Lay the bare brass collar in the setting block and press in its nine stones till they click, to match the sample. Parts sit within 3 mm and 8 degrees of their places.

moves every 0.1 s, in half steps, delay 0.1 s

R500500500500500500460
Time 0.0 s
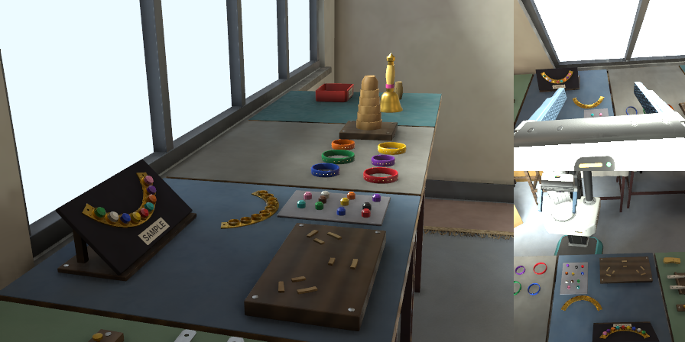C517 R546496514420551533535493593110e685461504

R496506499490506501460
R492516499476516503460
R484532498458530506460
R475546495441544508460
R471554494431554510460
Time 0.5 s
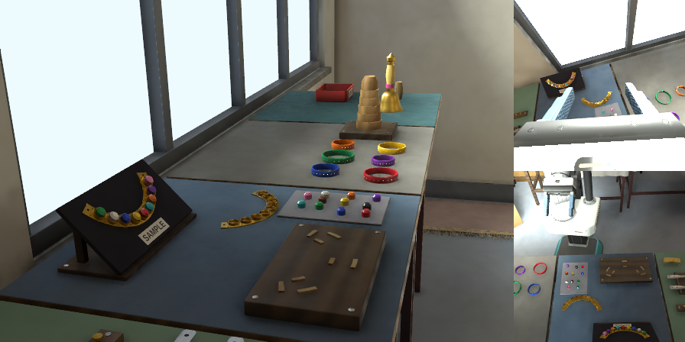C517 R543503513425557534553522582073e679459503

R471558494427560510464
R471558494429566512500
R469558494431570512500
R469558494433572511500
R471558494435574511500
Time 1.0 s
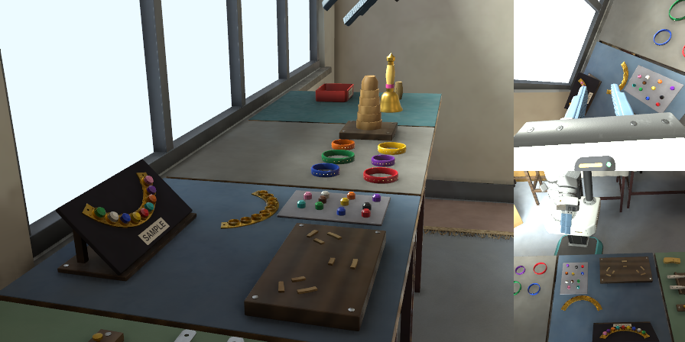C517 R535519512439573532578562508037e661456501

R471558494439576511500
R469558494441578510500
R469556494443582510500
R471558494447584509500
R471558494451586509500
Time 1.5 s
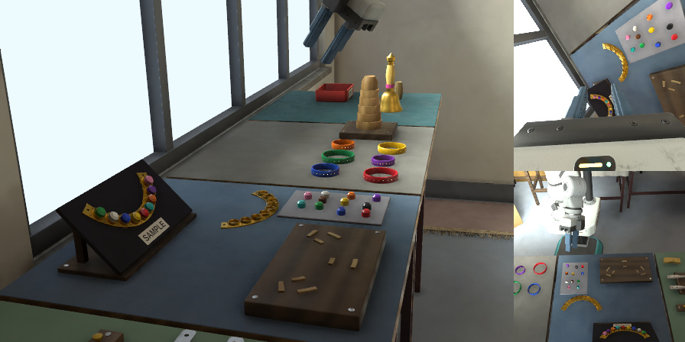C517 R527533510454584529551552431037e645456500

R471558494453588509500
R469558494455590508500
R469558494457590508500
R471558494461592507500
R471558494463594507500
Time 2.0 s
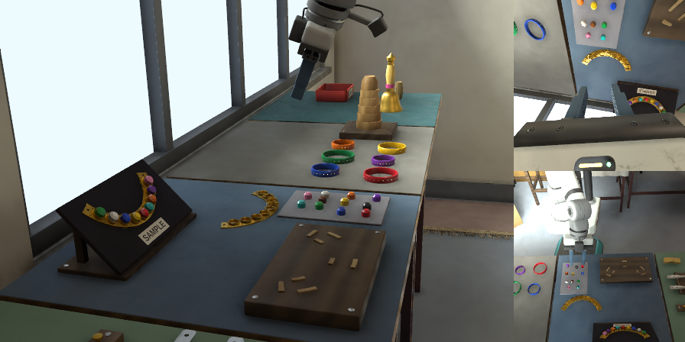C517 R518551508471593522465511407037e621461499

R471558494466596505500
R471558494468596504500
R471558494470596502500
R473558496472598502500
R473560496474598502500
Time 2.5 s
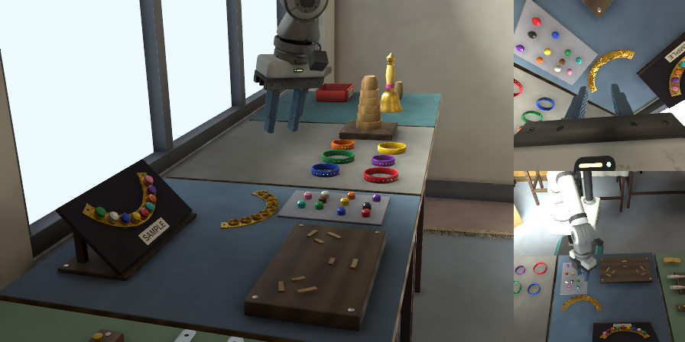C517 R510567507485598514405489472037e603469500

R473560494478598499500
R473560494479598497500
R475560495481600495500
R477558497483590494500
R479556497489570493500
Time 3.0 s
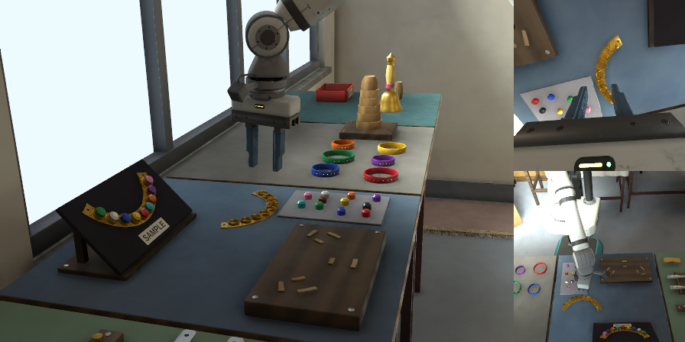C517 R503584506497600503420496560037e587481502

R483548496493544495500
R489534495498518498500
R494518499500504500500
R498506498
R500502500
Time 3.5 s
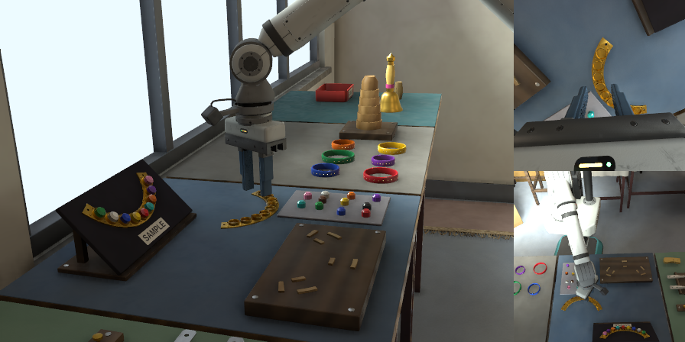C517 R500592505500600500433500575037e581487503

hold
hold
R500510498
R499528494
R499540492
R497542494
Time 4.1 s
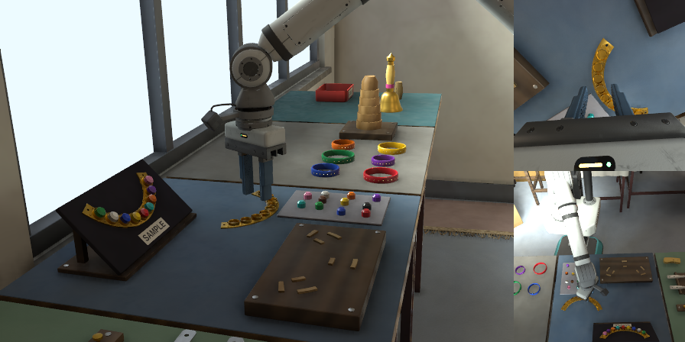C517 R500596504500600500433500574037e579489502

R499530496
R500512498
hold
hold
R500502502
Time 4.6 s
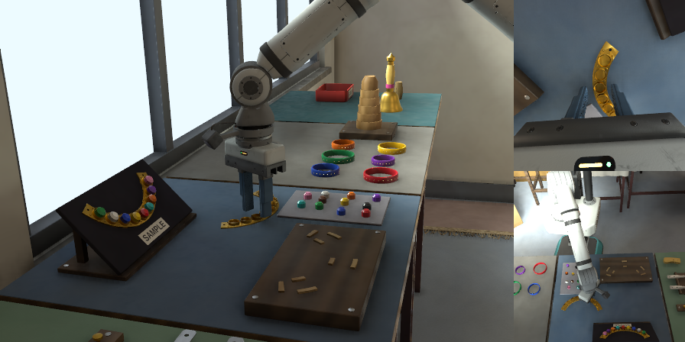C517 R500601504500600500433500574037e577491502

R500508502
R500516502
R500518500
R500514500
R500508500
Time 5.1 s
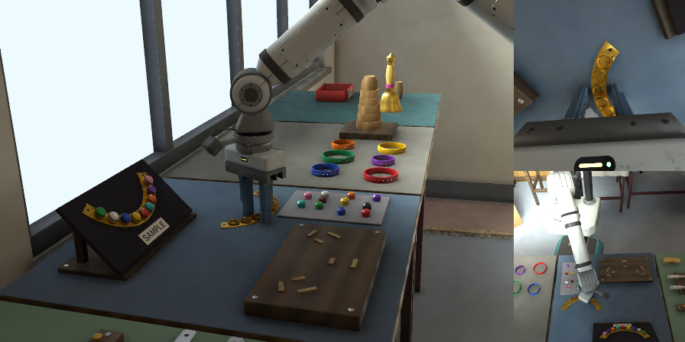C517 R500605504500600500433500574037e576492502

R500504500500500500463
hold
hold
hold
hold
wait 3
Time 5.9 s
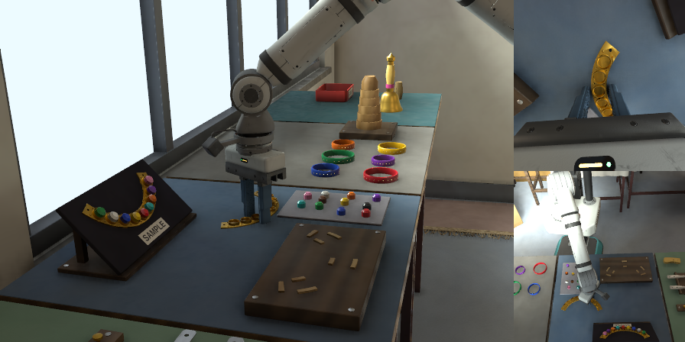C517 R500605504500600500433500574025e576492502

hold
hold
R500488500
R500470498
R505442489
R511428474
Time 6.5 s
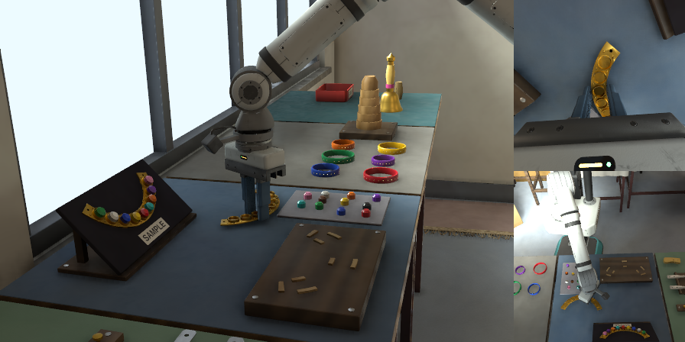C517 R500601503500600500433500574024e579489502

R519438451
R527460430
R532482413500498498500
R537494404
R539500400500498500500
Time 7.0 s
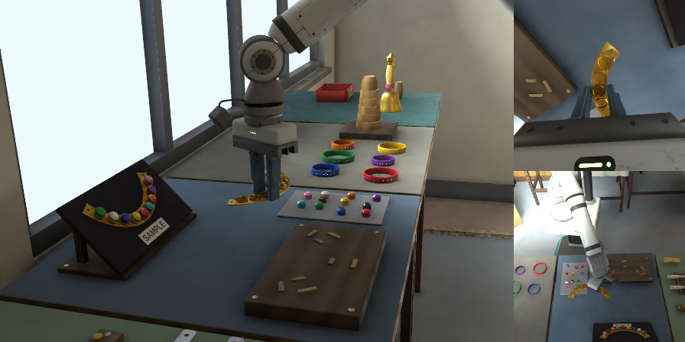C517 R506589486500600500433500574024e586482493

R537500400
R537502402
R537502402
R537500402500498500500
R537504402
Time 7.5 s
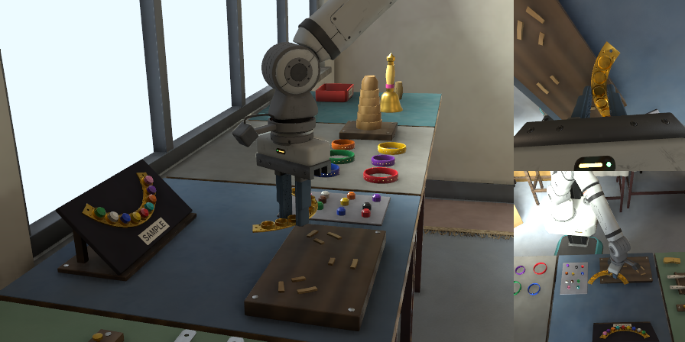C517 R516590459500600500432500573024e591480480

R536512408
R531520417500498500500
R524524438
R515522462
R506512483
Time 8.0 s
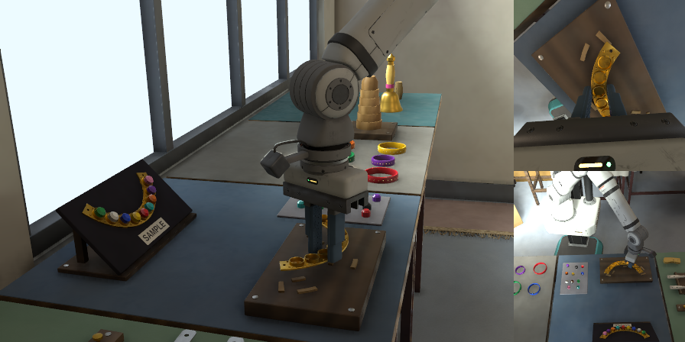C517 R524595437500600500431500572024e593482470

hold
hold
hold
hold
R502502502505498503500
R500506502507494505500
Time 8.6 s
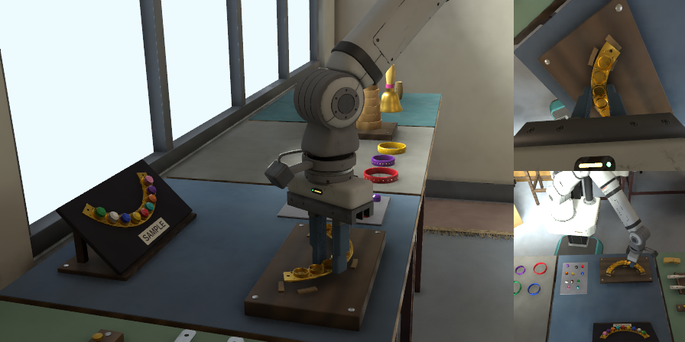C517 R525596436499600500431499572024e593482470

R500506502507494507500
R500506502507494507500
R502506502
R502508500502500502500
R502506498
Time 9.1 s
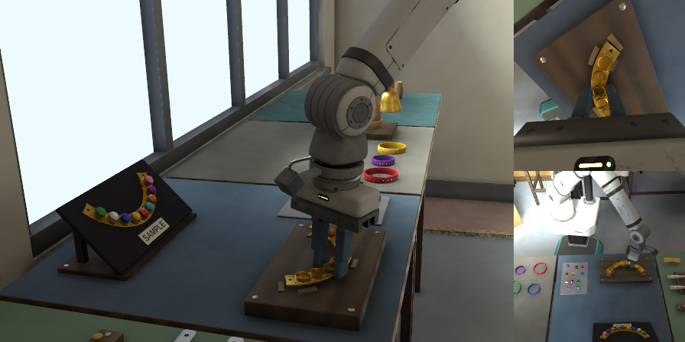C517 R525598436494600505428492569024e593483468

R503502495500502498500
R501500494497504496500
R499500494495506495500
R499500494493504495500
R499500496491500493500
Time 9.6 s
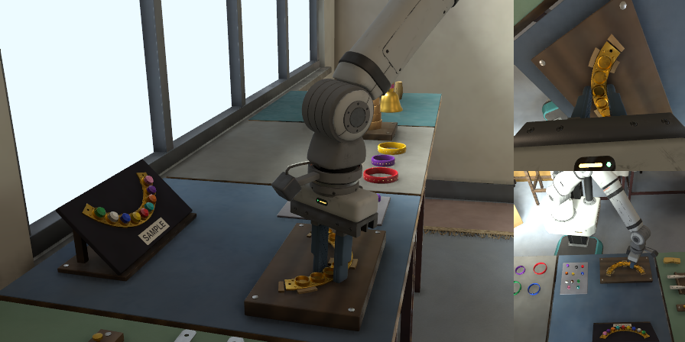C517 R525599436497600503430495572024e592484468

R502500500
R502500500498498498500
hold
hold
R500500500500498500510
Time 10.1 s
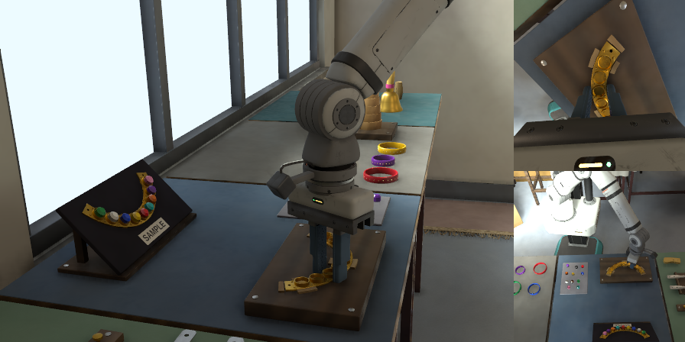C517 R525599436499600500430500571024e591484469

R500500500500498500509
hold
hold
R500496500
R500480500
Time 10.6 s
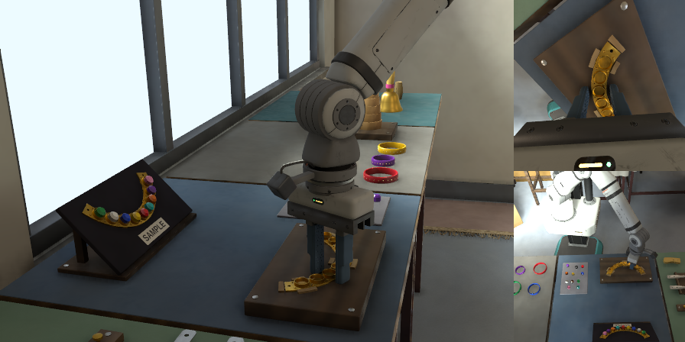C517 R525599436499600500429500571033e591484469

R501460504
R500448518498504502500
R501448536499506504490
R501464564497510508500
R502484591495514511500
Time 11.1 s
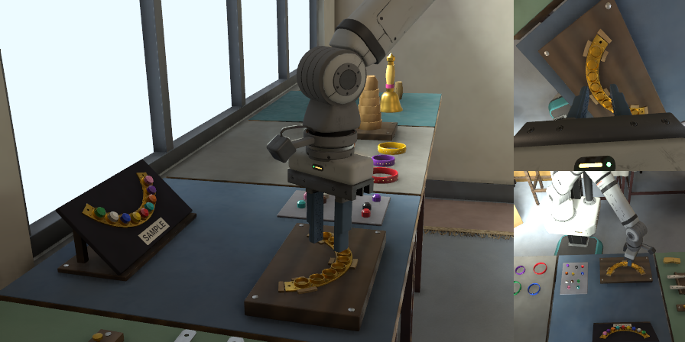C517 R525588444496600498432498574027e598476476

R500498605494516513500
R501504609494514513500
R501504609494514513500
R501504609494516513500
R501504609492516513500
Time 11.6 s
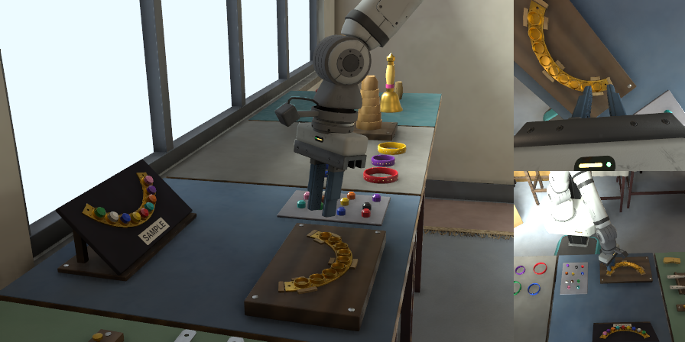C517 R525588473483598493444496583023e604469491

R501504609492514513500
R501504609494514513500
R501504607494516513500
R501506607491516511500
R501508607489514512500
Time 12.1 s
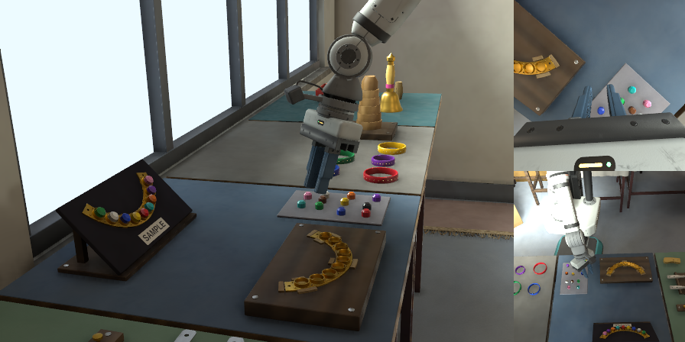C517 R525589503470595489457497590023e608467504

R500516603491512511500
R501524593493512511500
R501528568495508507500
R500524542497504505500
R500514518
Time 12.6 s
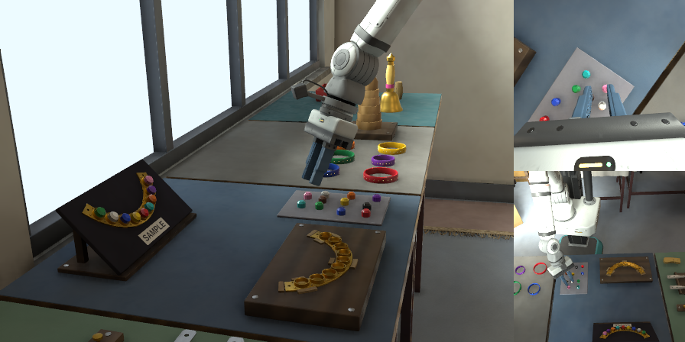C517 R525594524462591486465500594023e606469514

R501504506
hold
hold
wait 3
R500498498
hold
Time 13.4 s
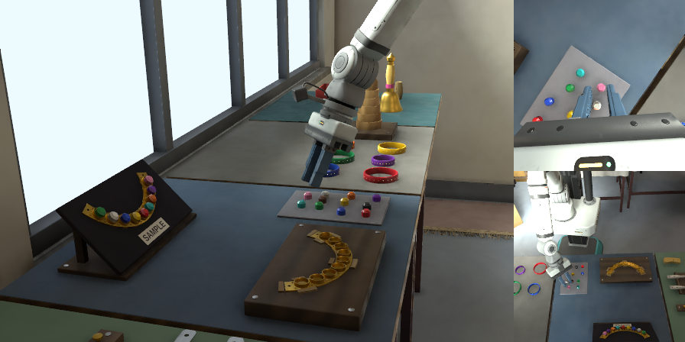C517 R525596525461591486465500594023e604470516

hold
hold
R494512501
R488522500
R488526500
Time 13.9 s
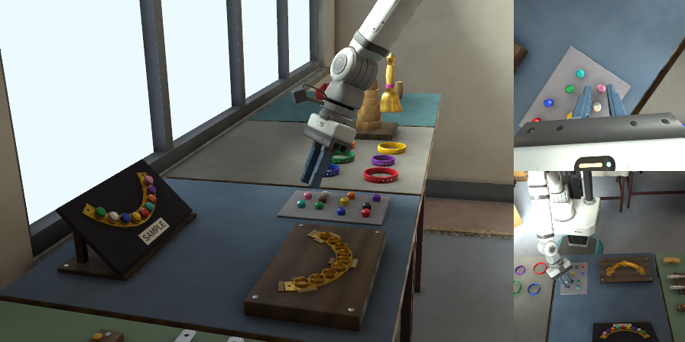C517 R524598525461591486465500594023e602471516

R496522501
R500514502
hold
hold
R500498500500500500477
hold
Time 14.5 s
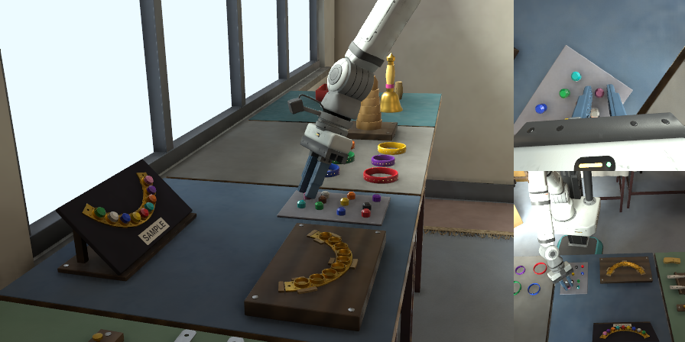C517 R523601525461591486465500594023e600473517

hold
hold
hold
hold
R500478498
R501458496500498500500
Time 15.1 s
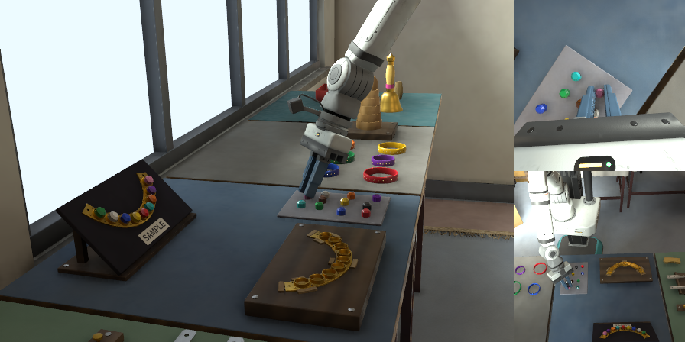C517 R523601525461591486465500594014e601472517

R504446483500486500500
R502446467500472500500
R503460447500464500500
R505478433500462500500
R506492425500462500500
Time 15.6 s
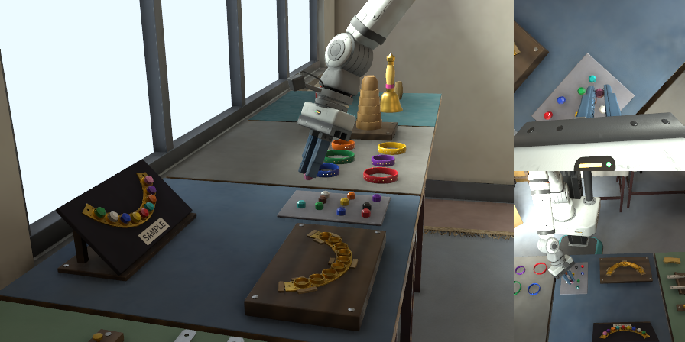C517 R524589518464591479449500586014e607468513

R505498423500462500500
R506500425498462500500
R506500425498462498500
R506500425500462500500
R506498425500462500500
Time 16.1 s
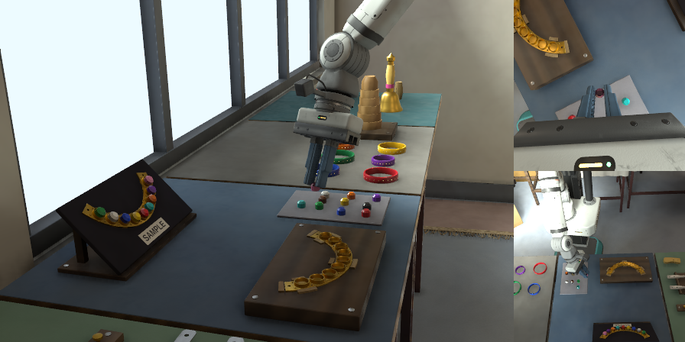C517 R525588498474591468422500563014e605468507

R506500425498464500500
R506504425498464500500
R506508426500464500500
R505508433500466500500
R503510447498476500500
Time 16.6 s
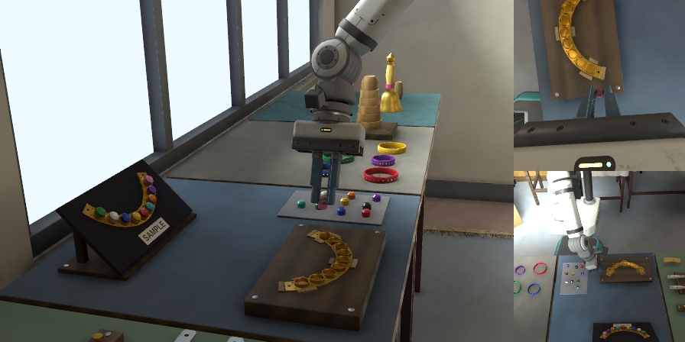C517 R527589475488591461404500529014e601471499

R503510461498486500500
R501504480
R501500494
hold
hold
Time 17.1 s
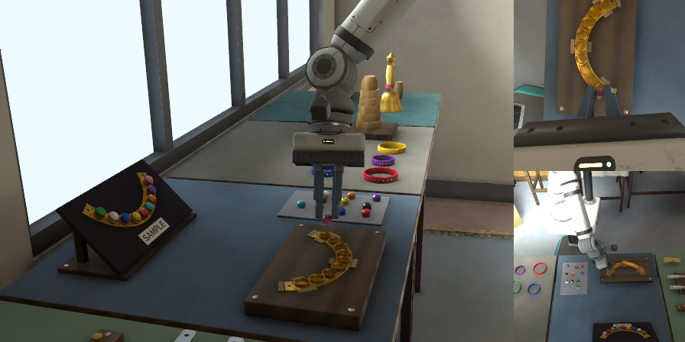C517 R527591468491591459402500520014e599472497

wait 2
R497506496
R497514490
R497520490
R497518494
R498514498500500500500
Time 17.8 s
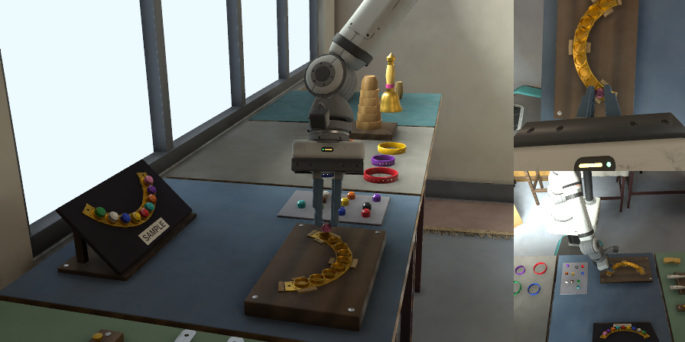C517 R527594466491591459402500520014e596474496

R500512500
hold
R500502500
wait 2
R500500500500500500510
hold
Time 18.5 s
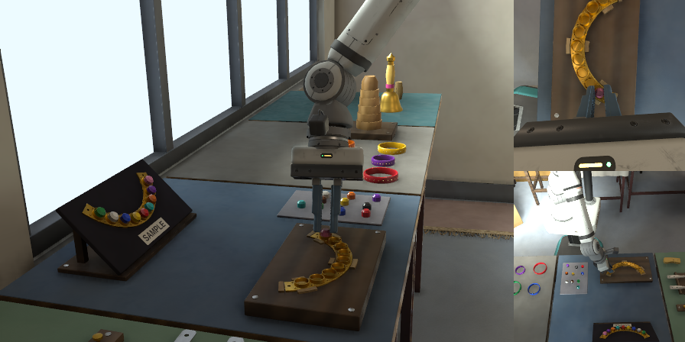C517 R527596466491591460402500520014e595475496

hold
hold
R502496500
R502480502
R503460506500502500500
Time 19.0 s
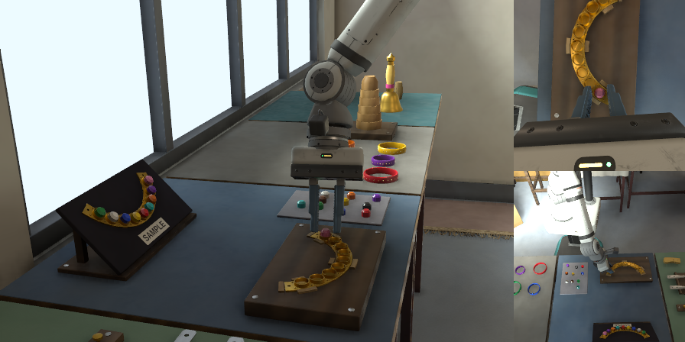C517 R527596466492591460402500520024e595474496

R513456522500514500500
R524462541502528500500
R534480558502536500500
R539496565500536500500
R540504567500538498500
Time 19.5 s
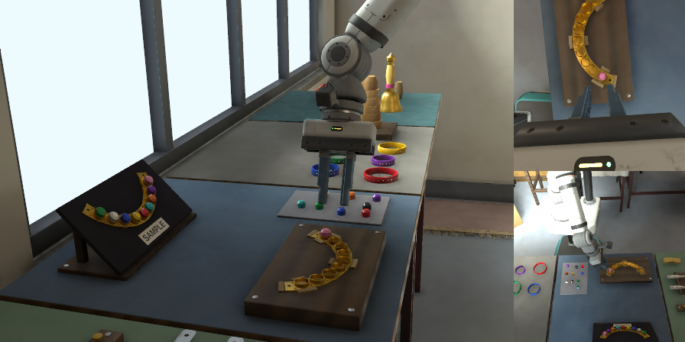C517 R531587475484591462407500537024e607467499

R540504569502538498500
R542506569502538500500
R542506569502538500500
R540506569502538500500
R540508569502538498500
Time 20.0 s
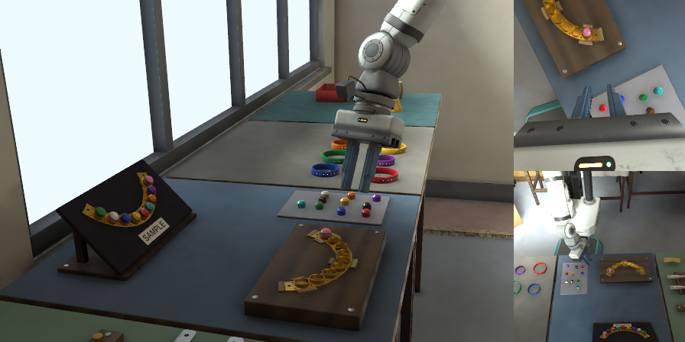C517 R544588495472591471429500570024e620462505

R542510569502538498500
R540512567502538500500
R537518563502536500500
R534524558502534498500
R526526545500524498500
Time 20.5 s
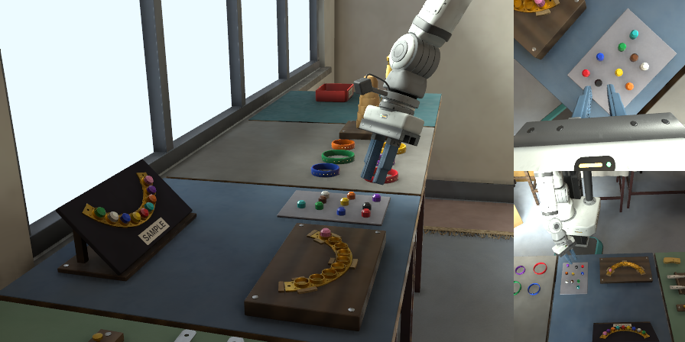C517 R554592514464592483457500590024e625460509

R518524530500512500500
R508514517502506500500
R505506505
hold
R500500498
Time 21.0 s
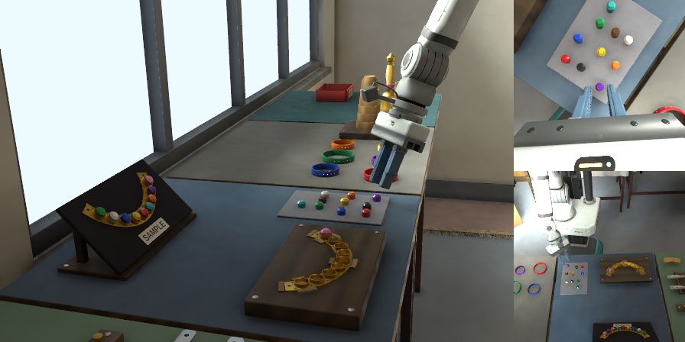C517 R558596519463592487466500594024e623461511

R498500498
R492510497
R487520496
R488524498
R494522499
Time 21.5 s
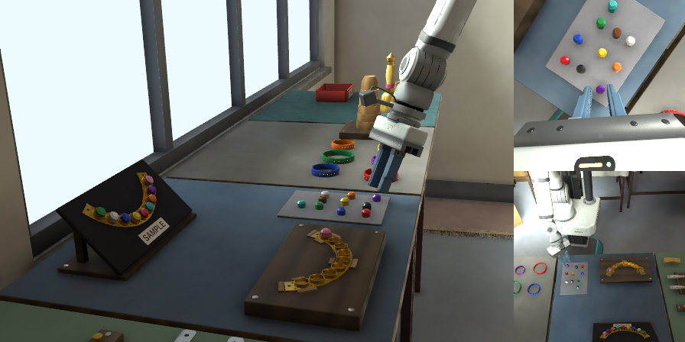C517 R556599519464592487466500594024e618463512

R498512500
R500504500
hold
R500500500500500500476
hold
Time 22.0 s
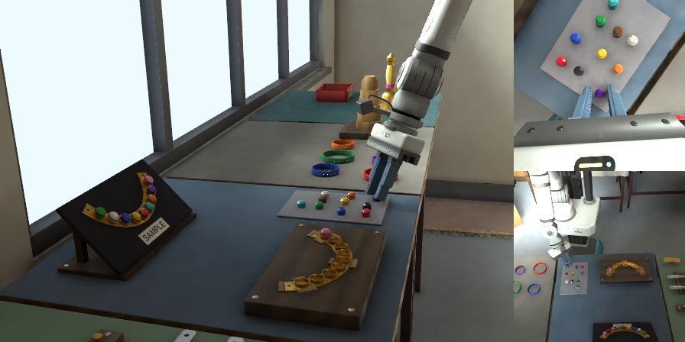C517 R556601519464592487466500594024e616464513

hold
hold
hold
hold
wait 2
R500478500
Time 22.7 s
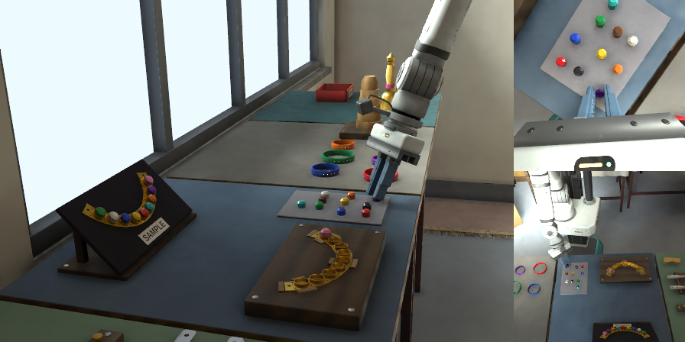C517 R555601519464592487466500594014e616464513

R499456496500496500500
R494444483500484500500
R485446468500472500500
R477462449500466500500
R471478433500462500500
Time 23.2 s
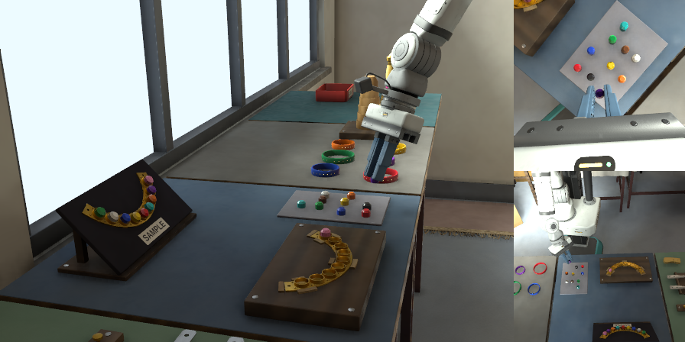C517 R552589512466592481450499587014e626460508

R466492428498462500500
R465498426498462500500
R465500426498462500500
R465500426500462500500
R466500428500462500500
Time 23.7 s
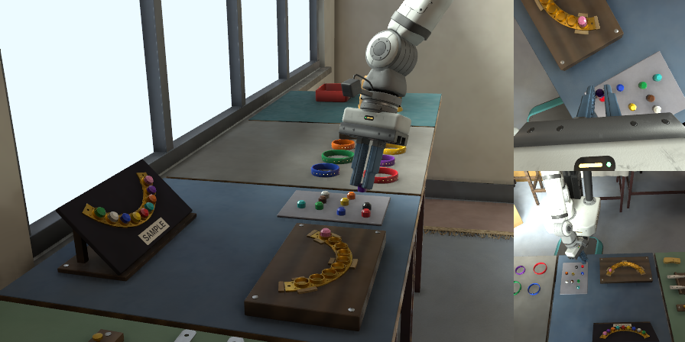C517 R543588492476592470423500563014e617463504

R466500428498462500500
R466500428498462500500
R466502428498462500500
R468506430498464500500
R471508435500468500500
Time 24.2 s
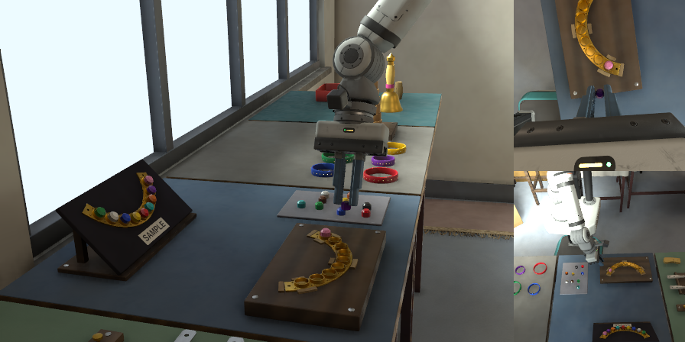C517 R534589472488592463405500532014e606468498

R477510449500478500500
R483510464498486502500
R491506481
hold
R500498500
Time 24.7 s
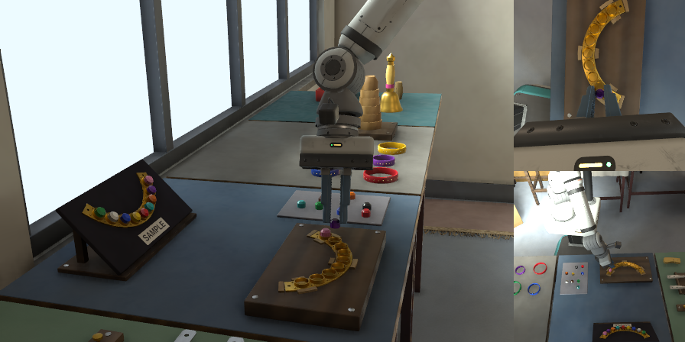C517 R530591463492592462402500520014e600471494

hold
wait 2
R499506494
R498514488
R498520488
R499520494
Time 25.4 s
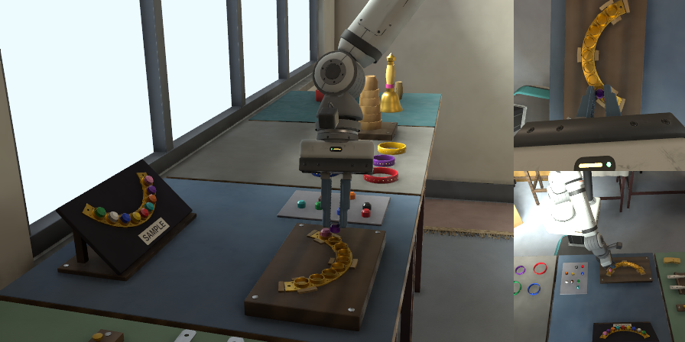C517 R529593462492592462402500520014e599472493

R500516498
R500512500
hold
R500502500
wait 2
R500500500500500500510
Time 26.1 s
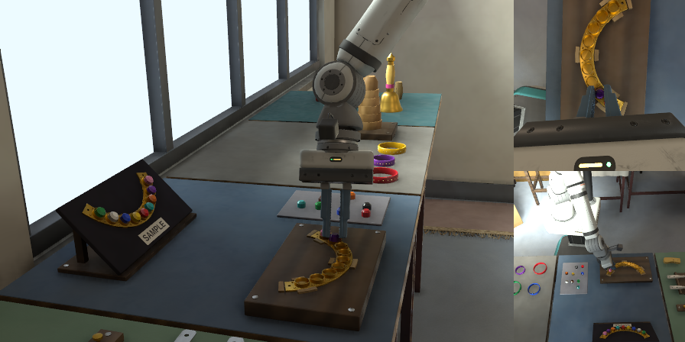C517 R529596461492592462402500520014e597473493

hold
hold
hold
R500490500
R500472500
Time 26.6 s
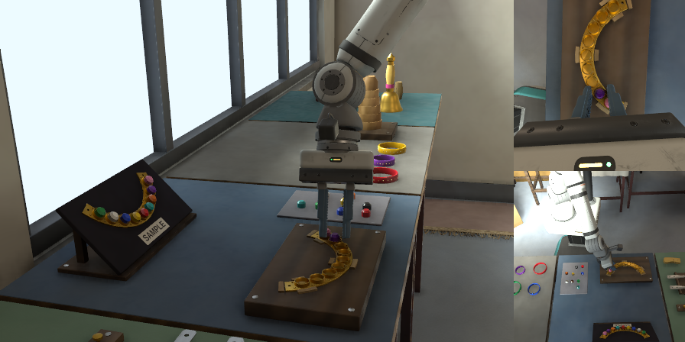C517 R529596461492592462402500520024e597473493

R504458512500506500500
R508456529500516500500
R513468547500526500500
R517486562500532500500
R518498570500534498500
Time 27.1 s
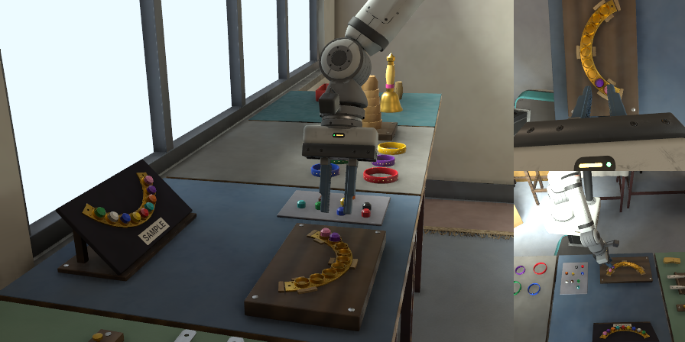C517 R531587469486592463406499534024e607467497

R518504574500534498500
R520504574502534500500
R520506572502536500500
R520506572500536500500
R518506572500534500500
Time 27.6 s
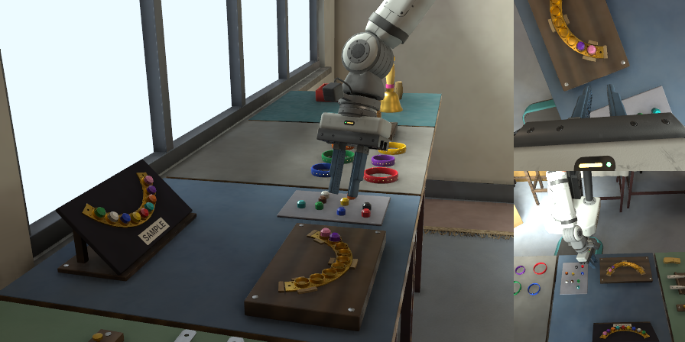C517 R537588489475592469422500563024e614464504

R520504574500534500500
R520506574502534500500
R518508572502534500500
R518510572500536500500
R520516570500534500500
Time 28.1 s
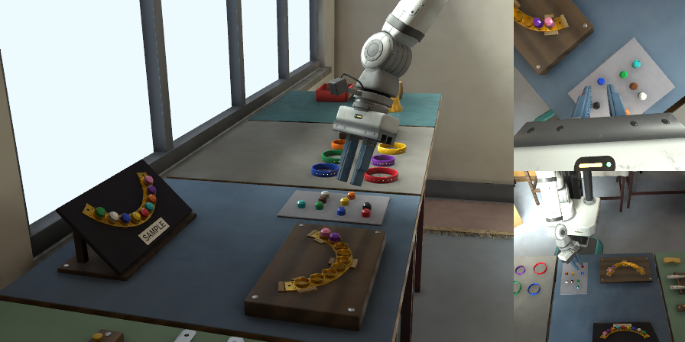C517 R542589509467592479447500585024e618463509

R519522564502532500500
R513524551502526500500
R509524537500516500500
R507518523
R503508510502502500500
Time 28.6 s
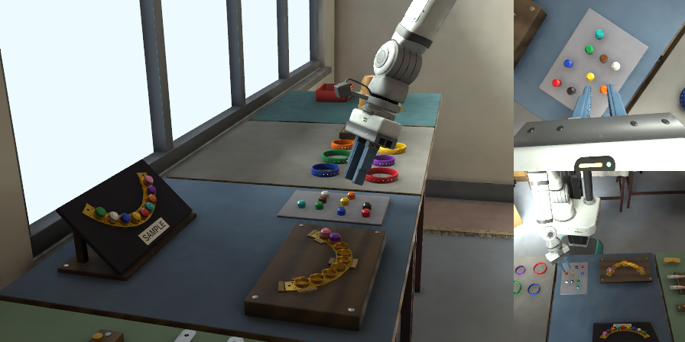C517 R546595522462592486467500594024e617464513

hold
hold
hold
R494510497
R487522496
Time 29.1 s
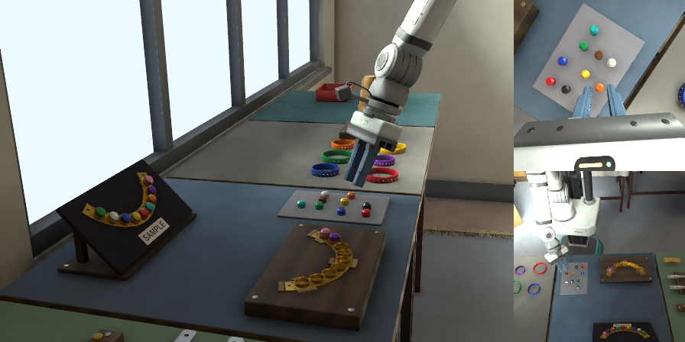C517 R546596524462592487468500595024e616464514

R489526495
R496522499
R500512500
hold
hold
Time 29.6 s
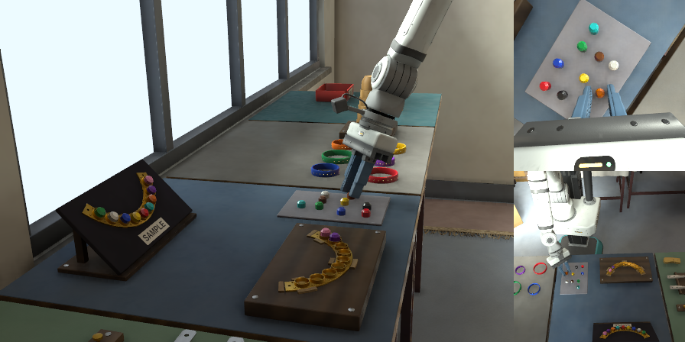C517 R544601523463592487468500595024e610467515

R500500500500500500476
R500500500
hold
hold
hold
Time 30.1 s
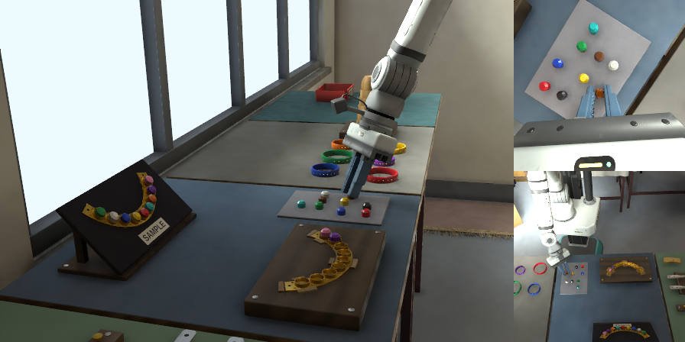C517 R544601523463592487468500595014e610467515

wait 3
R500480500
R499458496500498500500
R497444480500490500500
R493442461498480500500
R487458433498472500500
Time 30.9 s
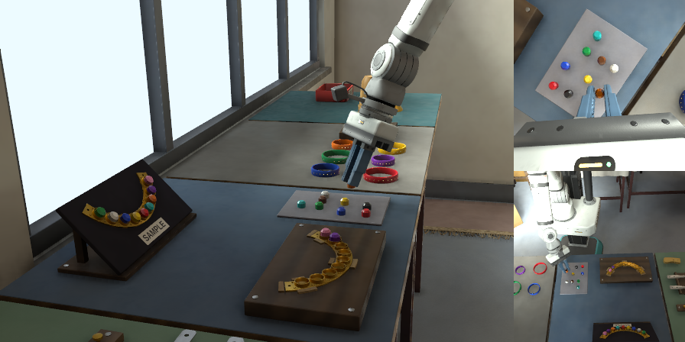C517 R544594521463592486465500594014e617464513

R483478409500466500500
R480494398500464500500
R481500396498464500500
R481500394498464500500
R479500394500462500500
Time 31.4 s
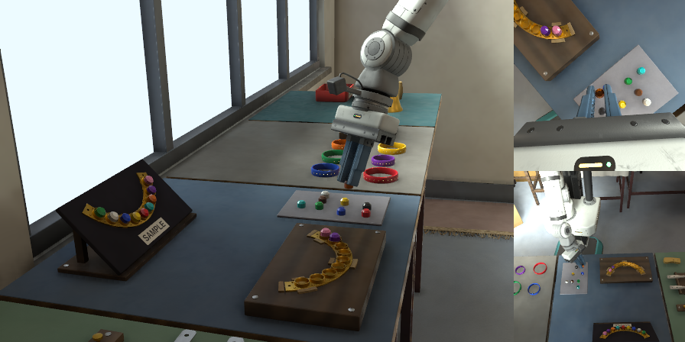C517 R539588495470592475436500577014e616463503

R479500394500462500500
R481502396498464500500
R482506400498466500500
R483510407498468500500
R486512429498478500500
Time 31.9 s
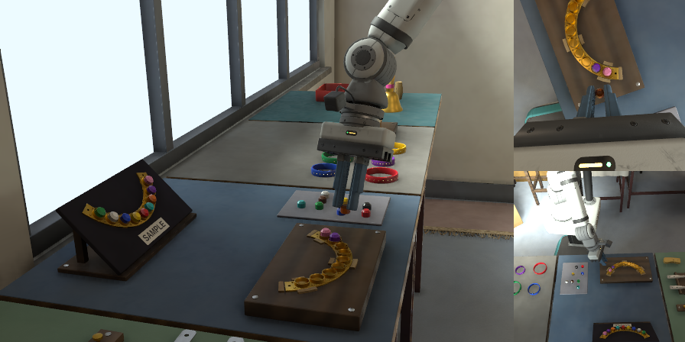C517 R534588469479592467415500553014e609466496

R489510453498488500500
R495506477
hold
hold
hold
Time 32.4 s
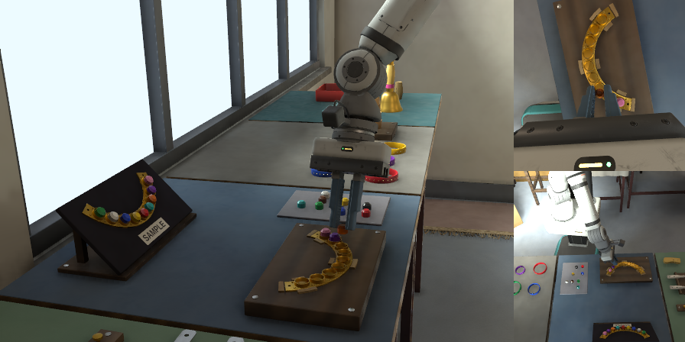C517 R532591458483592464410500543014e605469491

hold
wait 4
R497506494
R494514489
R495518491
R497518494
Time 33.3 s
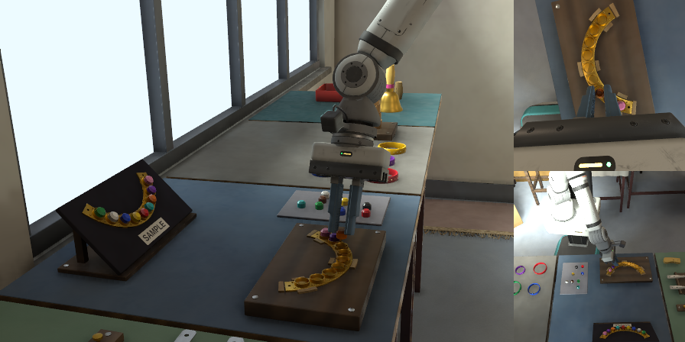C517 R531593456483592464410500544014e602470490

R500516498
R500512498
R500506500
hold
hold
R500500500500500500510
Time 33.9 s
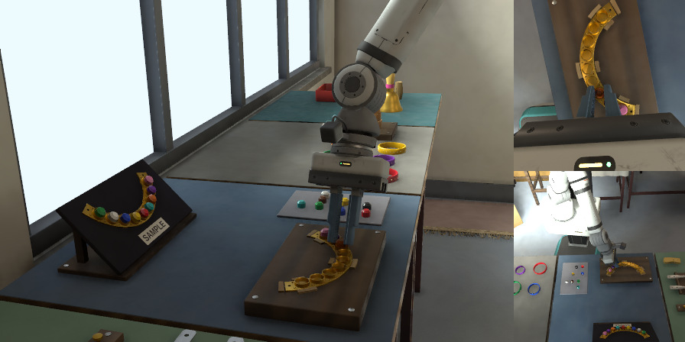C517 R531596456483592464410500544014e601471489

hold
hold
hold
hold
hold
R500488502
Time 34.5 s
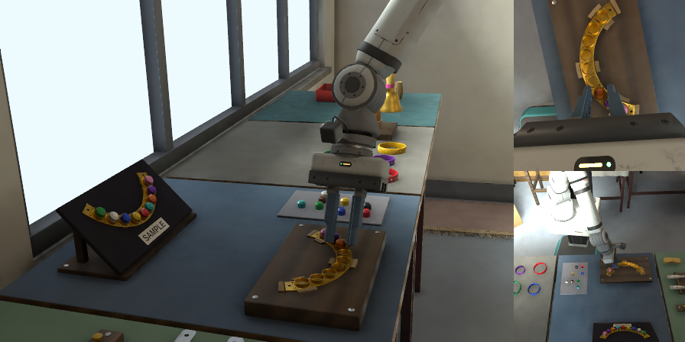C517 R531596456483592464410500544024e601472489

R500468502
R498456516500506500500
R494458541500516500500
R488472570500526500500
R485490595500534500500
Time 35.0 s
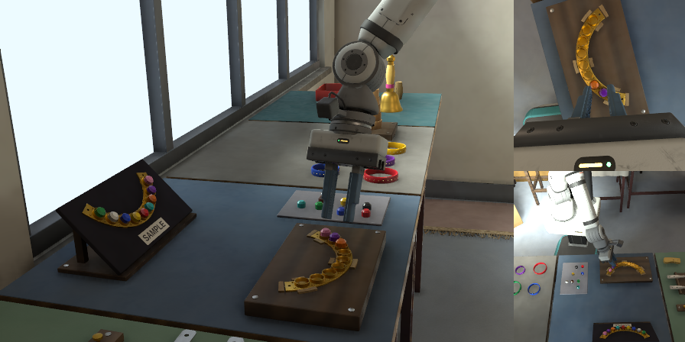C517 R529587465478592466415500553024e607467494

R483504607500536500500
R481510612500538500500
R481510612500538502500
R483510611500536502500
R483516607500536500500
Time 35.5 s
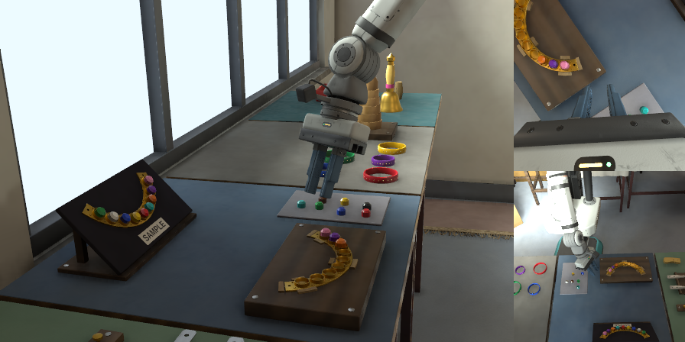C517 R525589495467591475439500579024e607467504

R484524603500536500500
R486528585500530500500
R492528558502518500500
R494522531502508502500
R498510512
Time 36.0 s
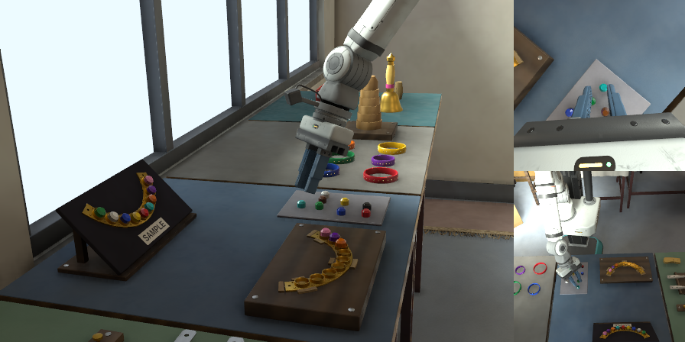C517 R521595514463591482457500591024e602471512

hold
hold
hold
hold
R494510497
R487520496
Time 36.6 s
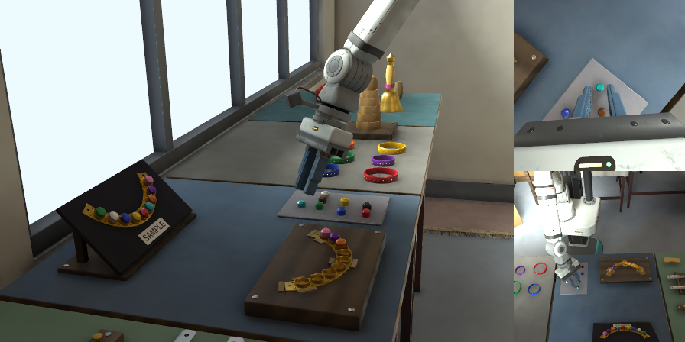C517 R521596515462591483458500591024e602471512

R487526496
R495522497
R500512498
R500504500
hold
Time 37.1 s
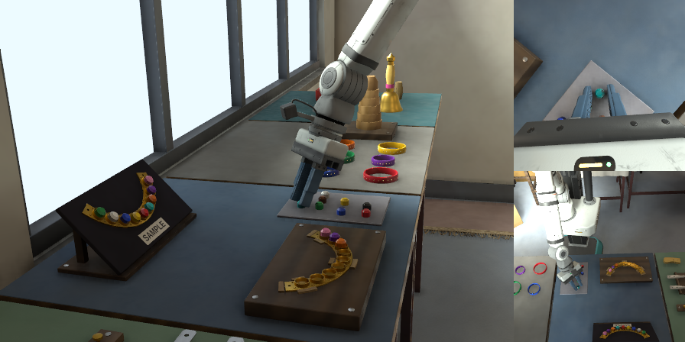C517 R519601514462591483457500591024e597474512

R500500502500502500476
hold
hold
hold
hold
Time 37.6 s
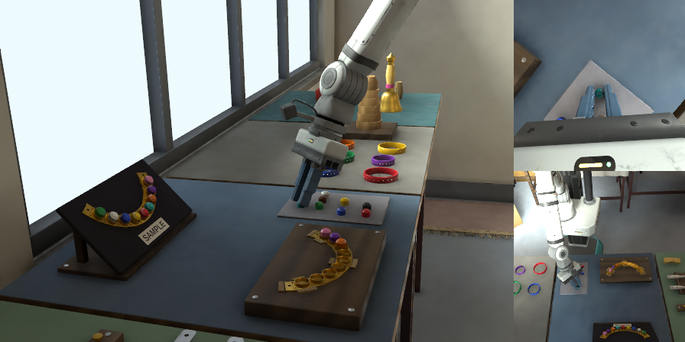C517 R519601514462591483458500591015e597474512

hold
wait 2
R500480498
R501460496500498500500
R506446483500492500500
R507442467500486498500
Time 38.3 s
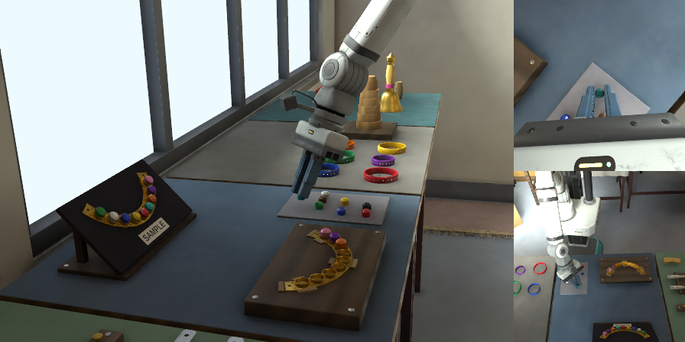C517 R520594512462591482456500590015e602471511

R512456440500482498500
R516476415500480500500
R521492402500478500500
R522498398500476500500
R520500398498476500500
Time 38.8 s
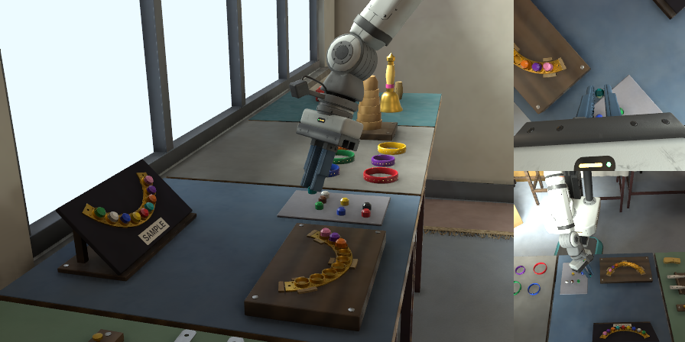C517 R524588490467591476440499580015e608467502

R520500398498476500500
R522500398498476500500
R522502400500476500500
R521506404500478500500
R518510413498480500500
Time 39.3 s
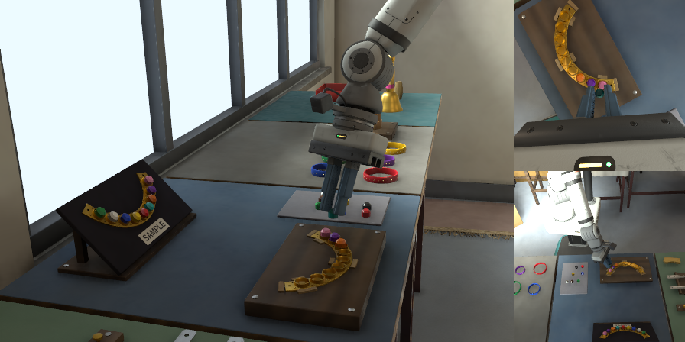C517 R530589463473591469424499565015e608467492

R513510434498486500500
R508510456498492500500
R505506479
hold
hold
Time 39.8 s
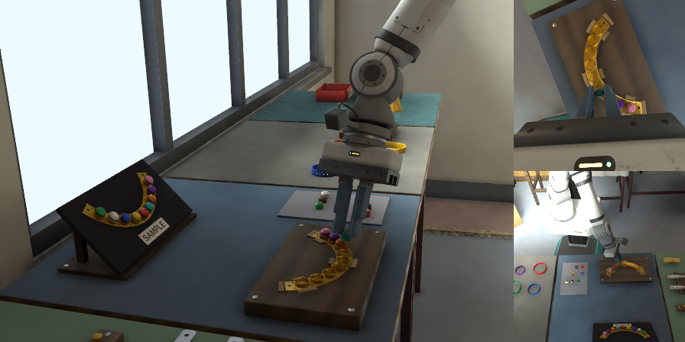C517 R532591452475591466419500559015e607468488

R500500500
hold
R495506495
R493512491
R493518491
R497518494
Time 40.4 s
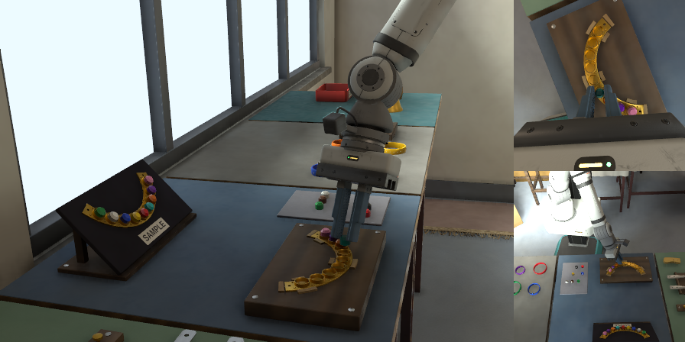C517 R531593451475591466419500559015e605469487

R498516498
R500512500
R500506500
hold
hold
R500500500502500500510
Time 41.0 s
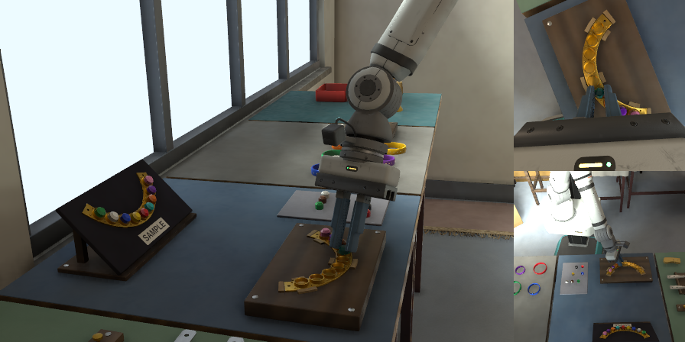C517 R531596450475591466419500559015e603471486

R500500500502500500509
hold
hold
R500490500
R500472502
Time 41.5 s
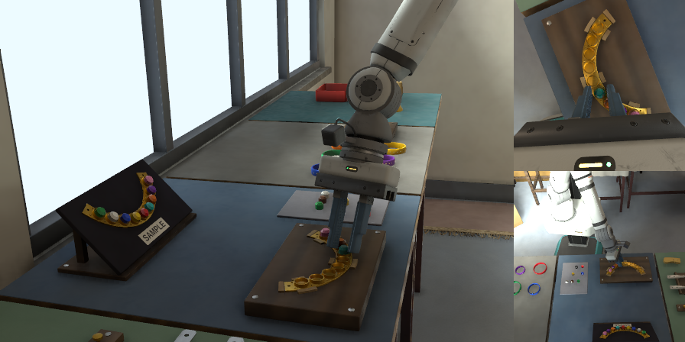C517 R531596450475591467419499559024e603470486

R504458514500504500500
R513456533500510498500
R522470558500516498500
R529488581500518500500
R533502594500520500500
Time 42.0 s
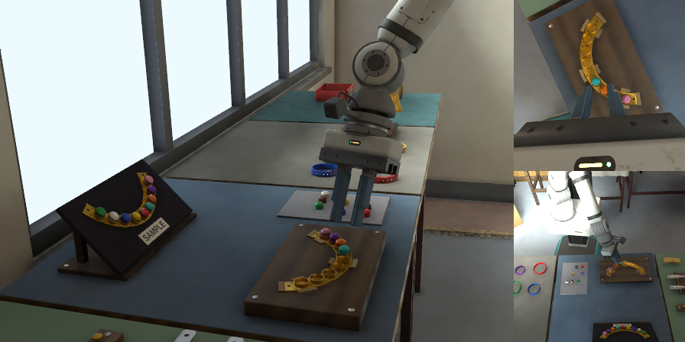C517 R534587459473591469425500566024e613465492

R536508598502522500500
R536510598502522498500
R536512598502522498500
R534518596502522500500
R532526588502522500500
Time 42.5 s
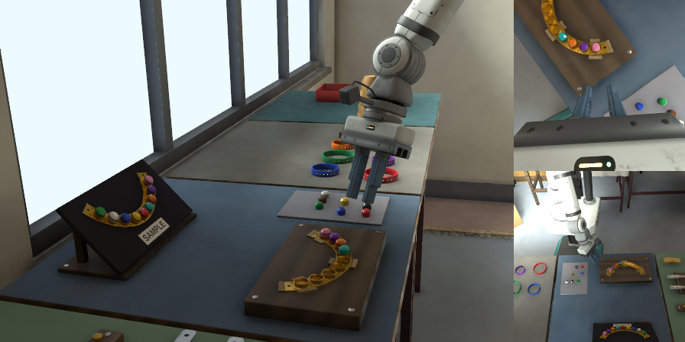C517 R543589484469591475438500578024e619462500

R526530573502518500500
R517530550502510498500
R510522527
R503510510500502500500
hold
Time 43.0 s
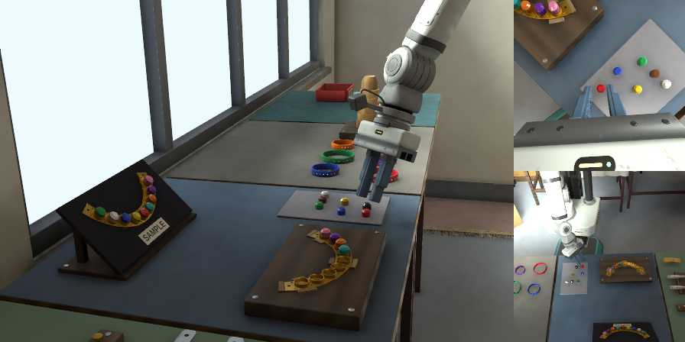C517 R549596501466592479448500586024e617463506

hold
R500500500
R498506498
R491516495
R489522493
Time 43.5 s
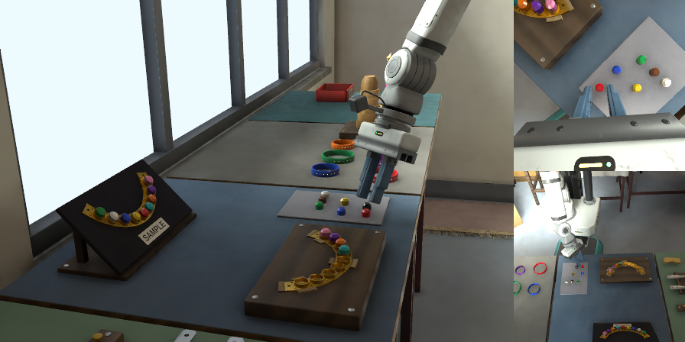C517 R549597500466592480449500586024e615463506

R493524495
R498518498
hold
hold
hold
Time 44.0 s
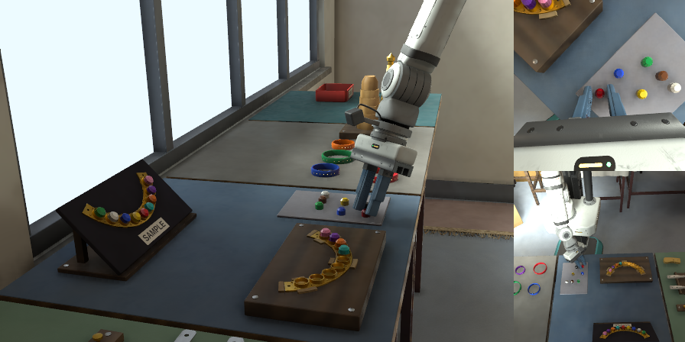C517 R547601500466592480449500586024e611465506

R500500500500500500476
hold
hold
hold
hold
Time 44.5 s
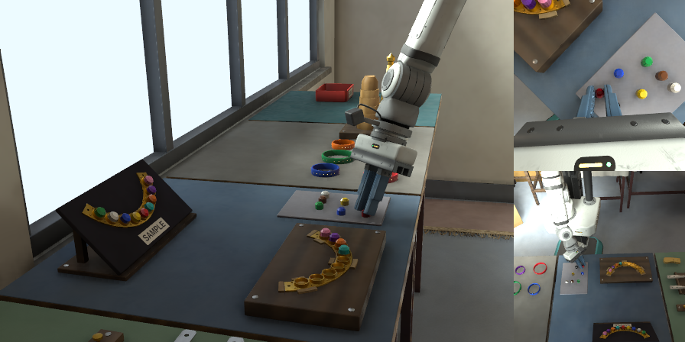C517 R547601500466592480449500586015e611465506

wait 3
R500478500
R499458496500498500500
R495444480500492500500
R489442461500486500500
R481458434500480500500
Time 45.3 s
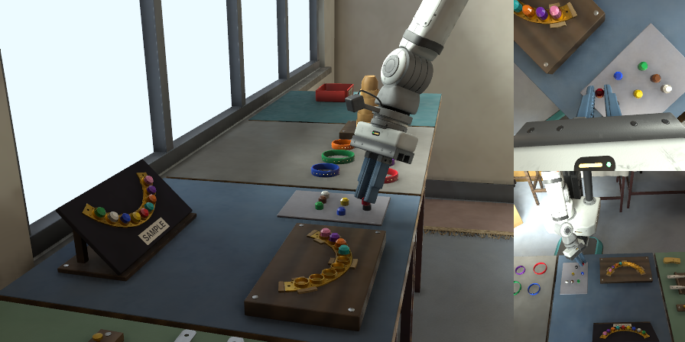C517 R546592497467592478445500584015e620461503

R473480411500478500500
R468496397500476500500
R467498396500476500500
R469498395498476500500
R469502395498476500500
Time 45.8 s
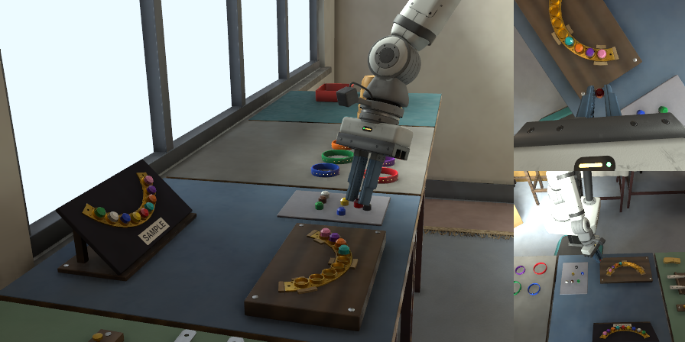C517 R539588472472592473429499570015e615464495

R470506401498478500500
R471510409498480500500
R478512428498484500500
R485510452
R493506477500496500500
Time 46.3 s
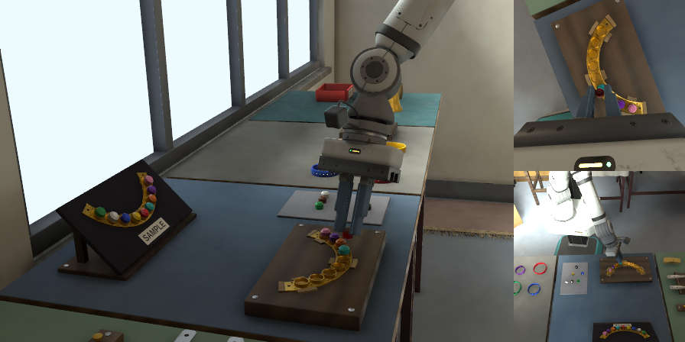C517 R532590448478592467418500557015e606469486

R497502492
hold
hold
R497506496
R495512491
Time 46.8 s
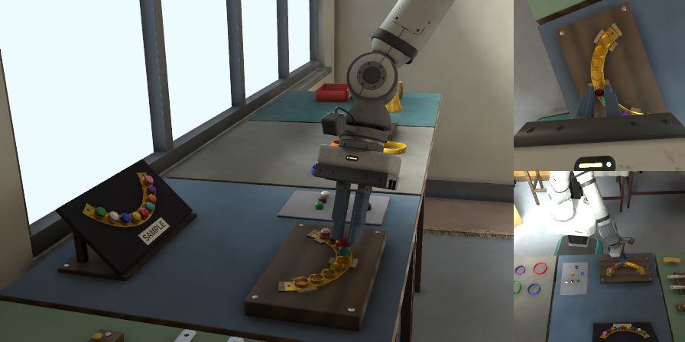C517 R531591446478592467417500556015e605469485

R495518491
R497518494
R498516498
R498512500
R500506500
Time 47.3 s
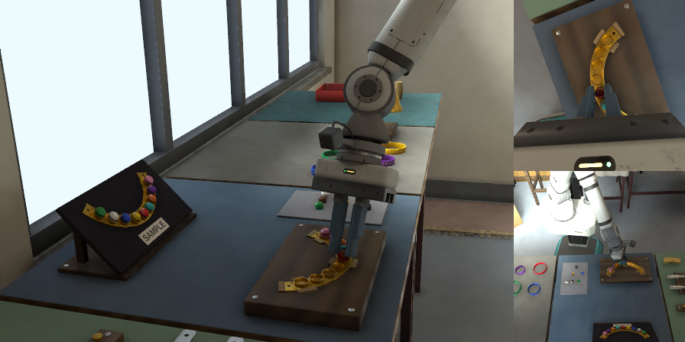C517 R530595444478592467417500556015e602472483

hold
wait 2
R500500500500500500510
R500500500500500500509
hold
hold
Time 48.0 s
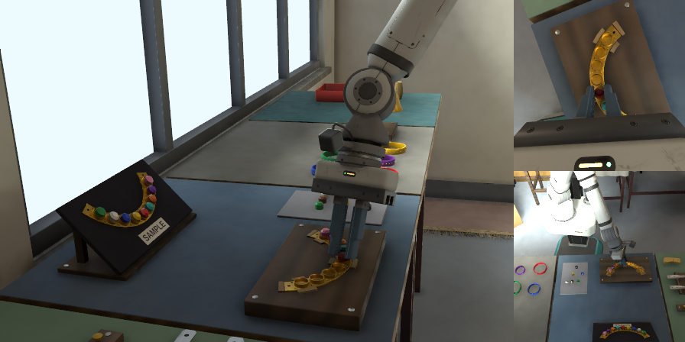C517 R530596444478592467417500556023e601472483

R500488502
R501468504
R502454518500504500500
R508456543500512500500
R512470571500518500500
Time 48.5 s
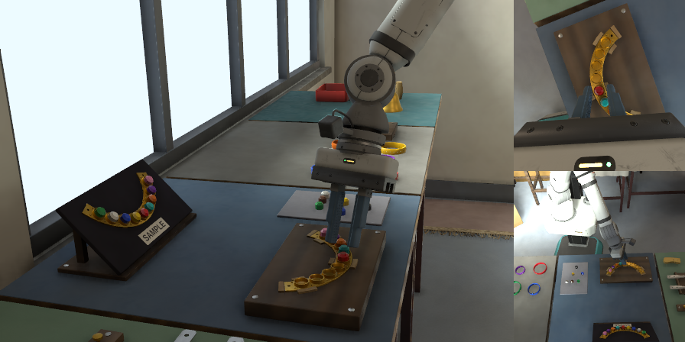C517 R530589447477592468418500558024e607468487

R517490595500522500500
R517504609500526500500
R518508613500526500500
R520506612500526500500
R520508612500526500500
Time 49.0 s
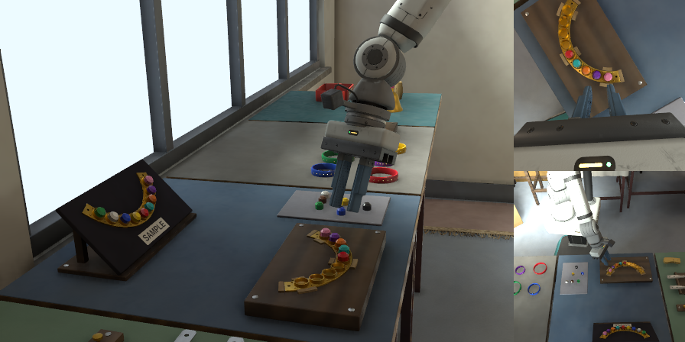C517 R534587471471592472431500573024e613464495

R520508612500526502500
R520510612502526500500
R517514609502526500500
R516522603500526500500
R514528587500520500500
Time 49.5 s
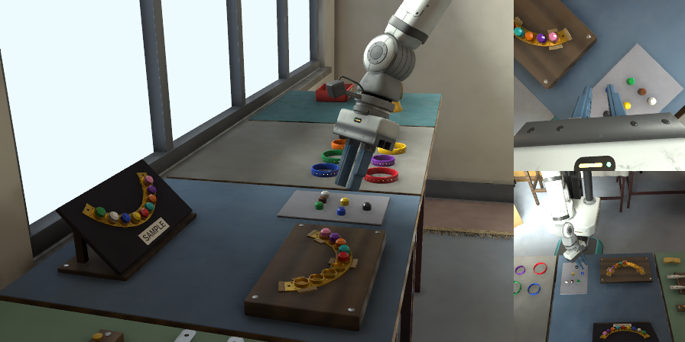C517 R540590505464591481453500588024e617463508

R511530561502512500500
R505524534502506500500
hold
R500502502
hold
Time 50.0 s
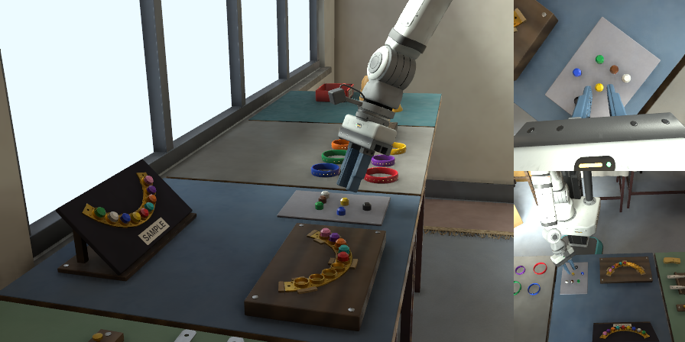C517 R542596516463591484461500592024e614465512

hold
hold
R495510497
R489522493
R489526493
R496522499
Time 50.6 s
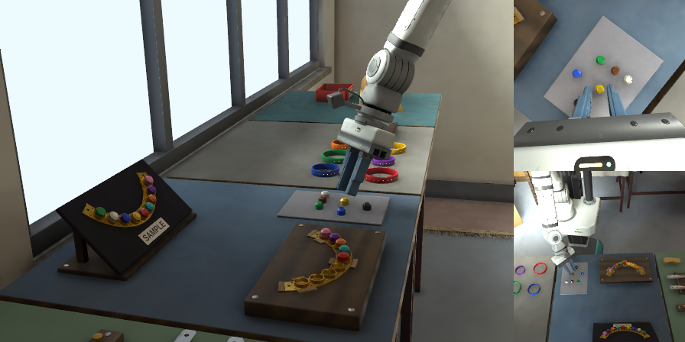C517 R540599515463591484461500592024e610467512

R500512500
R500504500
hold
R500500500500500500476
hold
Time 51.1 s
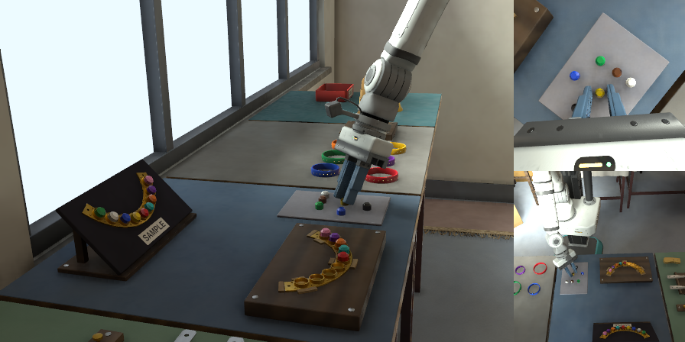C517 R540601515463591484461500592024e608467512

hold
hold
hold
hold
R500480500
R499460496
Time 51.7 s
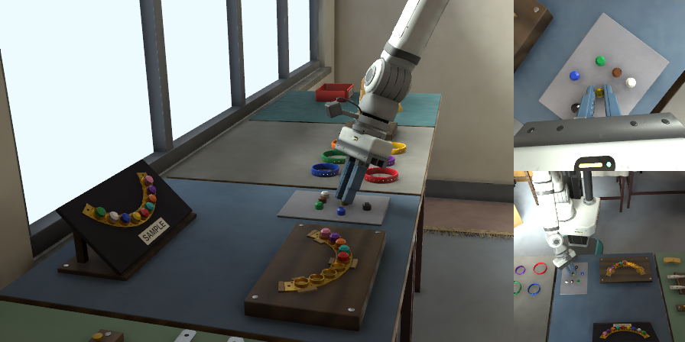C517 R540601515463591484461500592014e608467512

R498444482500494500500
R495442464500488500500
R491458439500482500500
R488478415500478500500
R484492401500476500500
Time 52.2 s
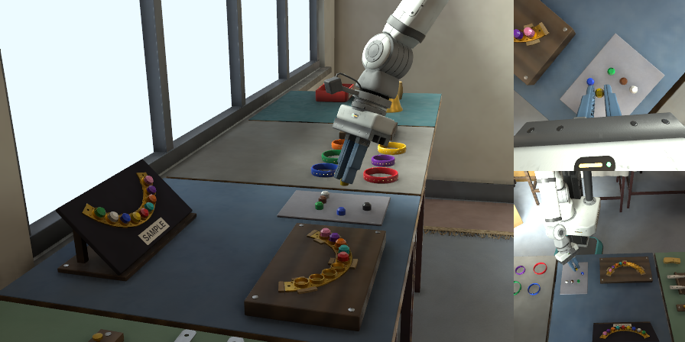C517 R539588505465591481451500587014e617463506

R484496397498476500500
R484498397498476500500
R484500397498476500500
R484500397500476500500
R484500397500476500500
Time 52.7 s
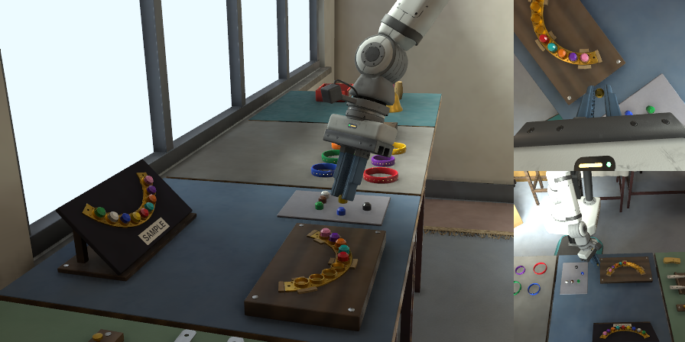C517 R534588477470592473433500574014e613464496

R485500395498476500500
R486502397498476500500
R485506403498478500500
R486510411498480500500
R489512433500486500500
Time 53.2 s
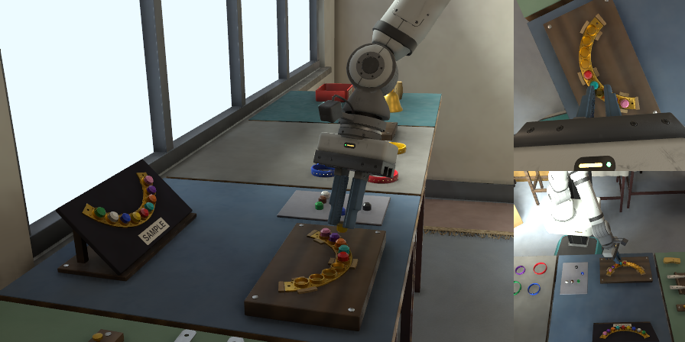C517 R530589449477592467419500558014e606469486

R494510454500492500500
R497504478
R499502494
hold
hold
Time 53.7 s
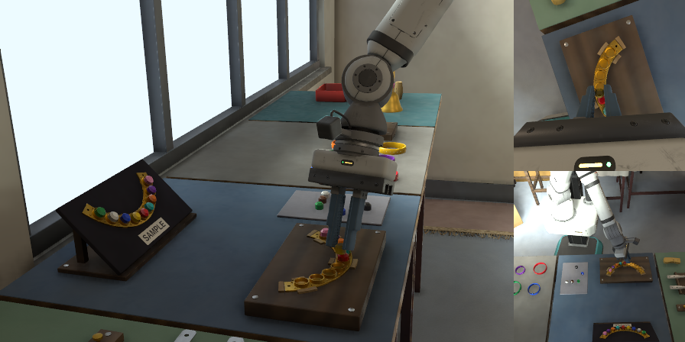C517 R529591441478591466416500554014e603471483

R497506496
R495512491
R493518491
R495518495
R500516498
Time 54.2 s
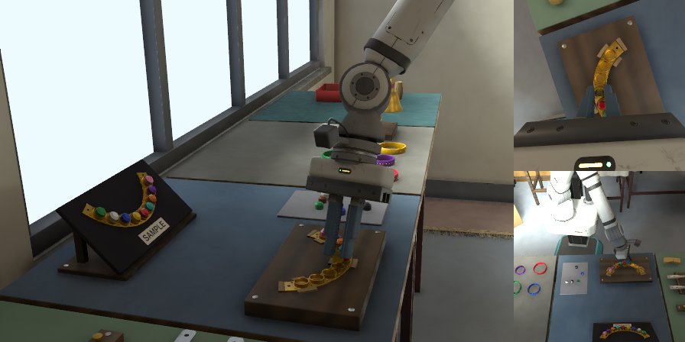C517 R527594439478592466416500554014e601473481

R502512500
hold
hold
hold
R500500500500500500510
R500500500500500500509
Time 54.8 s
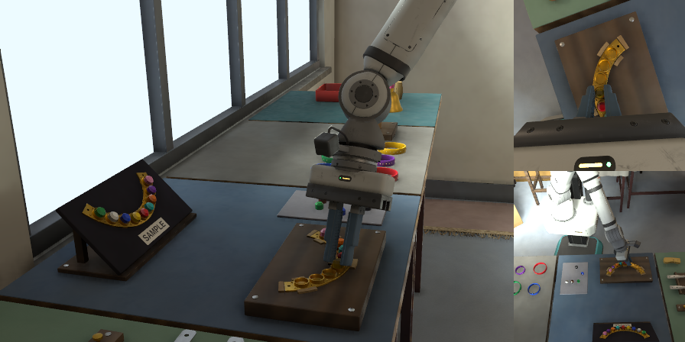C517 R528596439478591466416500554014e600474481

hold
hold
R500490500
R500470502
R502458514500504500500
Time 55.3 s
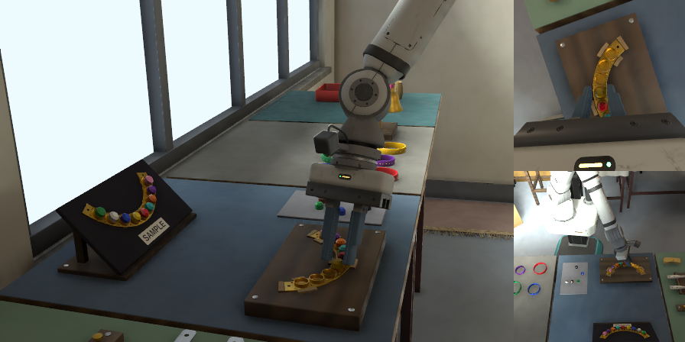C517 R528594439478592466416500554023e600473481

R507456535500508500500
R511468561500514500500
R514486585500520500500
R518502598500522500500
R517506605500522500500
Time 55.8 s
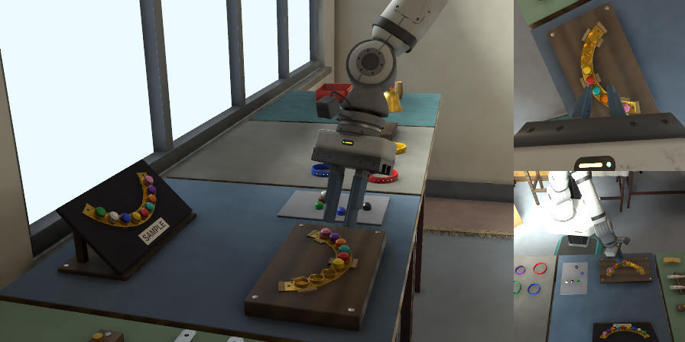C517 R531587457473591469424500565023e610466490

R517506605500524500500
R519508604500524500500
R519508604500522500500
R518510602502522500500
R516516599502522500500
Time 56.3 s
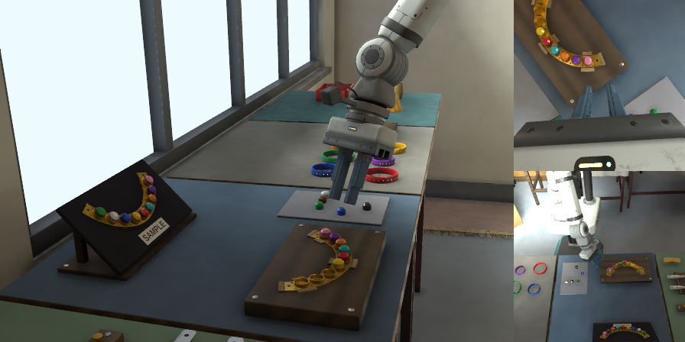C517 R536589486467591475440500580023e614464501

R515524593500522500500
R513528577500518500500
R509528553502510500500
R506520529502506500500
R504510512
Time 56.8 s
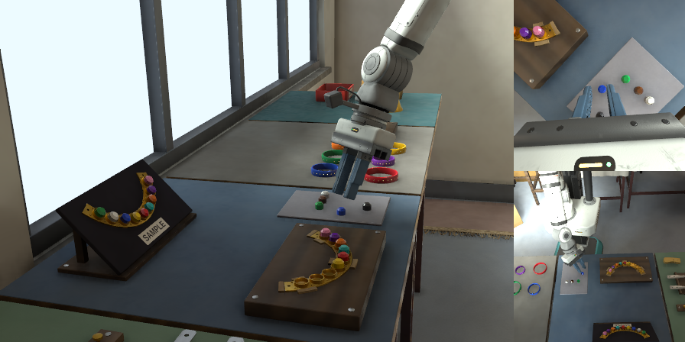C517 R538595504464591480451500587023e612465507

hold
hold
hold
R493510495
R487522492
R489526493
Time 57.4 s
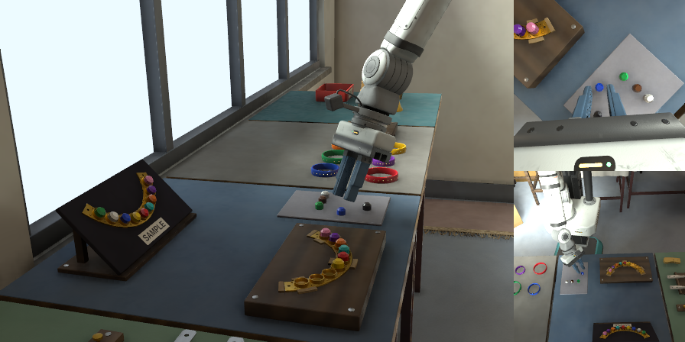C517 R538597503464591480452500588023e609466507

R495522497
R500512498
R500506500
hold
R500498500500500500477
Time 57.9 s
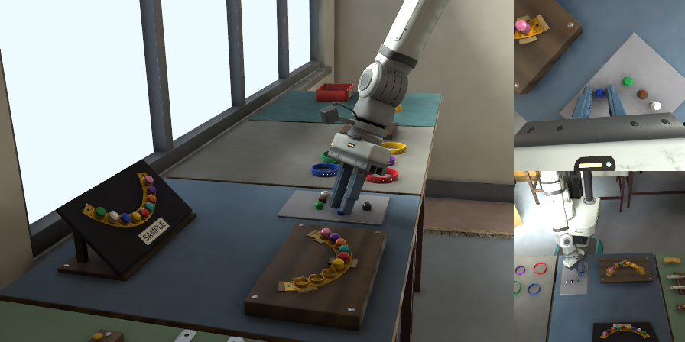C517 R537601503464591480452500587023e606468508

R500498500
hold
hold
hold
hold
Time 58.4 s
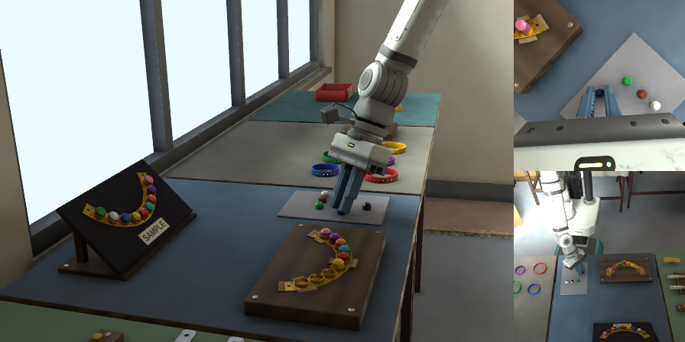C517 R537601503464591480452500587014e606468508

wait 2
R500480500
R499458496500498500500
R497444480500492500500
R492442459500486500500
R486458431500482500500
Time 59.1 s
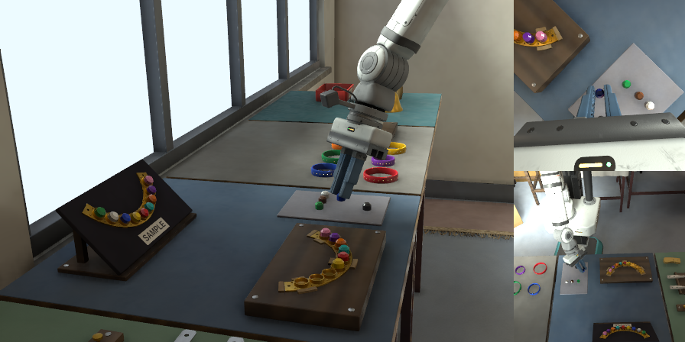C517 R536590498465591478447500585014e614464505

R485480407500478500500
R481494396500478500500
R481498394498478500500
R481498394498476500500
R481500394498476500500
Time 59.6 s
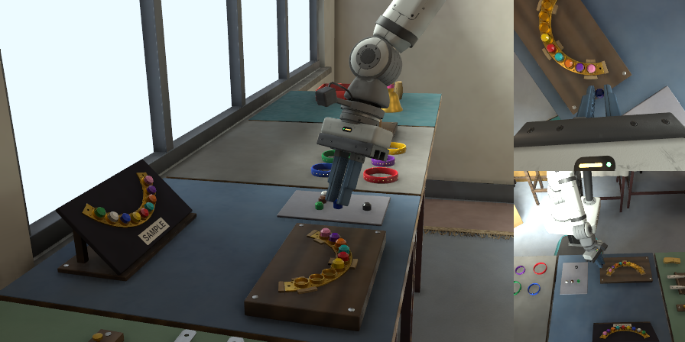C517 R531588471471591472430500572014e611465495

R481502392500476500500
R481502394500476500500
R482504398498478500500
R483508407498480500500
R488512427498486500500
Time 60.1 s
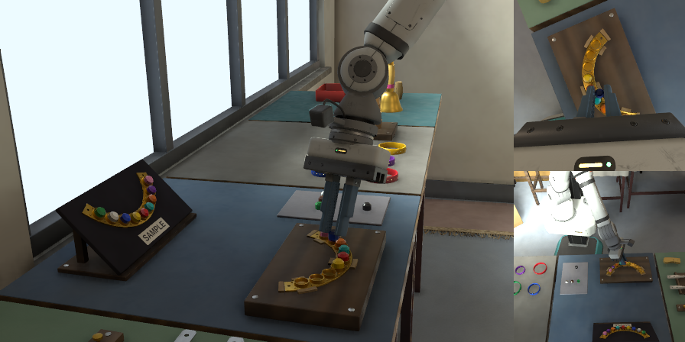C517 R526589443477591466417500555014e603471484

R491512451498492500500
R495506477
hold
hold
hold
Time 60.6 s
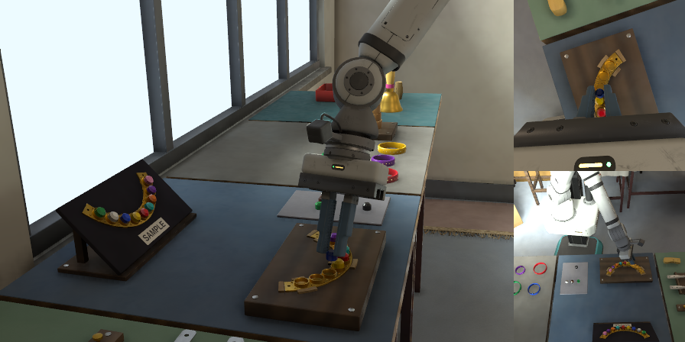C517 R525591436479591465415500552014e601473481

R497506496
R495512491
R495518491
R497520494
R498516498
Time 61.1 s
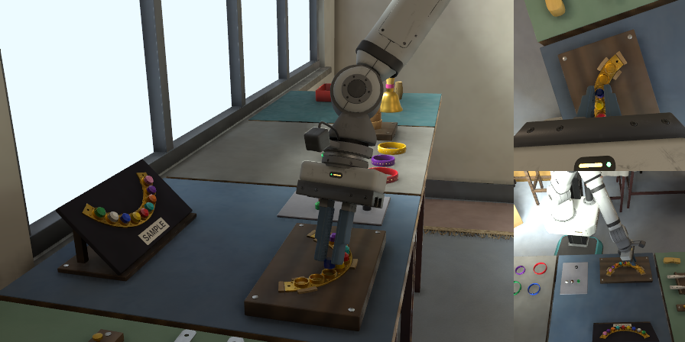C517 R524594435479591465415500553014e598475479

R498510500
R500506500
hold
hold
R500500500500500500510
hold
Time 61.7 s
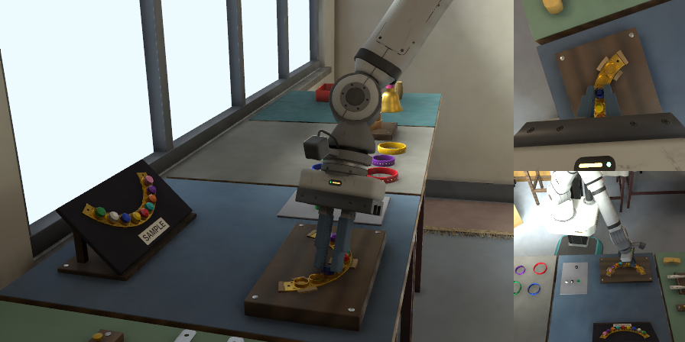C517 R524596435478591465415500553014e597476479

hold
hold
R500496502
R500480502
R501462506
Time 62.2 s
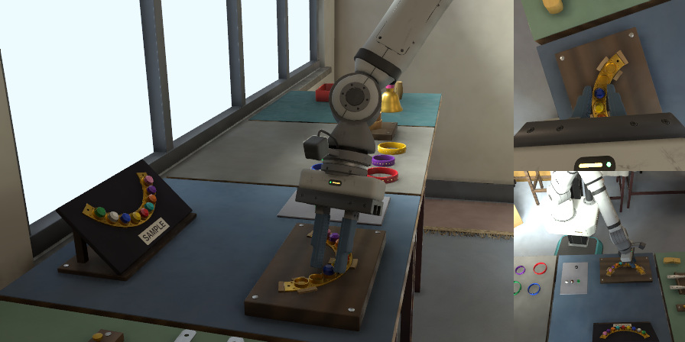C517 R524595435479591465415500552024e598475479

R504454526
R507460552500502500500
R509476580500506500500
R510494600500508500500
R511504608500508500500
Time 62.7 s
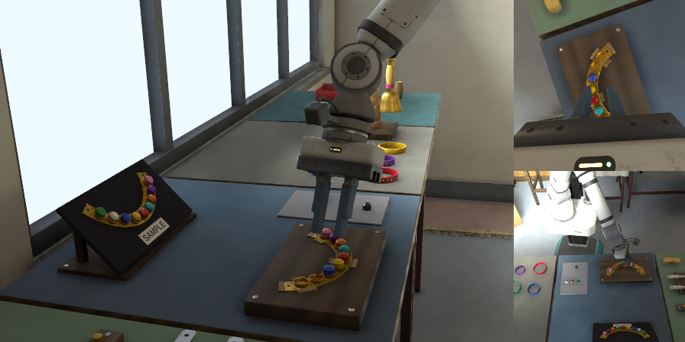C517 R525586448477591465416500555024e605469488

R511504608500508500500
R513504607502508500500
R511506610502508500500
R511506608500508500500
R511506608500508500500
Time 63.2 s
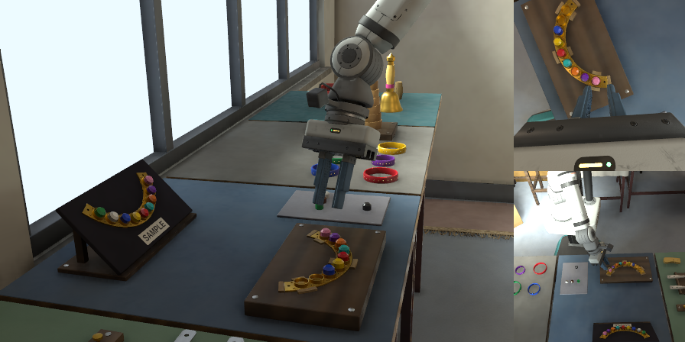C517 R528588478475591467421500561024e608467500

R513506607500506500500
R511504608500508500500
R511506608502508500500
R511510608502508500500
R510518602500508500500
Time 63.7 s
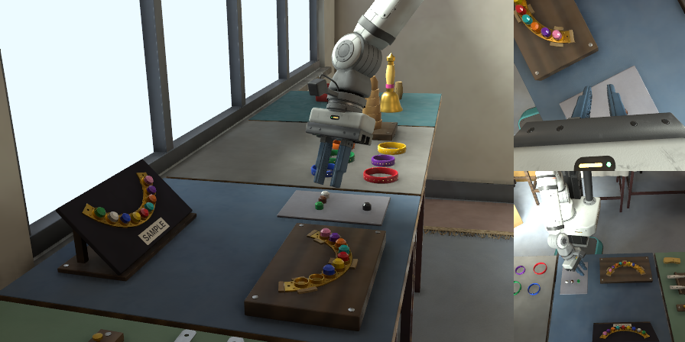C517 R532589508472591469425500566024e609467513

R509524592500506500500
R507526568502504500500
R506524542
R503516520
hold
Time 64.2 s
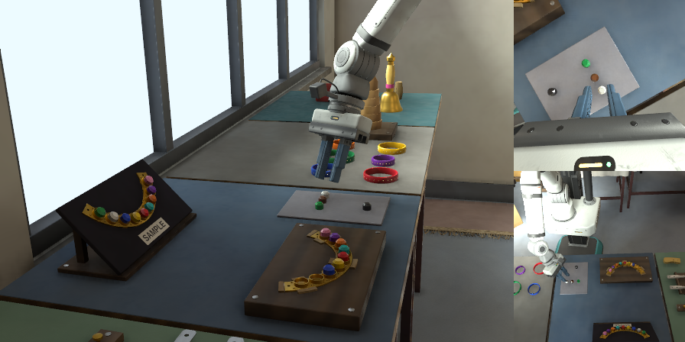C517 R534595526471591470428500569024e606470521

hold
hold
hold
R495510495
R492522489
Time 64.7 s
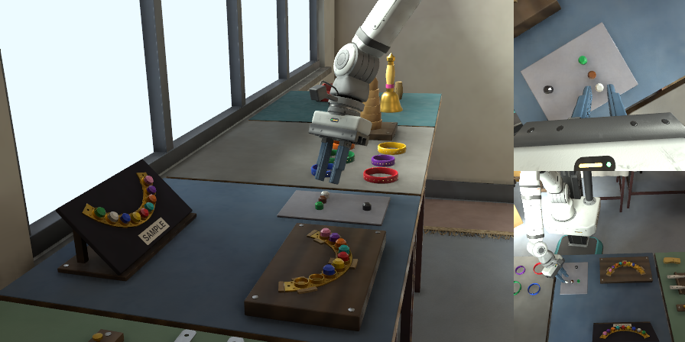C517 R533596527471591470428500569024e605471521

R493528491
R497522496
R500512500
R500504500
hold
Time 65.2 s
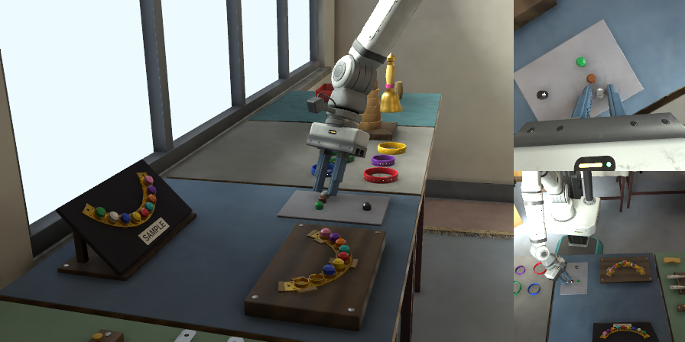C517 R532601525471591470428500569024e601473522

R500500500500500500476
hold
hold
hold
hold
hold
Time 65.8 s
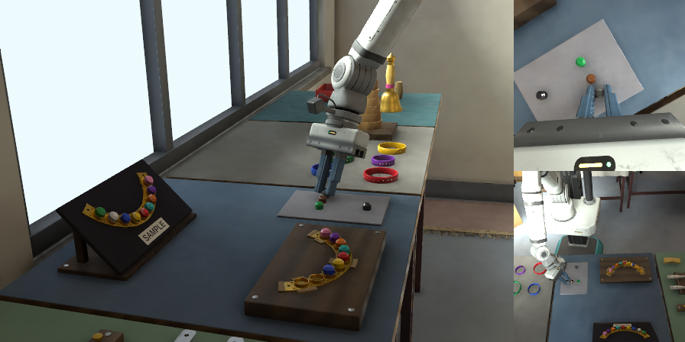C517 R532601525471591470428500569015e601473522

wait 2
R500478500
R499456496
R499442480
R494442458500496500500
R490460429500494500500
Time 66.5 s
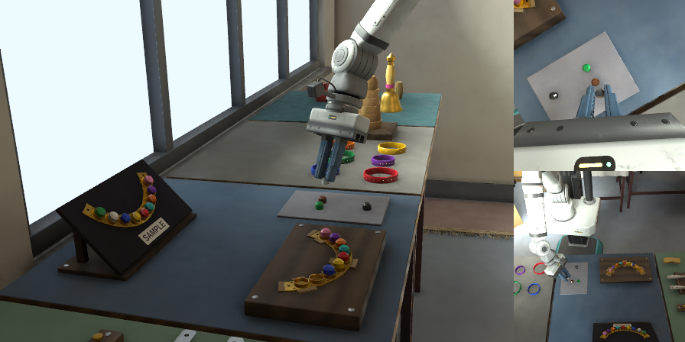C517 R532590521471591470427499569015e608468517

R489480405498492500500
R487494393498492500500
R487498391500492500500
R487500391500492500500
R485500391498492500500
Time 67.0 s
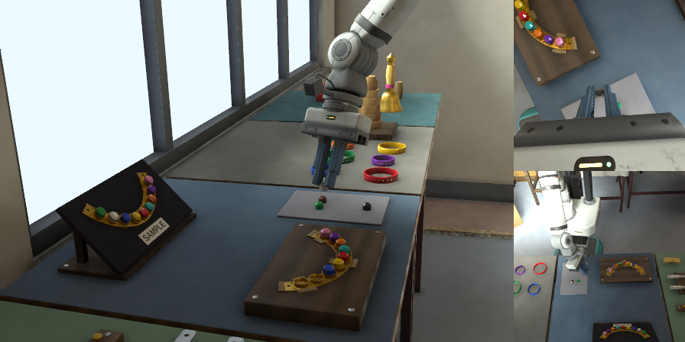C517 R528588492474591468423500563015e608467505

R485500391498492500500
R487500391500492500500
R487500391500492500500
R485500391498492500500
R485500393498492500500
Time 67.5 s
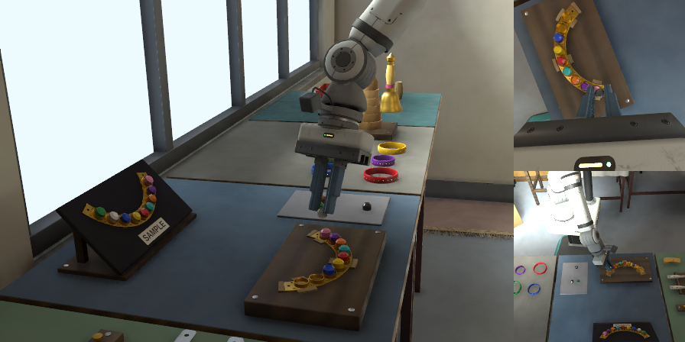C517 R524588462476591466418500557015e604469493

R487500393500492500500
R487504395500492502500
R487510403498494500500
R490510427498496500500
R493510452
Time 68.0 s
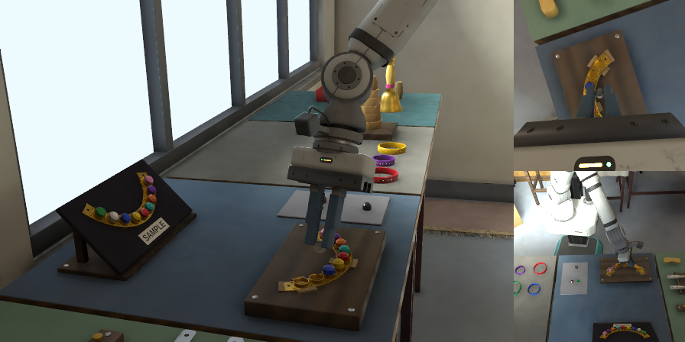C517 R521590436478591465415500552015e599474481

R497506476
R499502492
hold
hold
R497506496
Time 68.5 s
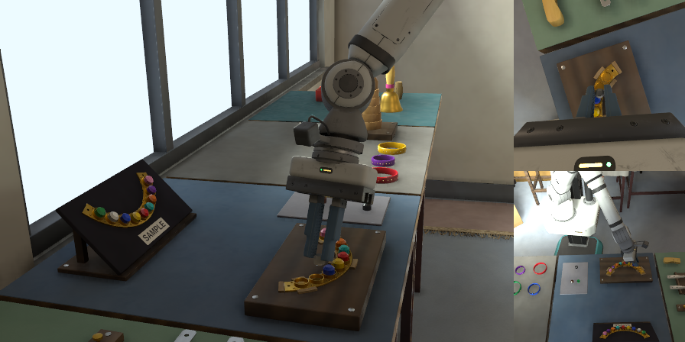C517 R520591433478591464415500552015e598475479

R495512491
R495518491
R497518494
R498516498
R500512498
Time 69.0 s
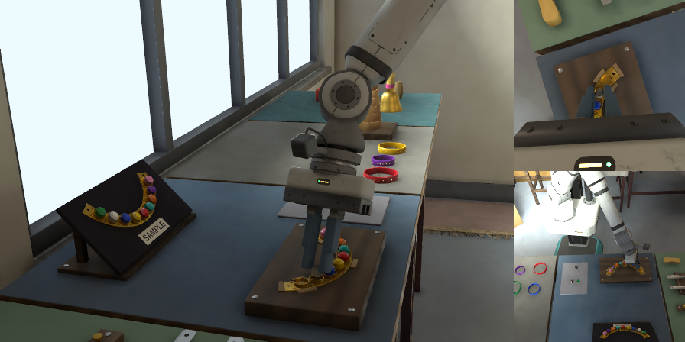C517 R519595431478591464415500552015e595478477

R500506500
hold
hold
R500500500500498500510
R500500500500498500509
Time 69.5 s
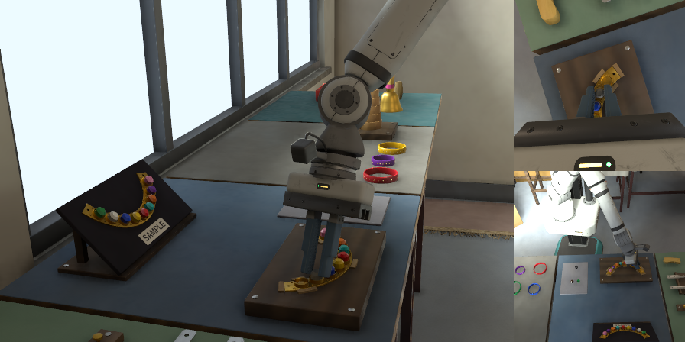C517 R519596431478591464414500552015e595478477

R500500500500500500500
hold
hold
hold
R500488500
R500468502
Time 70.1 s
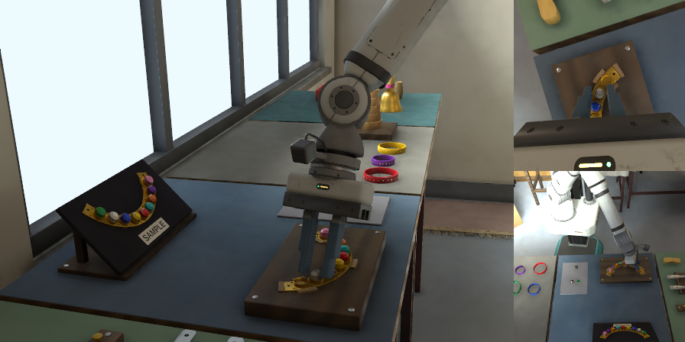C517 R519596431478591464414500552024e595478477

R502456516500504500500
R506456540500508500500
R509470567500514500500
R513488591500520500500
R513500605500522500500
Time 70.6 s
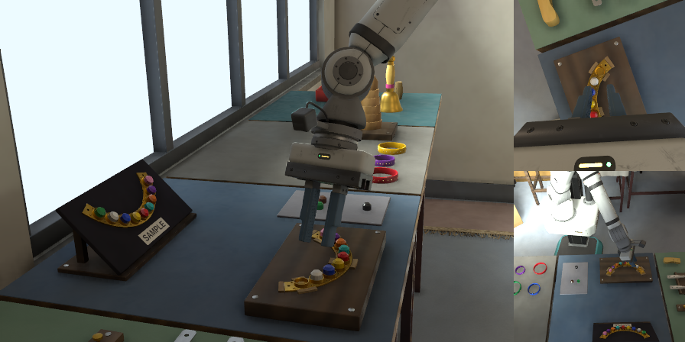C517 R520587439476591465418500557024e601472483

R513504609500522500500
R515506609500522500500
R515506609500524500500
R513506609502524500500
R513506609502522500500
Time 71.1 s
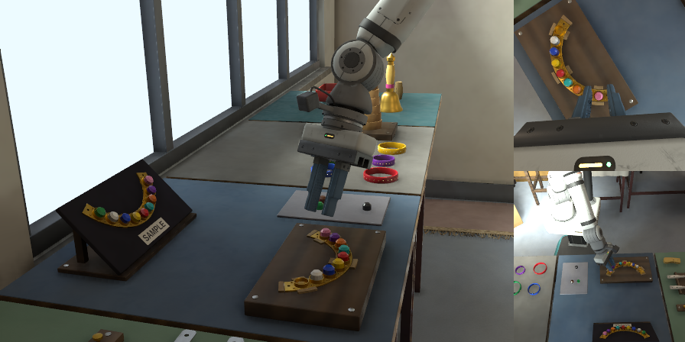C517 R524587469469590470432500573024e607467494

R513508609500522500500
R515508609500524500500
R515514605502524500500
R512522599502522500500
R509528581500516500500
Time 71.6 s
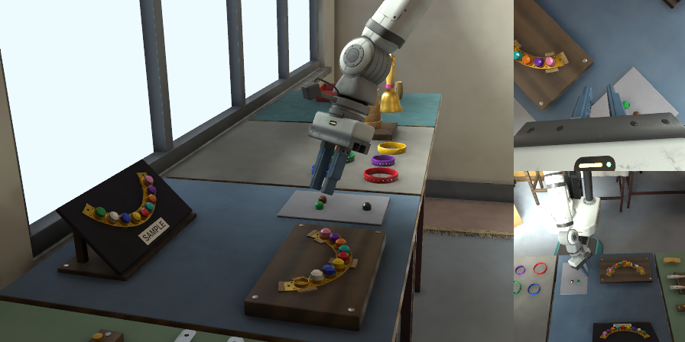C517 R528590501463590479451500587024e609466507

R508528555500510500500
R506520529502506500500
R502510512
hold
R500500500
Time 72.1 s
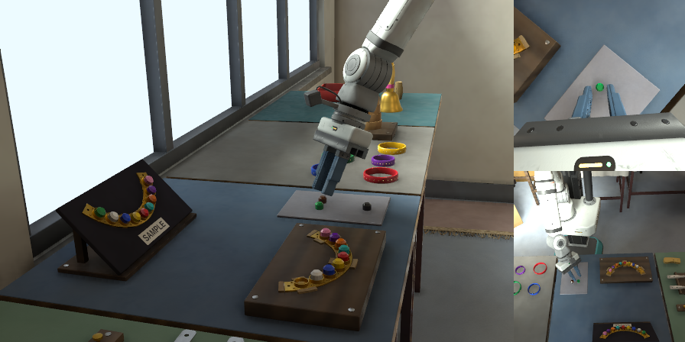C517 R530595512462591482457500590024e607468511

hold
R497506496
R491516493
R487522494
R492524497
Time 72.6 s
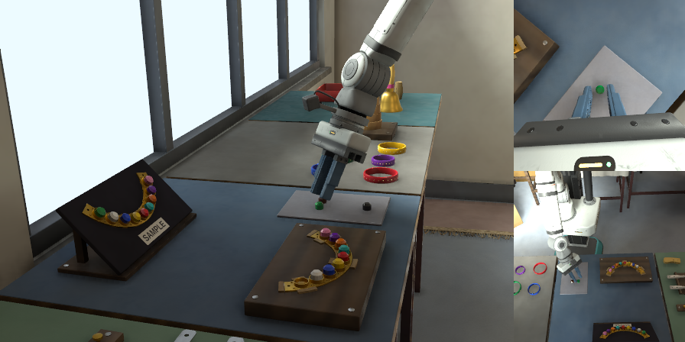C517 R528599511462591482457500590024e604470511

R498518498
R500508500
hold
hold
R500500500500500500476
hold
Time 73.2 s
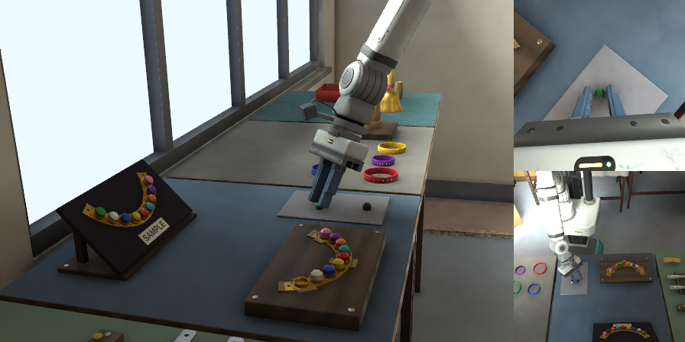C517 R528601511462591482457500590024e602471511

hold
hold
hold
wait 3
R500478500
R499456496500498500500
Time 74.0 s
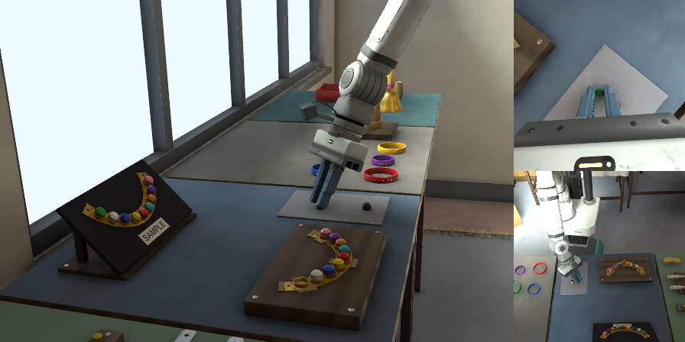C517 R528601511462591482457500590015e602471511

R499442478500494500500
R494442456500488500500
R488460429500482500500
R485480405500480500500
R483494393500478500500
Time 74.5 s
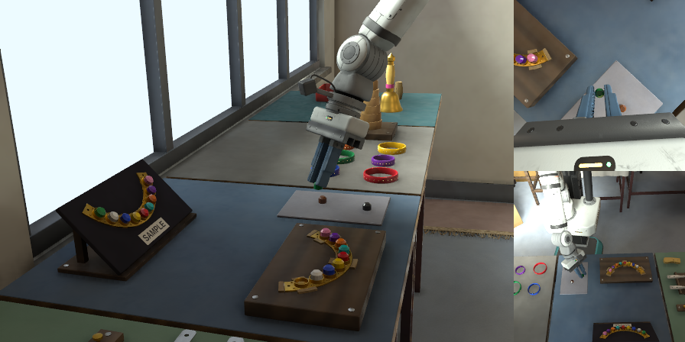C517 R526588502463591479449499586015e610466506

R483500391498476500500
R483500391498476500500
R483500389498478500500
R483500389500478500500
R483500391500476500500
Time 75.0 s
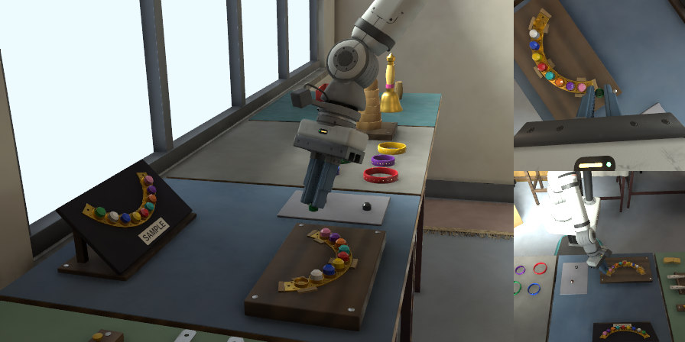C517 R522588472469591472432500574015e605468496

R483500391498476500500
R483500391498478500500
R483504395498478500500
R485508403500480500500
R490512425500486500500
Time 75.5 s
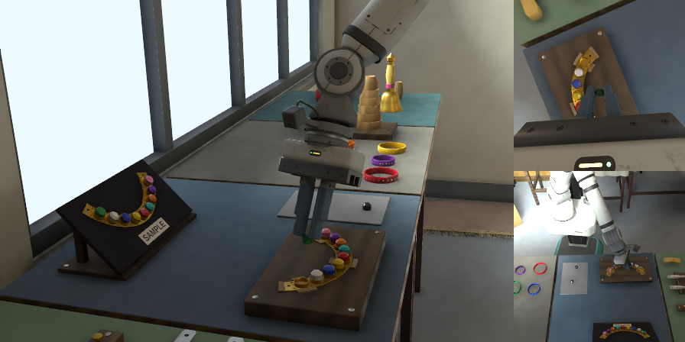C517 R517589440476591465417500556015e597475481

R493510450
R497506476498498500500
hold
hold
hold
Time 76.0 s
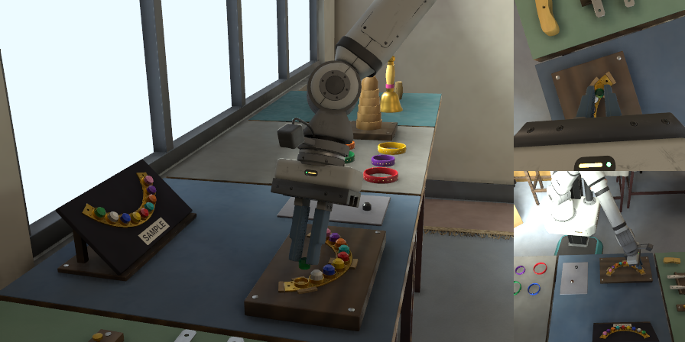C517 R515591431478591464415500552015e595478478

R495506497
R493514491
R493518491
R495518495
R500516498
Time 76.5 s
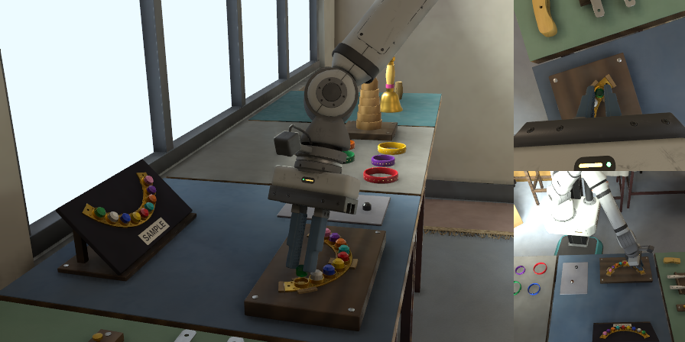C517 R514593429478591464415500552015e593480477

R500512500
hold
R500502500
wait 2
R500500500500500500510
R500500500500500500509
hold
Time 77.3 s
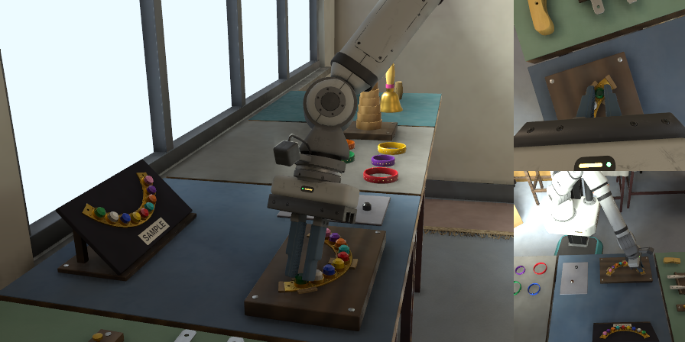C517 R514596429478591464415500552015e592481476

hold
hold
hold
R500496500
R500488500
R500482498
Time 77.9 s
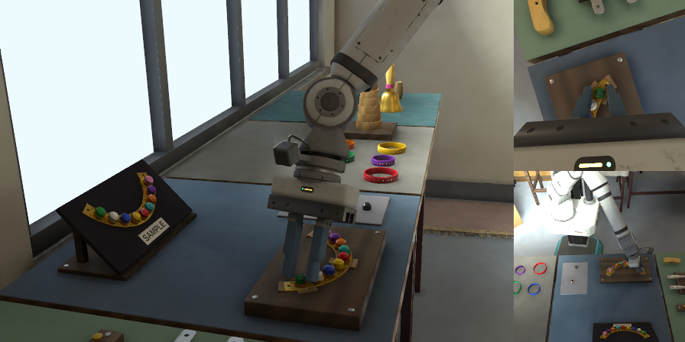C517 R514595429478591464415500552024e592480476

R499480494
R497486494
hold
R500498500
R500500500500500500476
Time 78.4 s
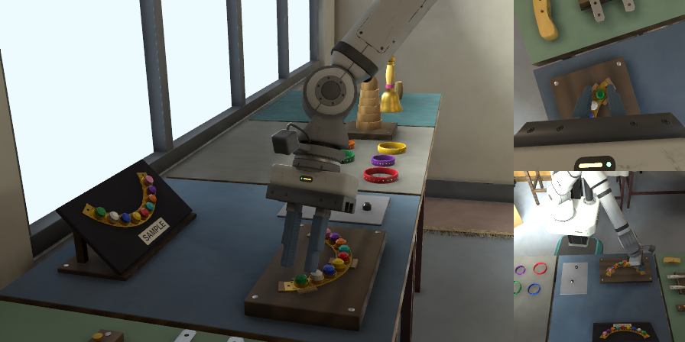C517 R513592428478591464415500552024e593480476

hold
R500500500
hold
hold
hold
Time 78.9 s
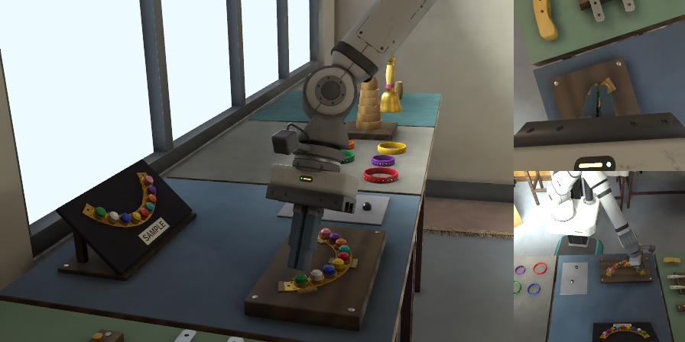C517 R513592428478591464415500552000e593480476

hold
R500506500
R500516500
R500522500
R500520500
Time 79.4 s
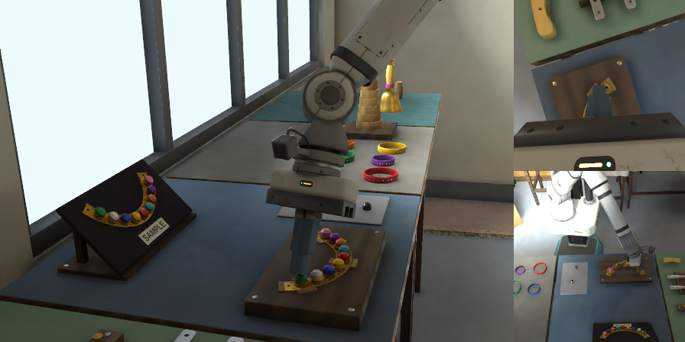C517 R513594428478591464415500552000e592480476

R500518500
hold
hold
R500504500
R502490502
R517486508
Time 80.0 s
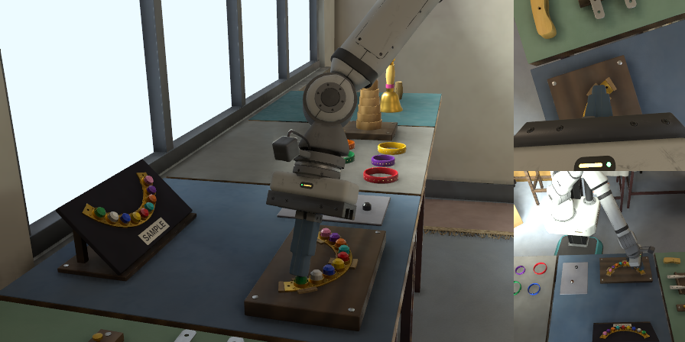C517 R513594428478591464415500552000e593480476

R532486514
R528500510
R515514506
R504524501
R500520500
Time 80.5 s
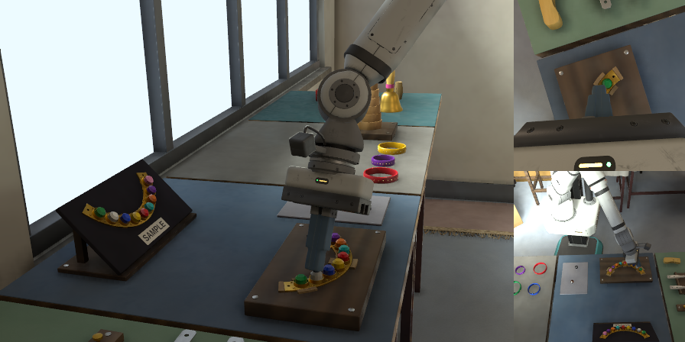C517 R519594430478590464415500552000e595478477

R500506500
R502492502
R516486512
R527486520
R523498517
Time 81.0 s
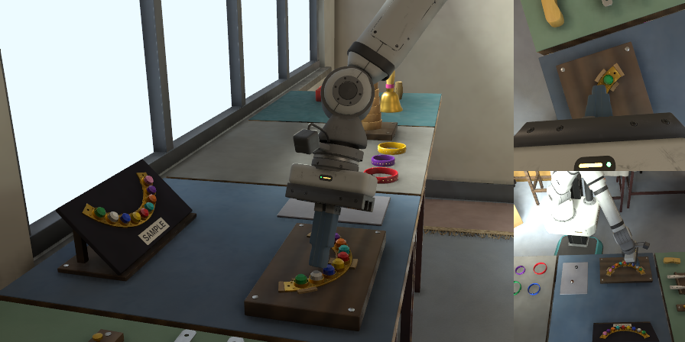C517 R522592433478591464415500552000e598475479

R511514509
R505522503
R502520502
R500506502
R503492504
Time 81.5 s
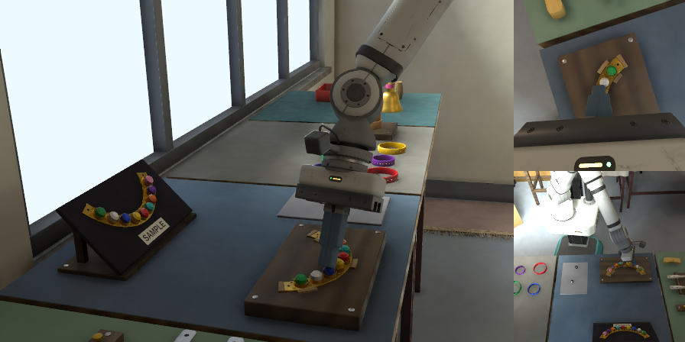C517 R523594434477590464415499552000e598475479

R512484514
R522486525
R519500524
R510514513
R503522504
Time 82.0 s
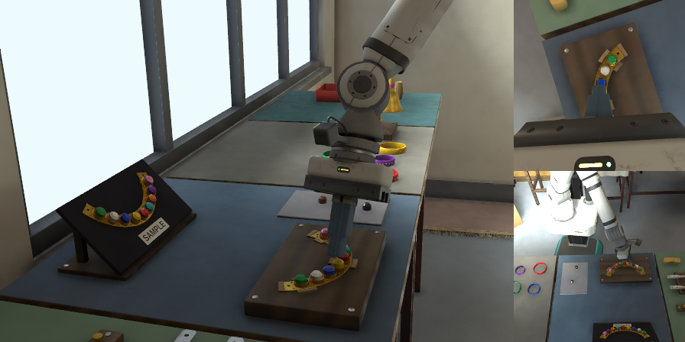C517 R527593438478591464415500552000e601473481

R502522500
R502504500
R502490502
R508484517
R516486530
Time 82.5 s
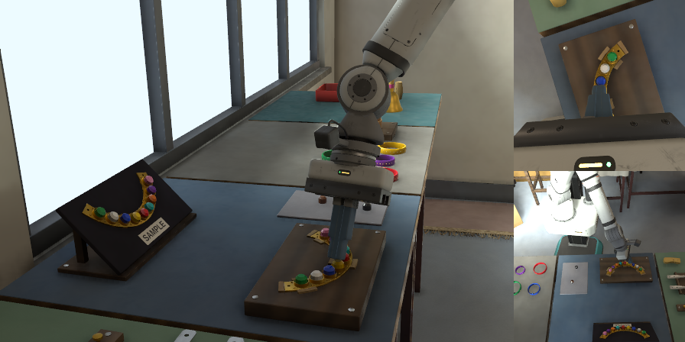C517 R528592440478591464415500552000e602472482

R514502526
R506514513
R501522504
R500524502
R500520500
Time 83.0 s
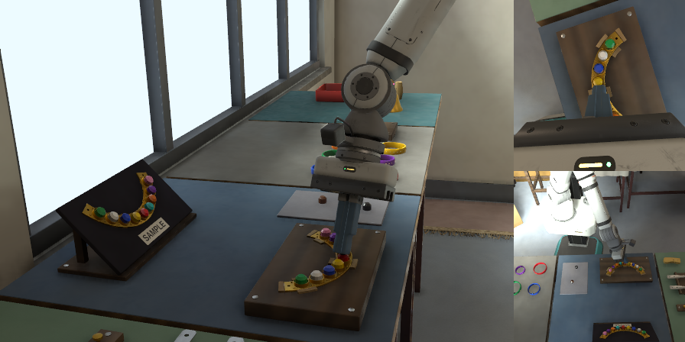C517 R530594443477590464415499552000e602472484

R500520500
hold
hold
R500504500
R501490504
R504484518
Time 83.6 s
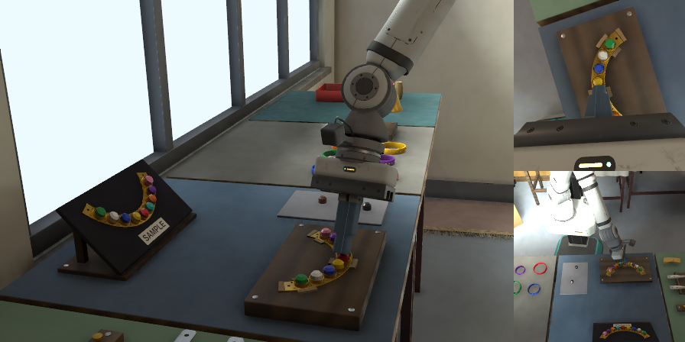C517 R530594444478591464415500552000e602471484

R508486531
R506502529
R502514516
R501522504
R500522502
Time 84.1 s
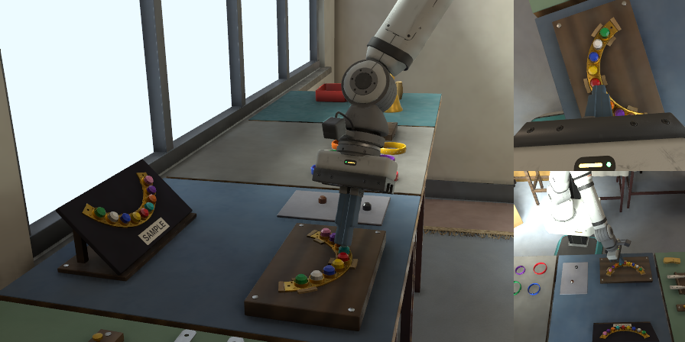C517 R531594449478591464415500552000e603471487

R500504500
R501490504
R501484520
R501486534
R498502529
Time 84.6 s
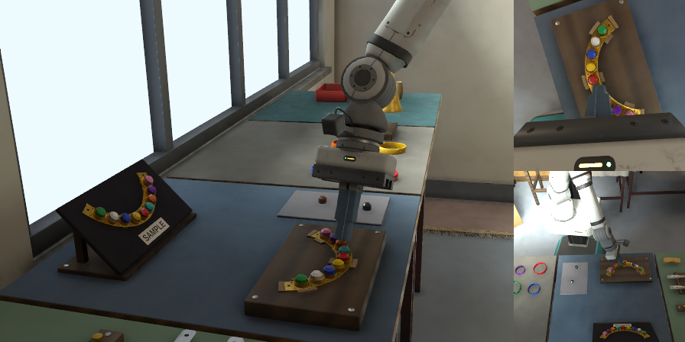C517 R531592453478591464415500552000e604469489

R498514514
R501522504
R500520500
R500504500
R501490504
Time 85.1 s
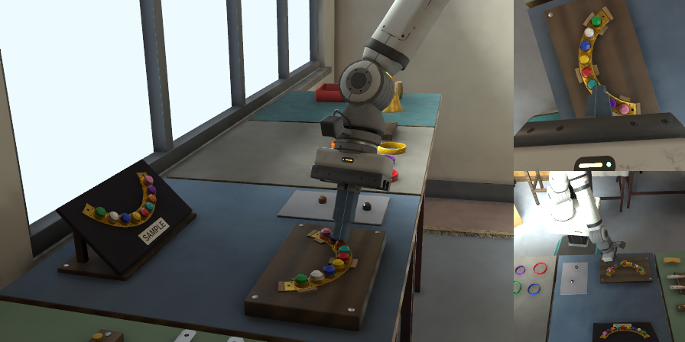C517 R531594455478591464415500552000e603470489

R495484519
R490486532
R492502527
R496514513
R499522504
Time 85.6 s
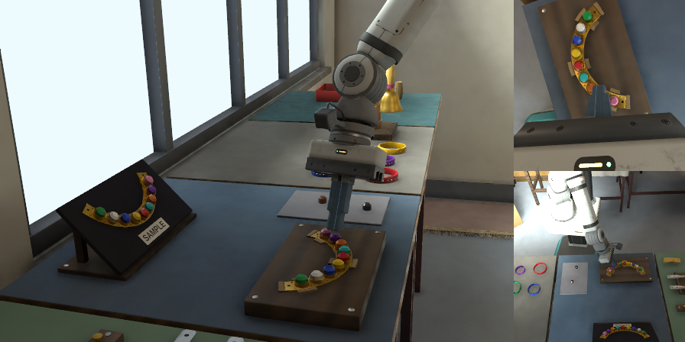C517 R529593460478591464415500552000e603470492

R500520502
R500504502
R499490504
R490484517
R484486529
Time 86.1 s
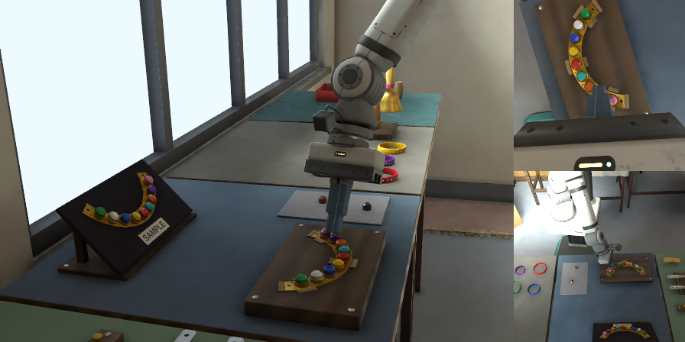C517 R528592462478591464415500552000e603470493

R485502524
R492514513
R498522502
R500524500
R500520500
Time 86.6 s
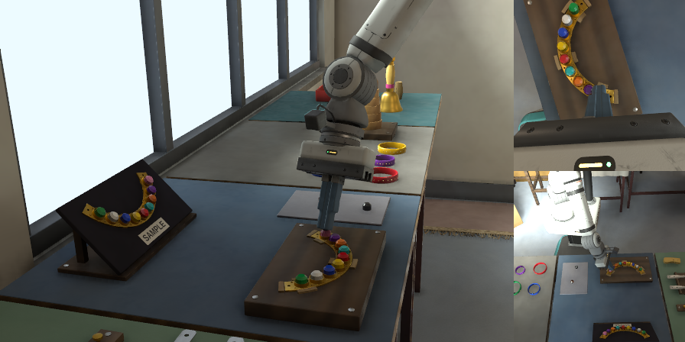C517 R526594466477590464415499552000e600471494

hold
hold
R500500500
R500478500502500498540
R504440499500500500540
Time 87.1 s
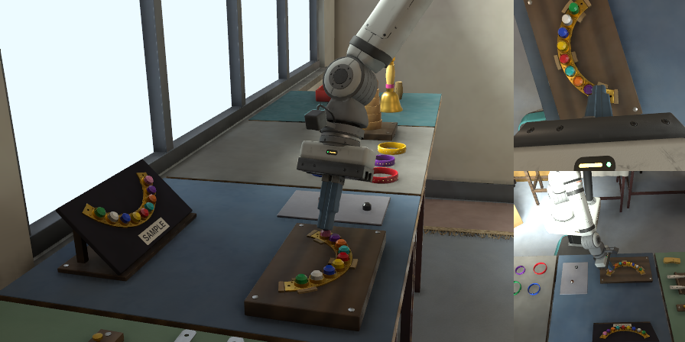C517 R526593466478591464415500552000e602471494

R510410503500500500540
R523402507500500500540
R536406511500500500540
R548414513500500500540
R552426513500500500532
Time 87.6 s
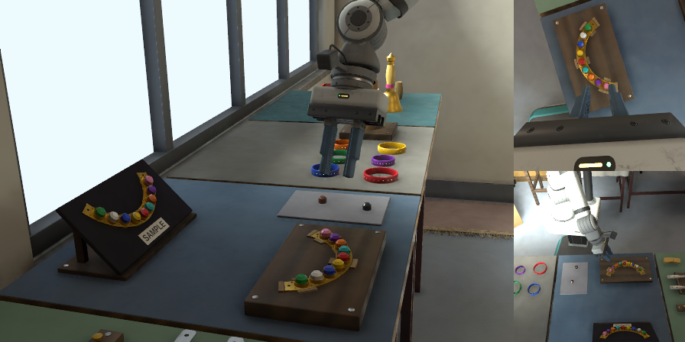C517 R534568468477590464415500552037e622461497

R542444510
R529464508
R515484504
R506496501
hold
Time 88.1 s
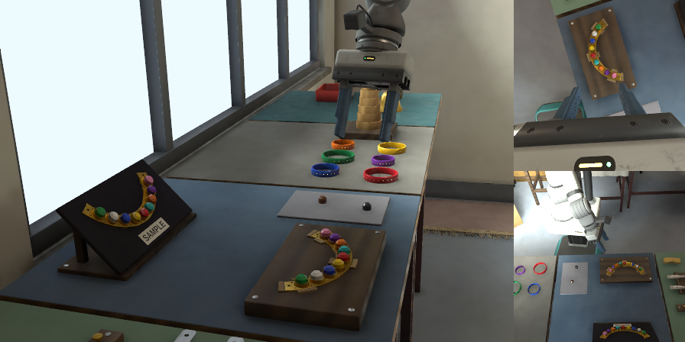C517 R541559469477590464415500552060e633458499

R500500500
hold
hold
hold
hold
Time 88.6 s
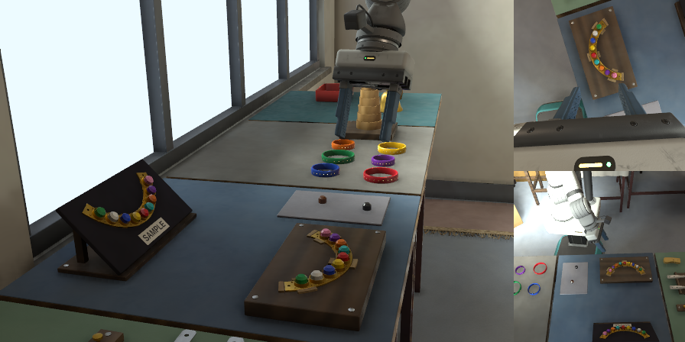C517 R541559469478590464415500552060e633458498

hold
hold
hold
hold
hold
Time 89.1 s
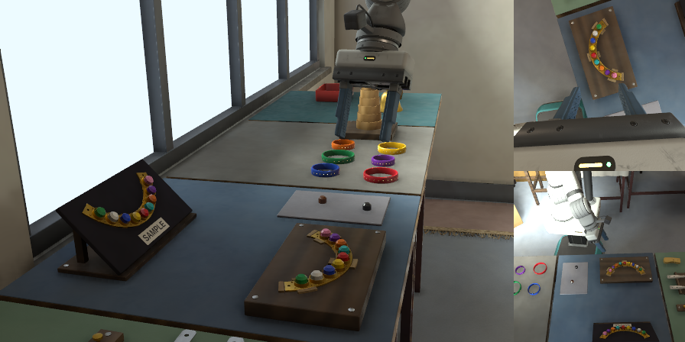C517 R541559469478590464415500552060e633458499

done
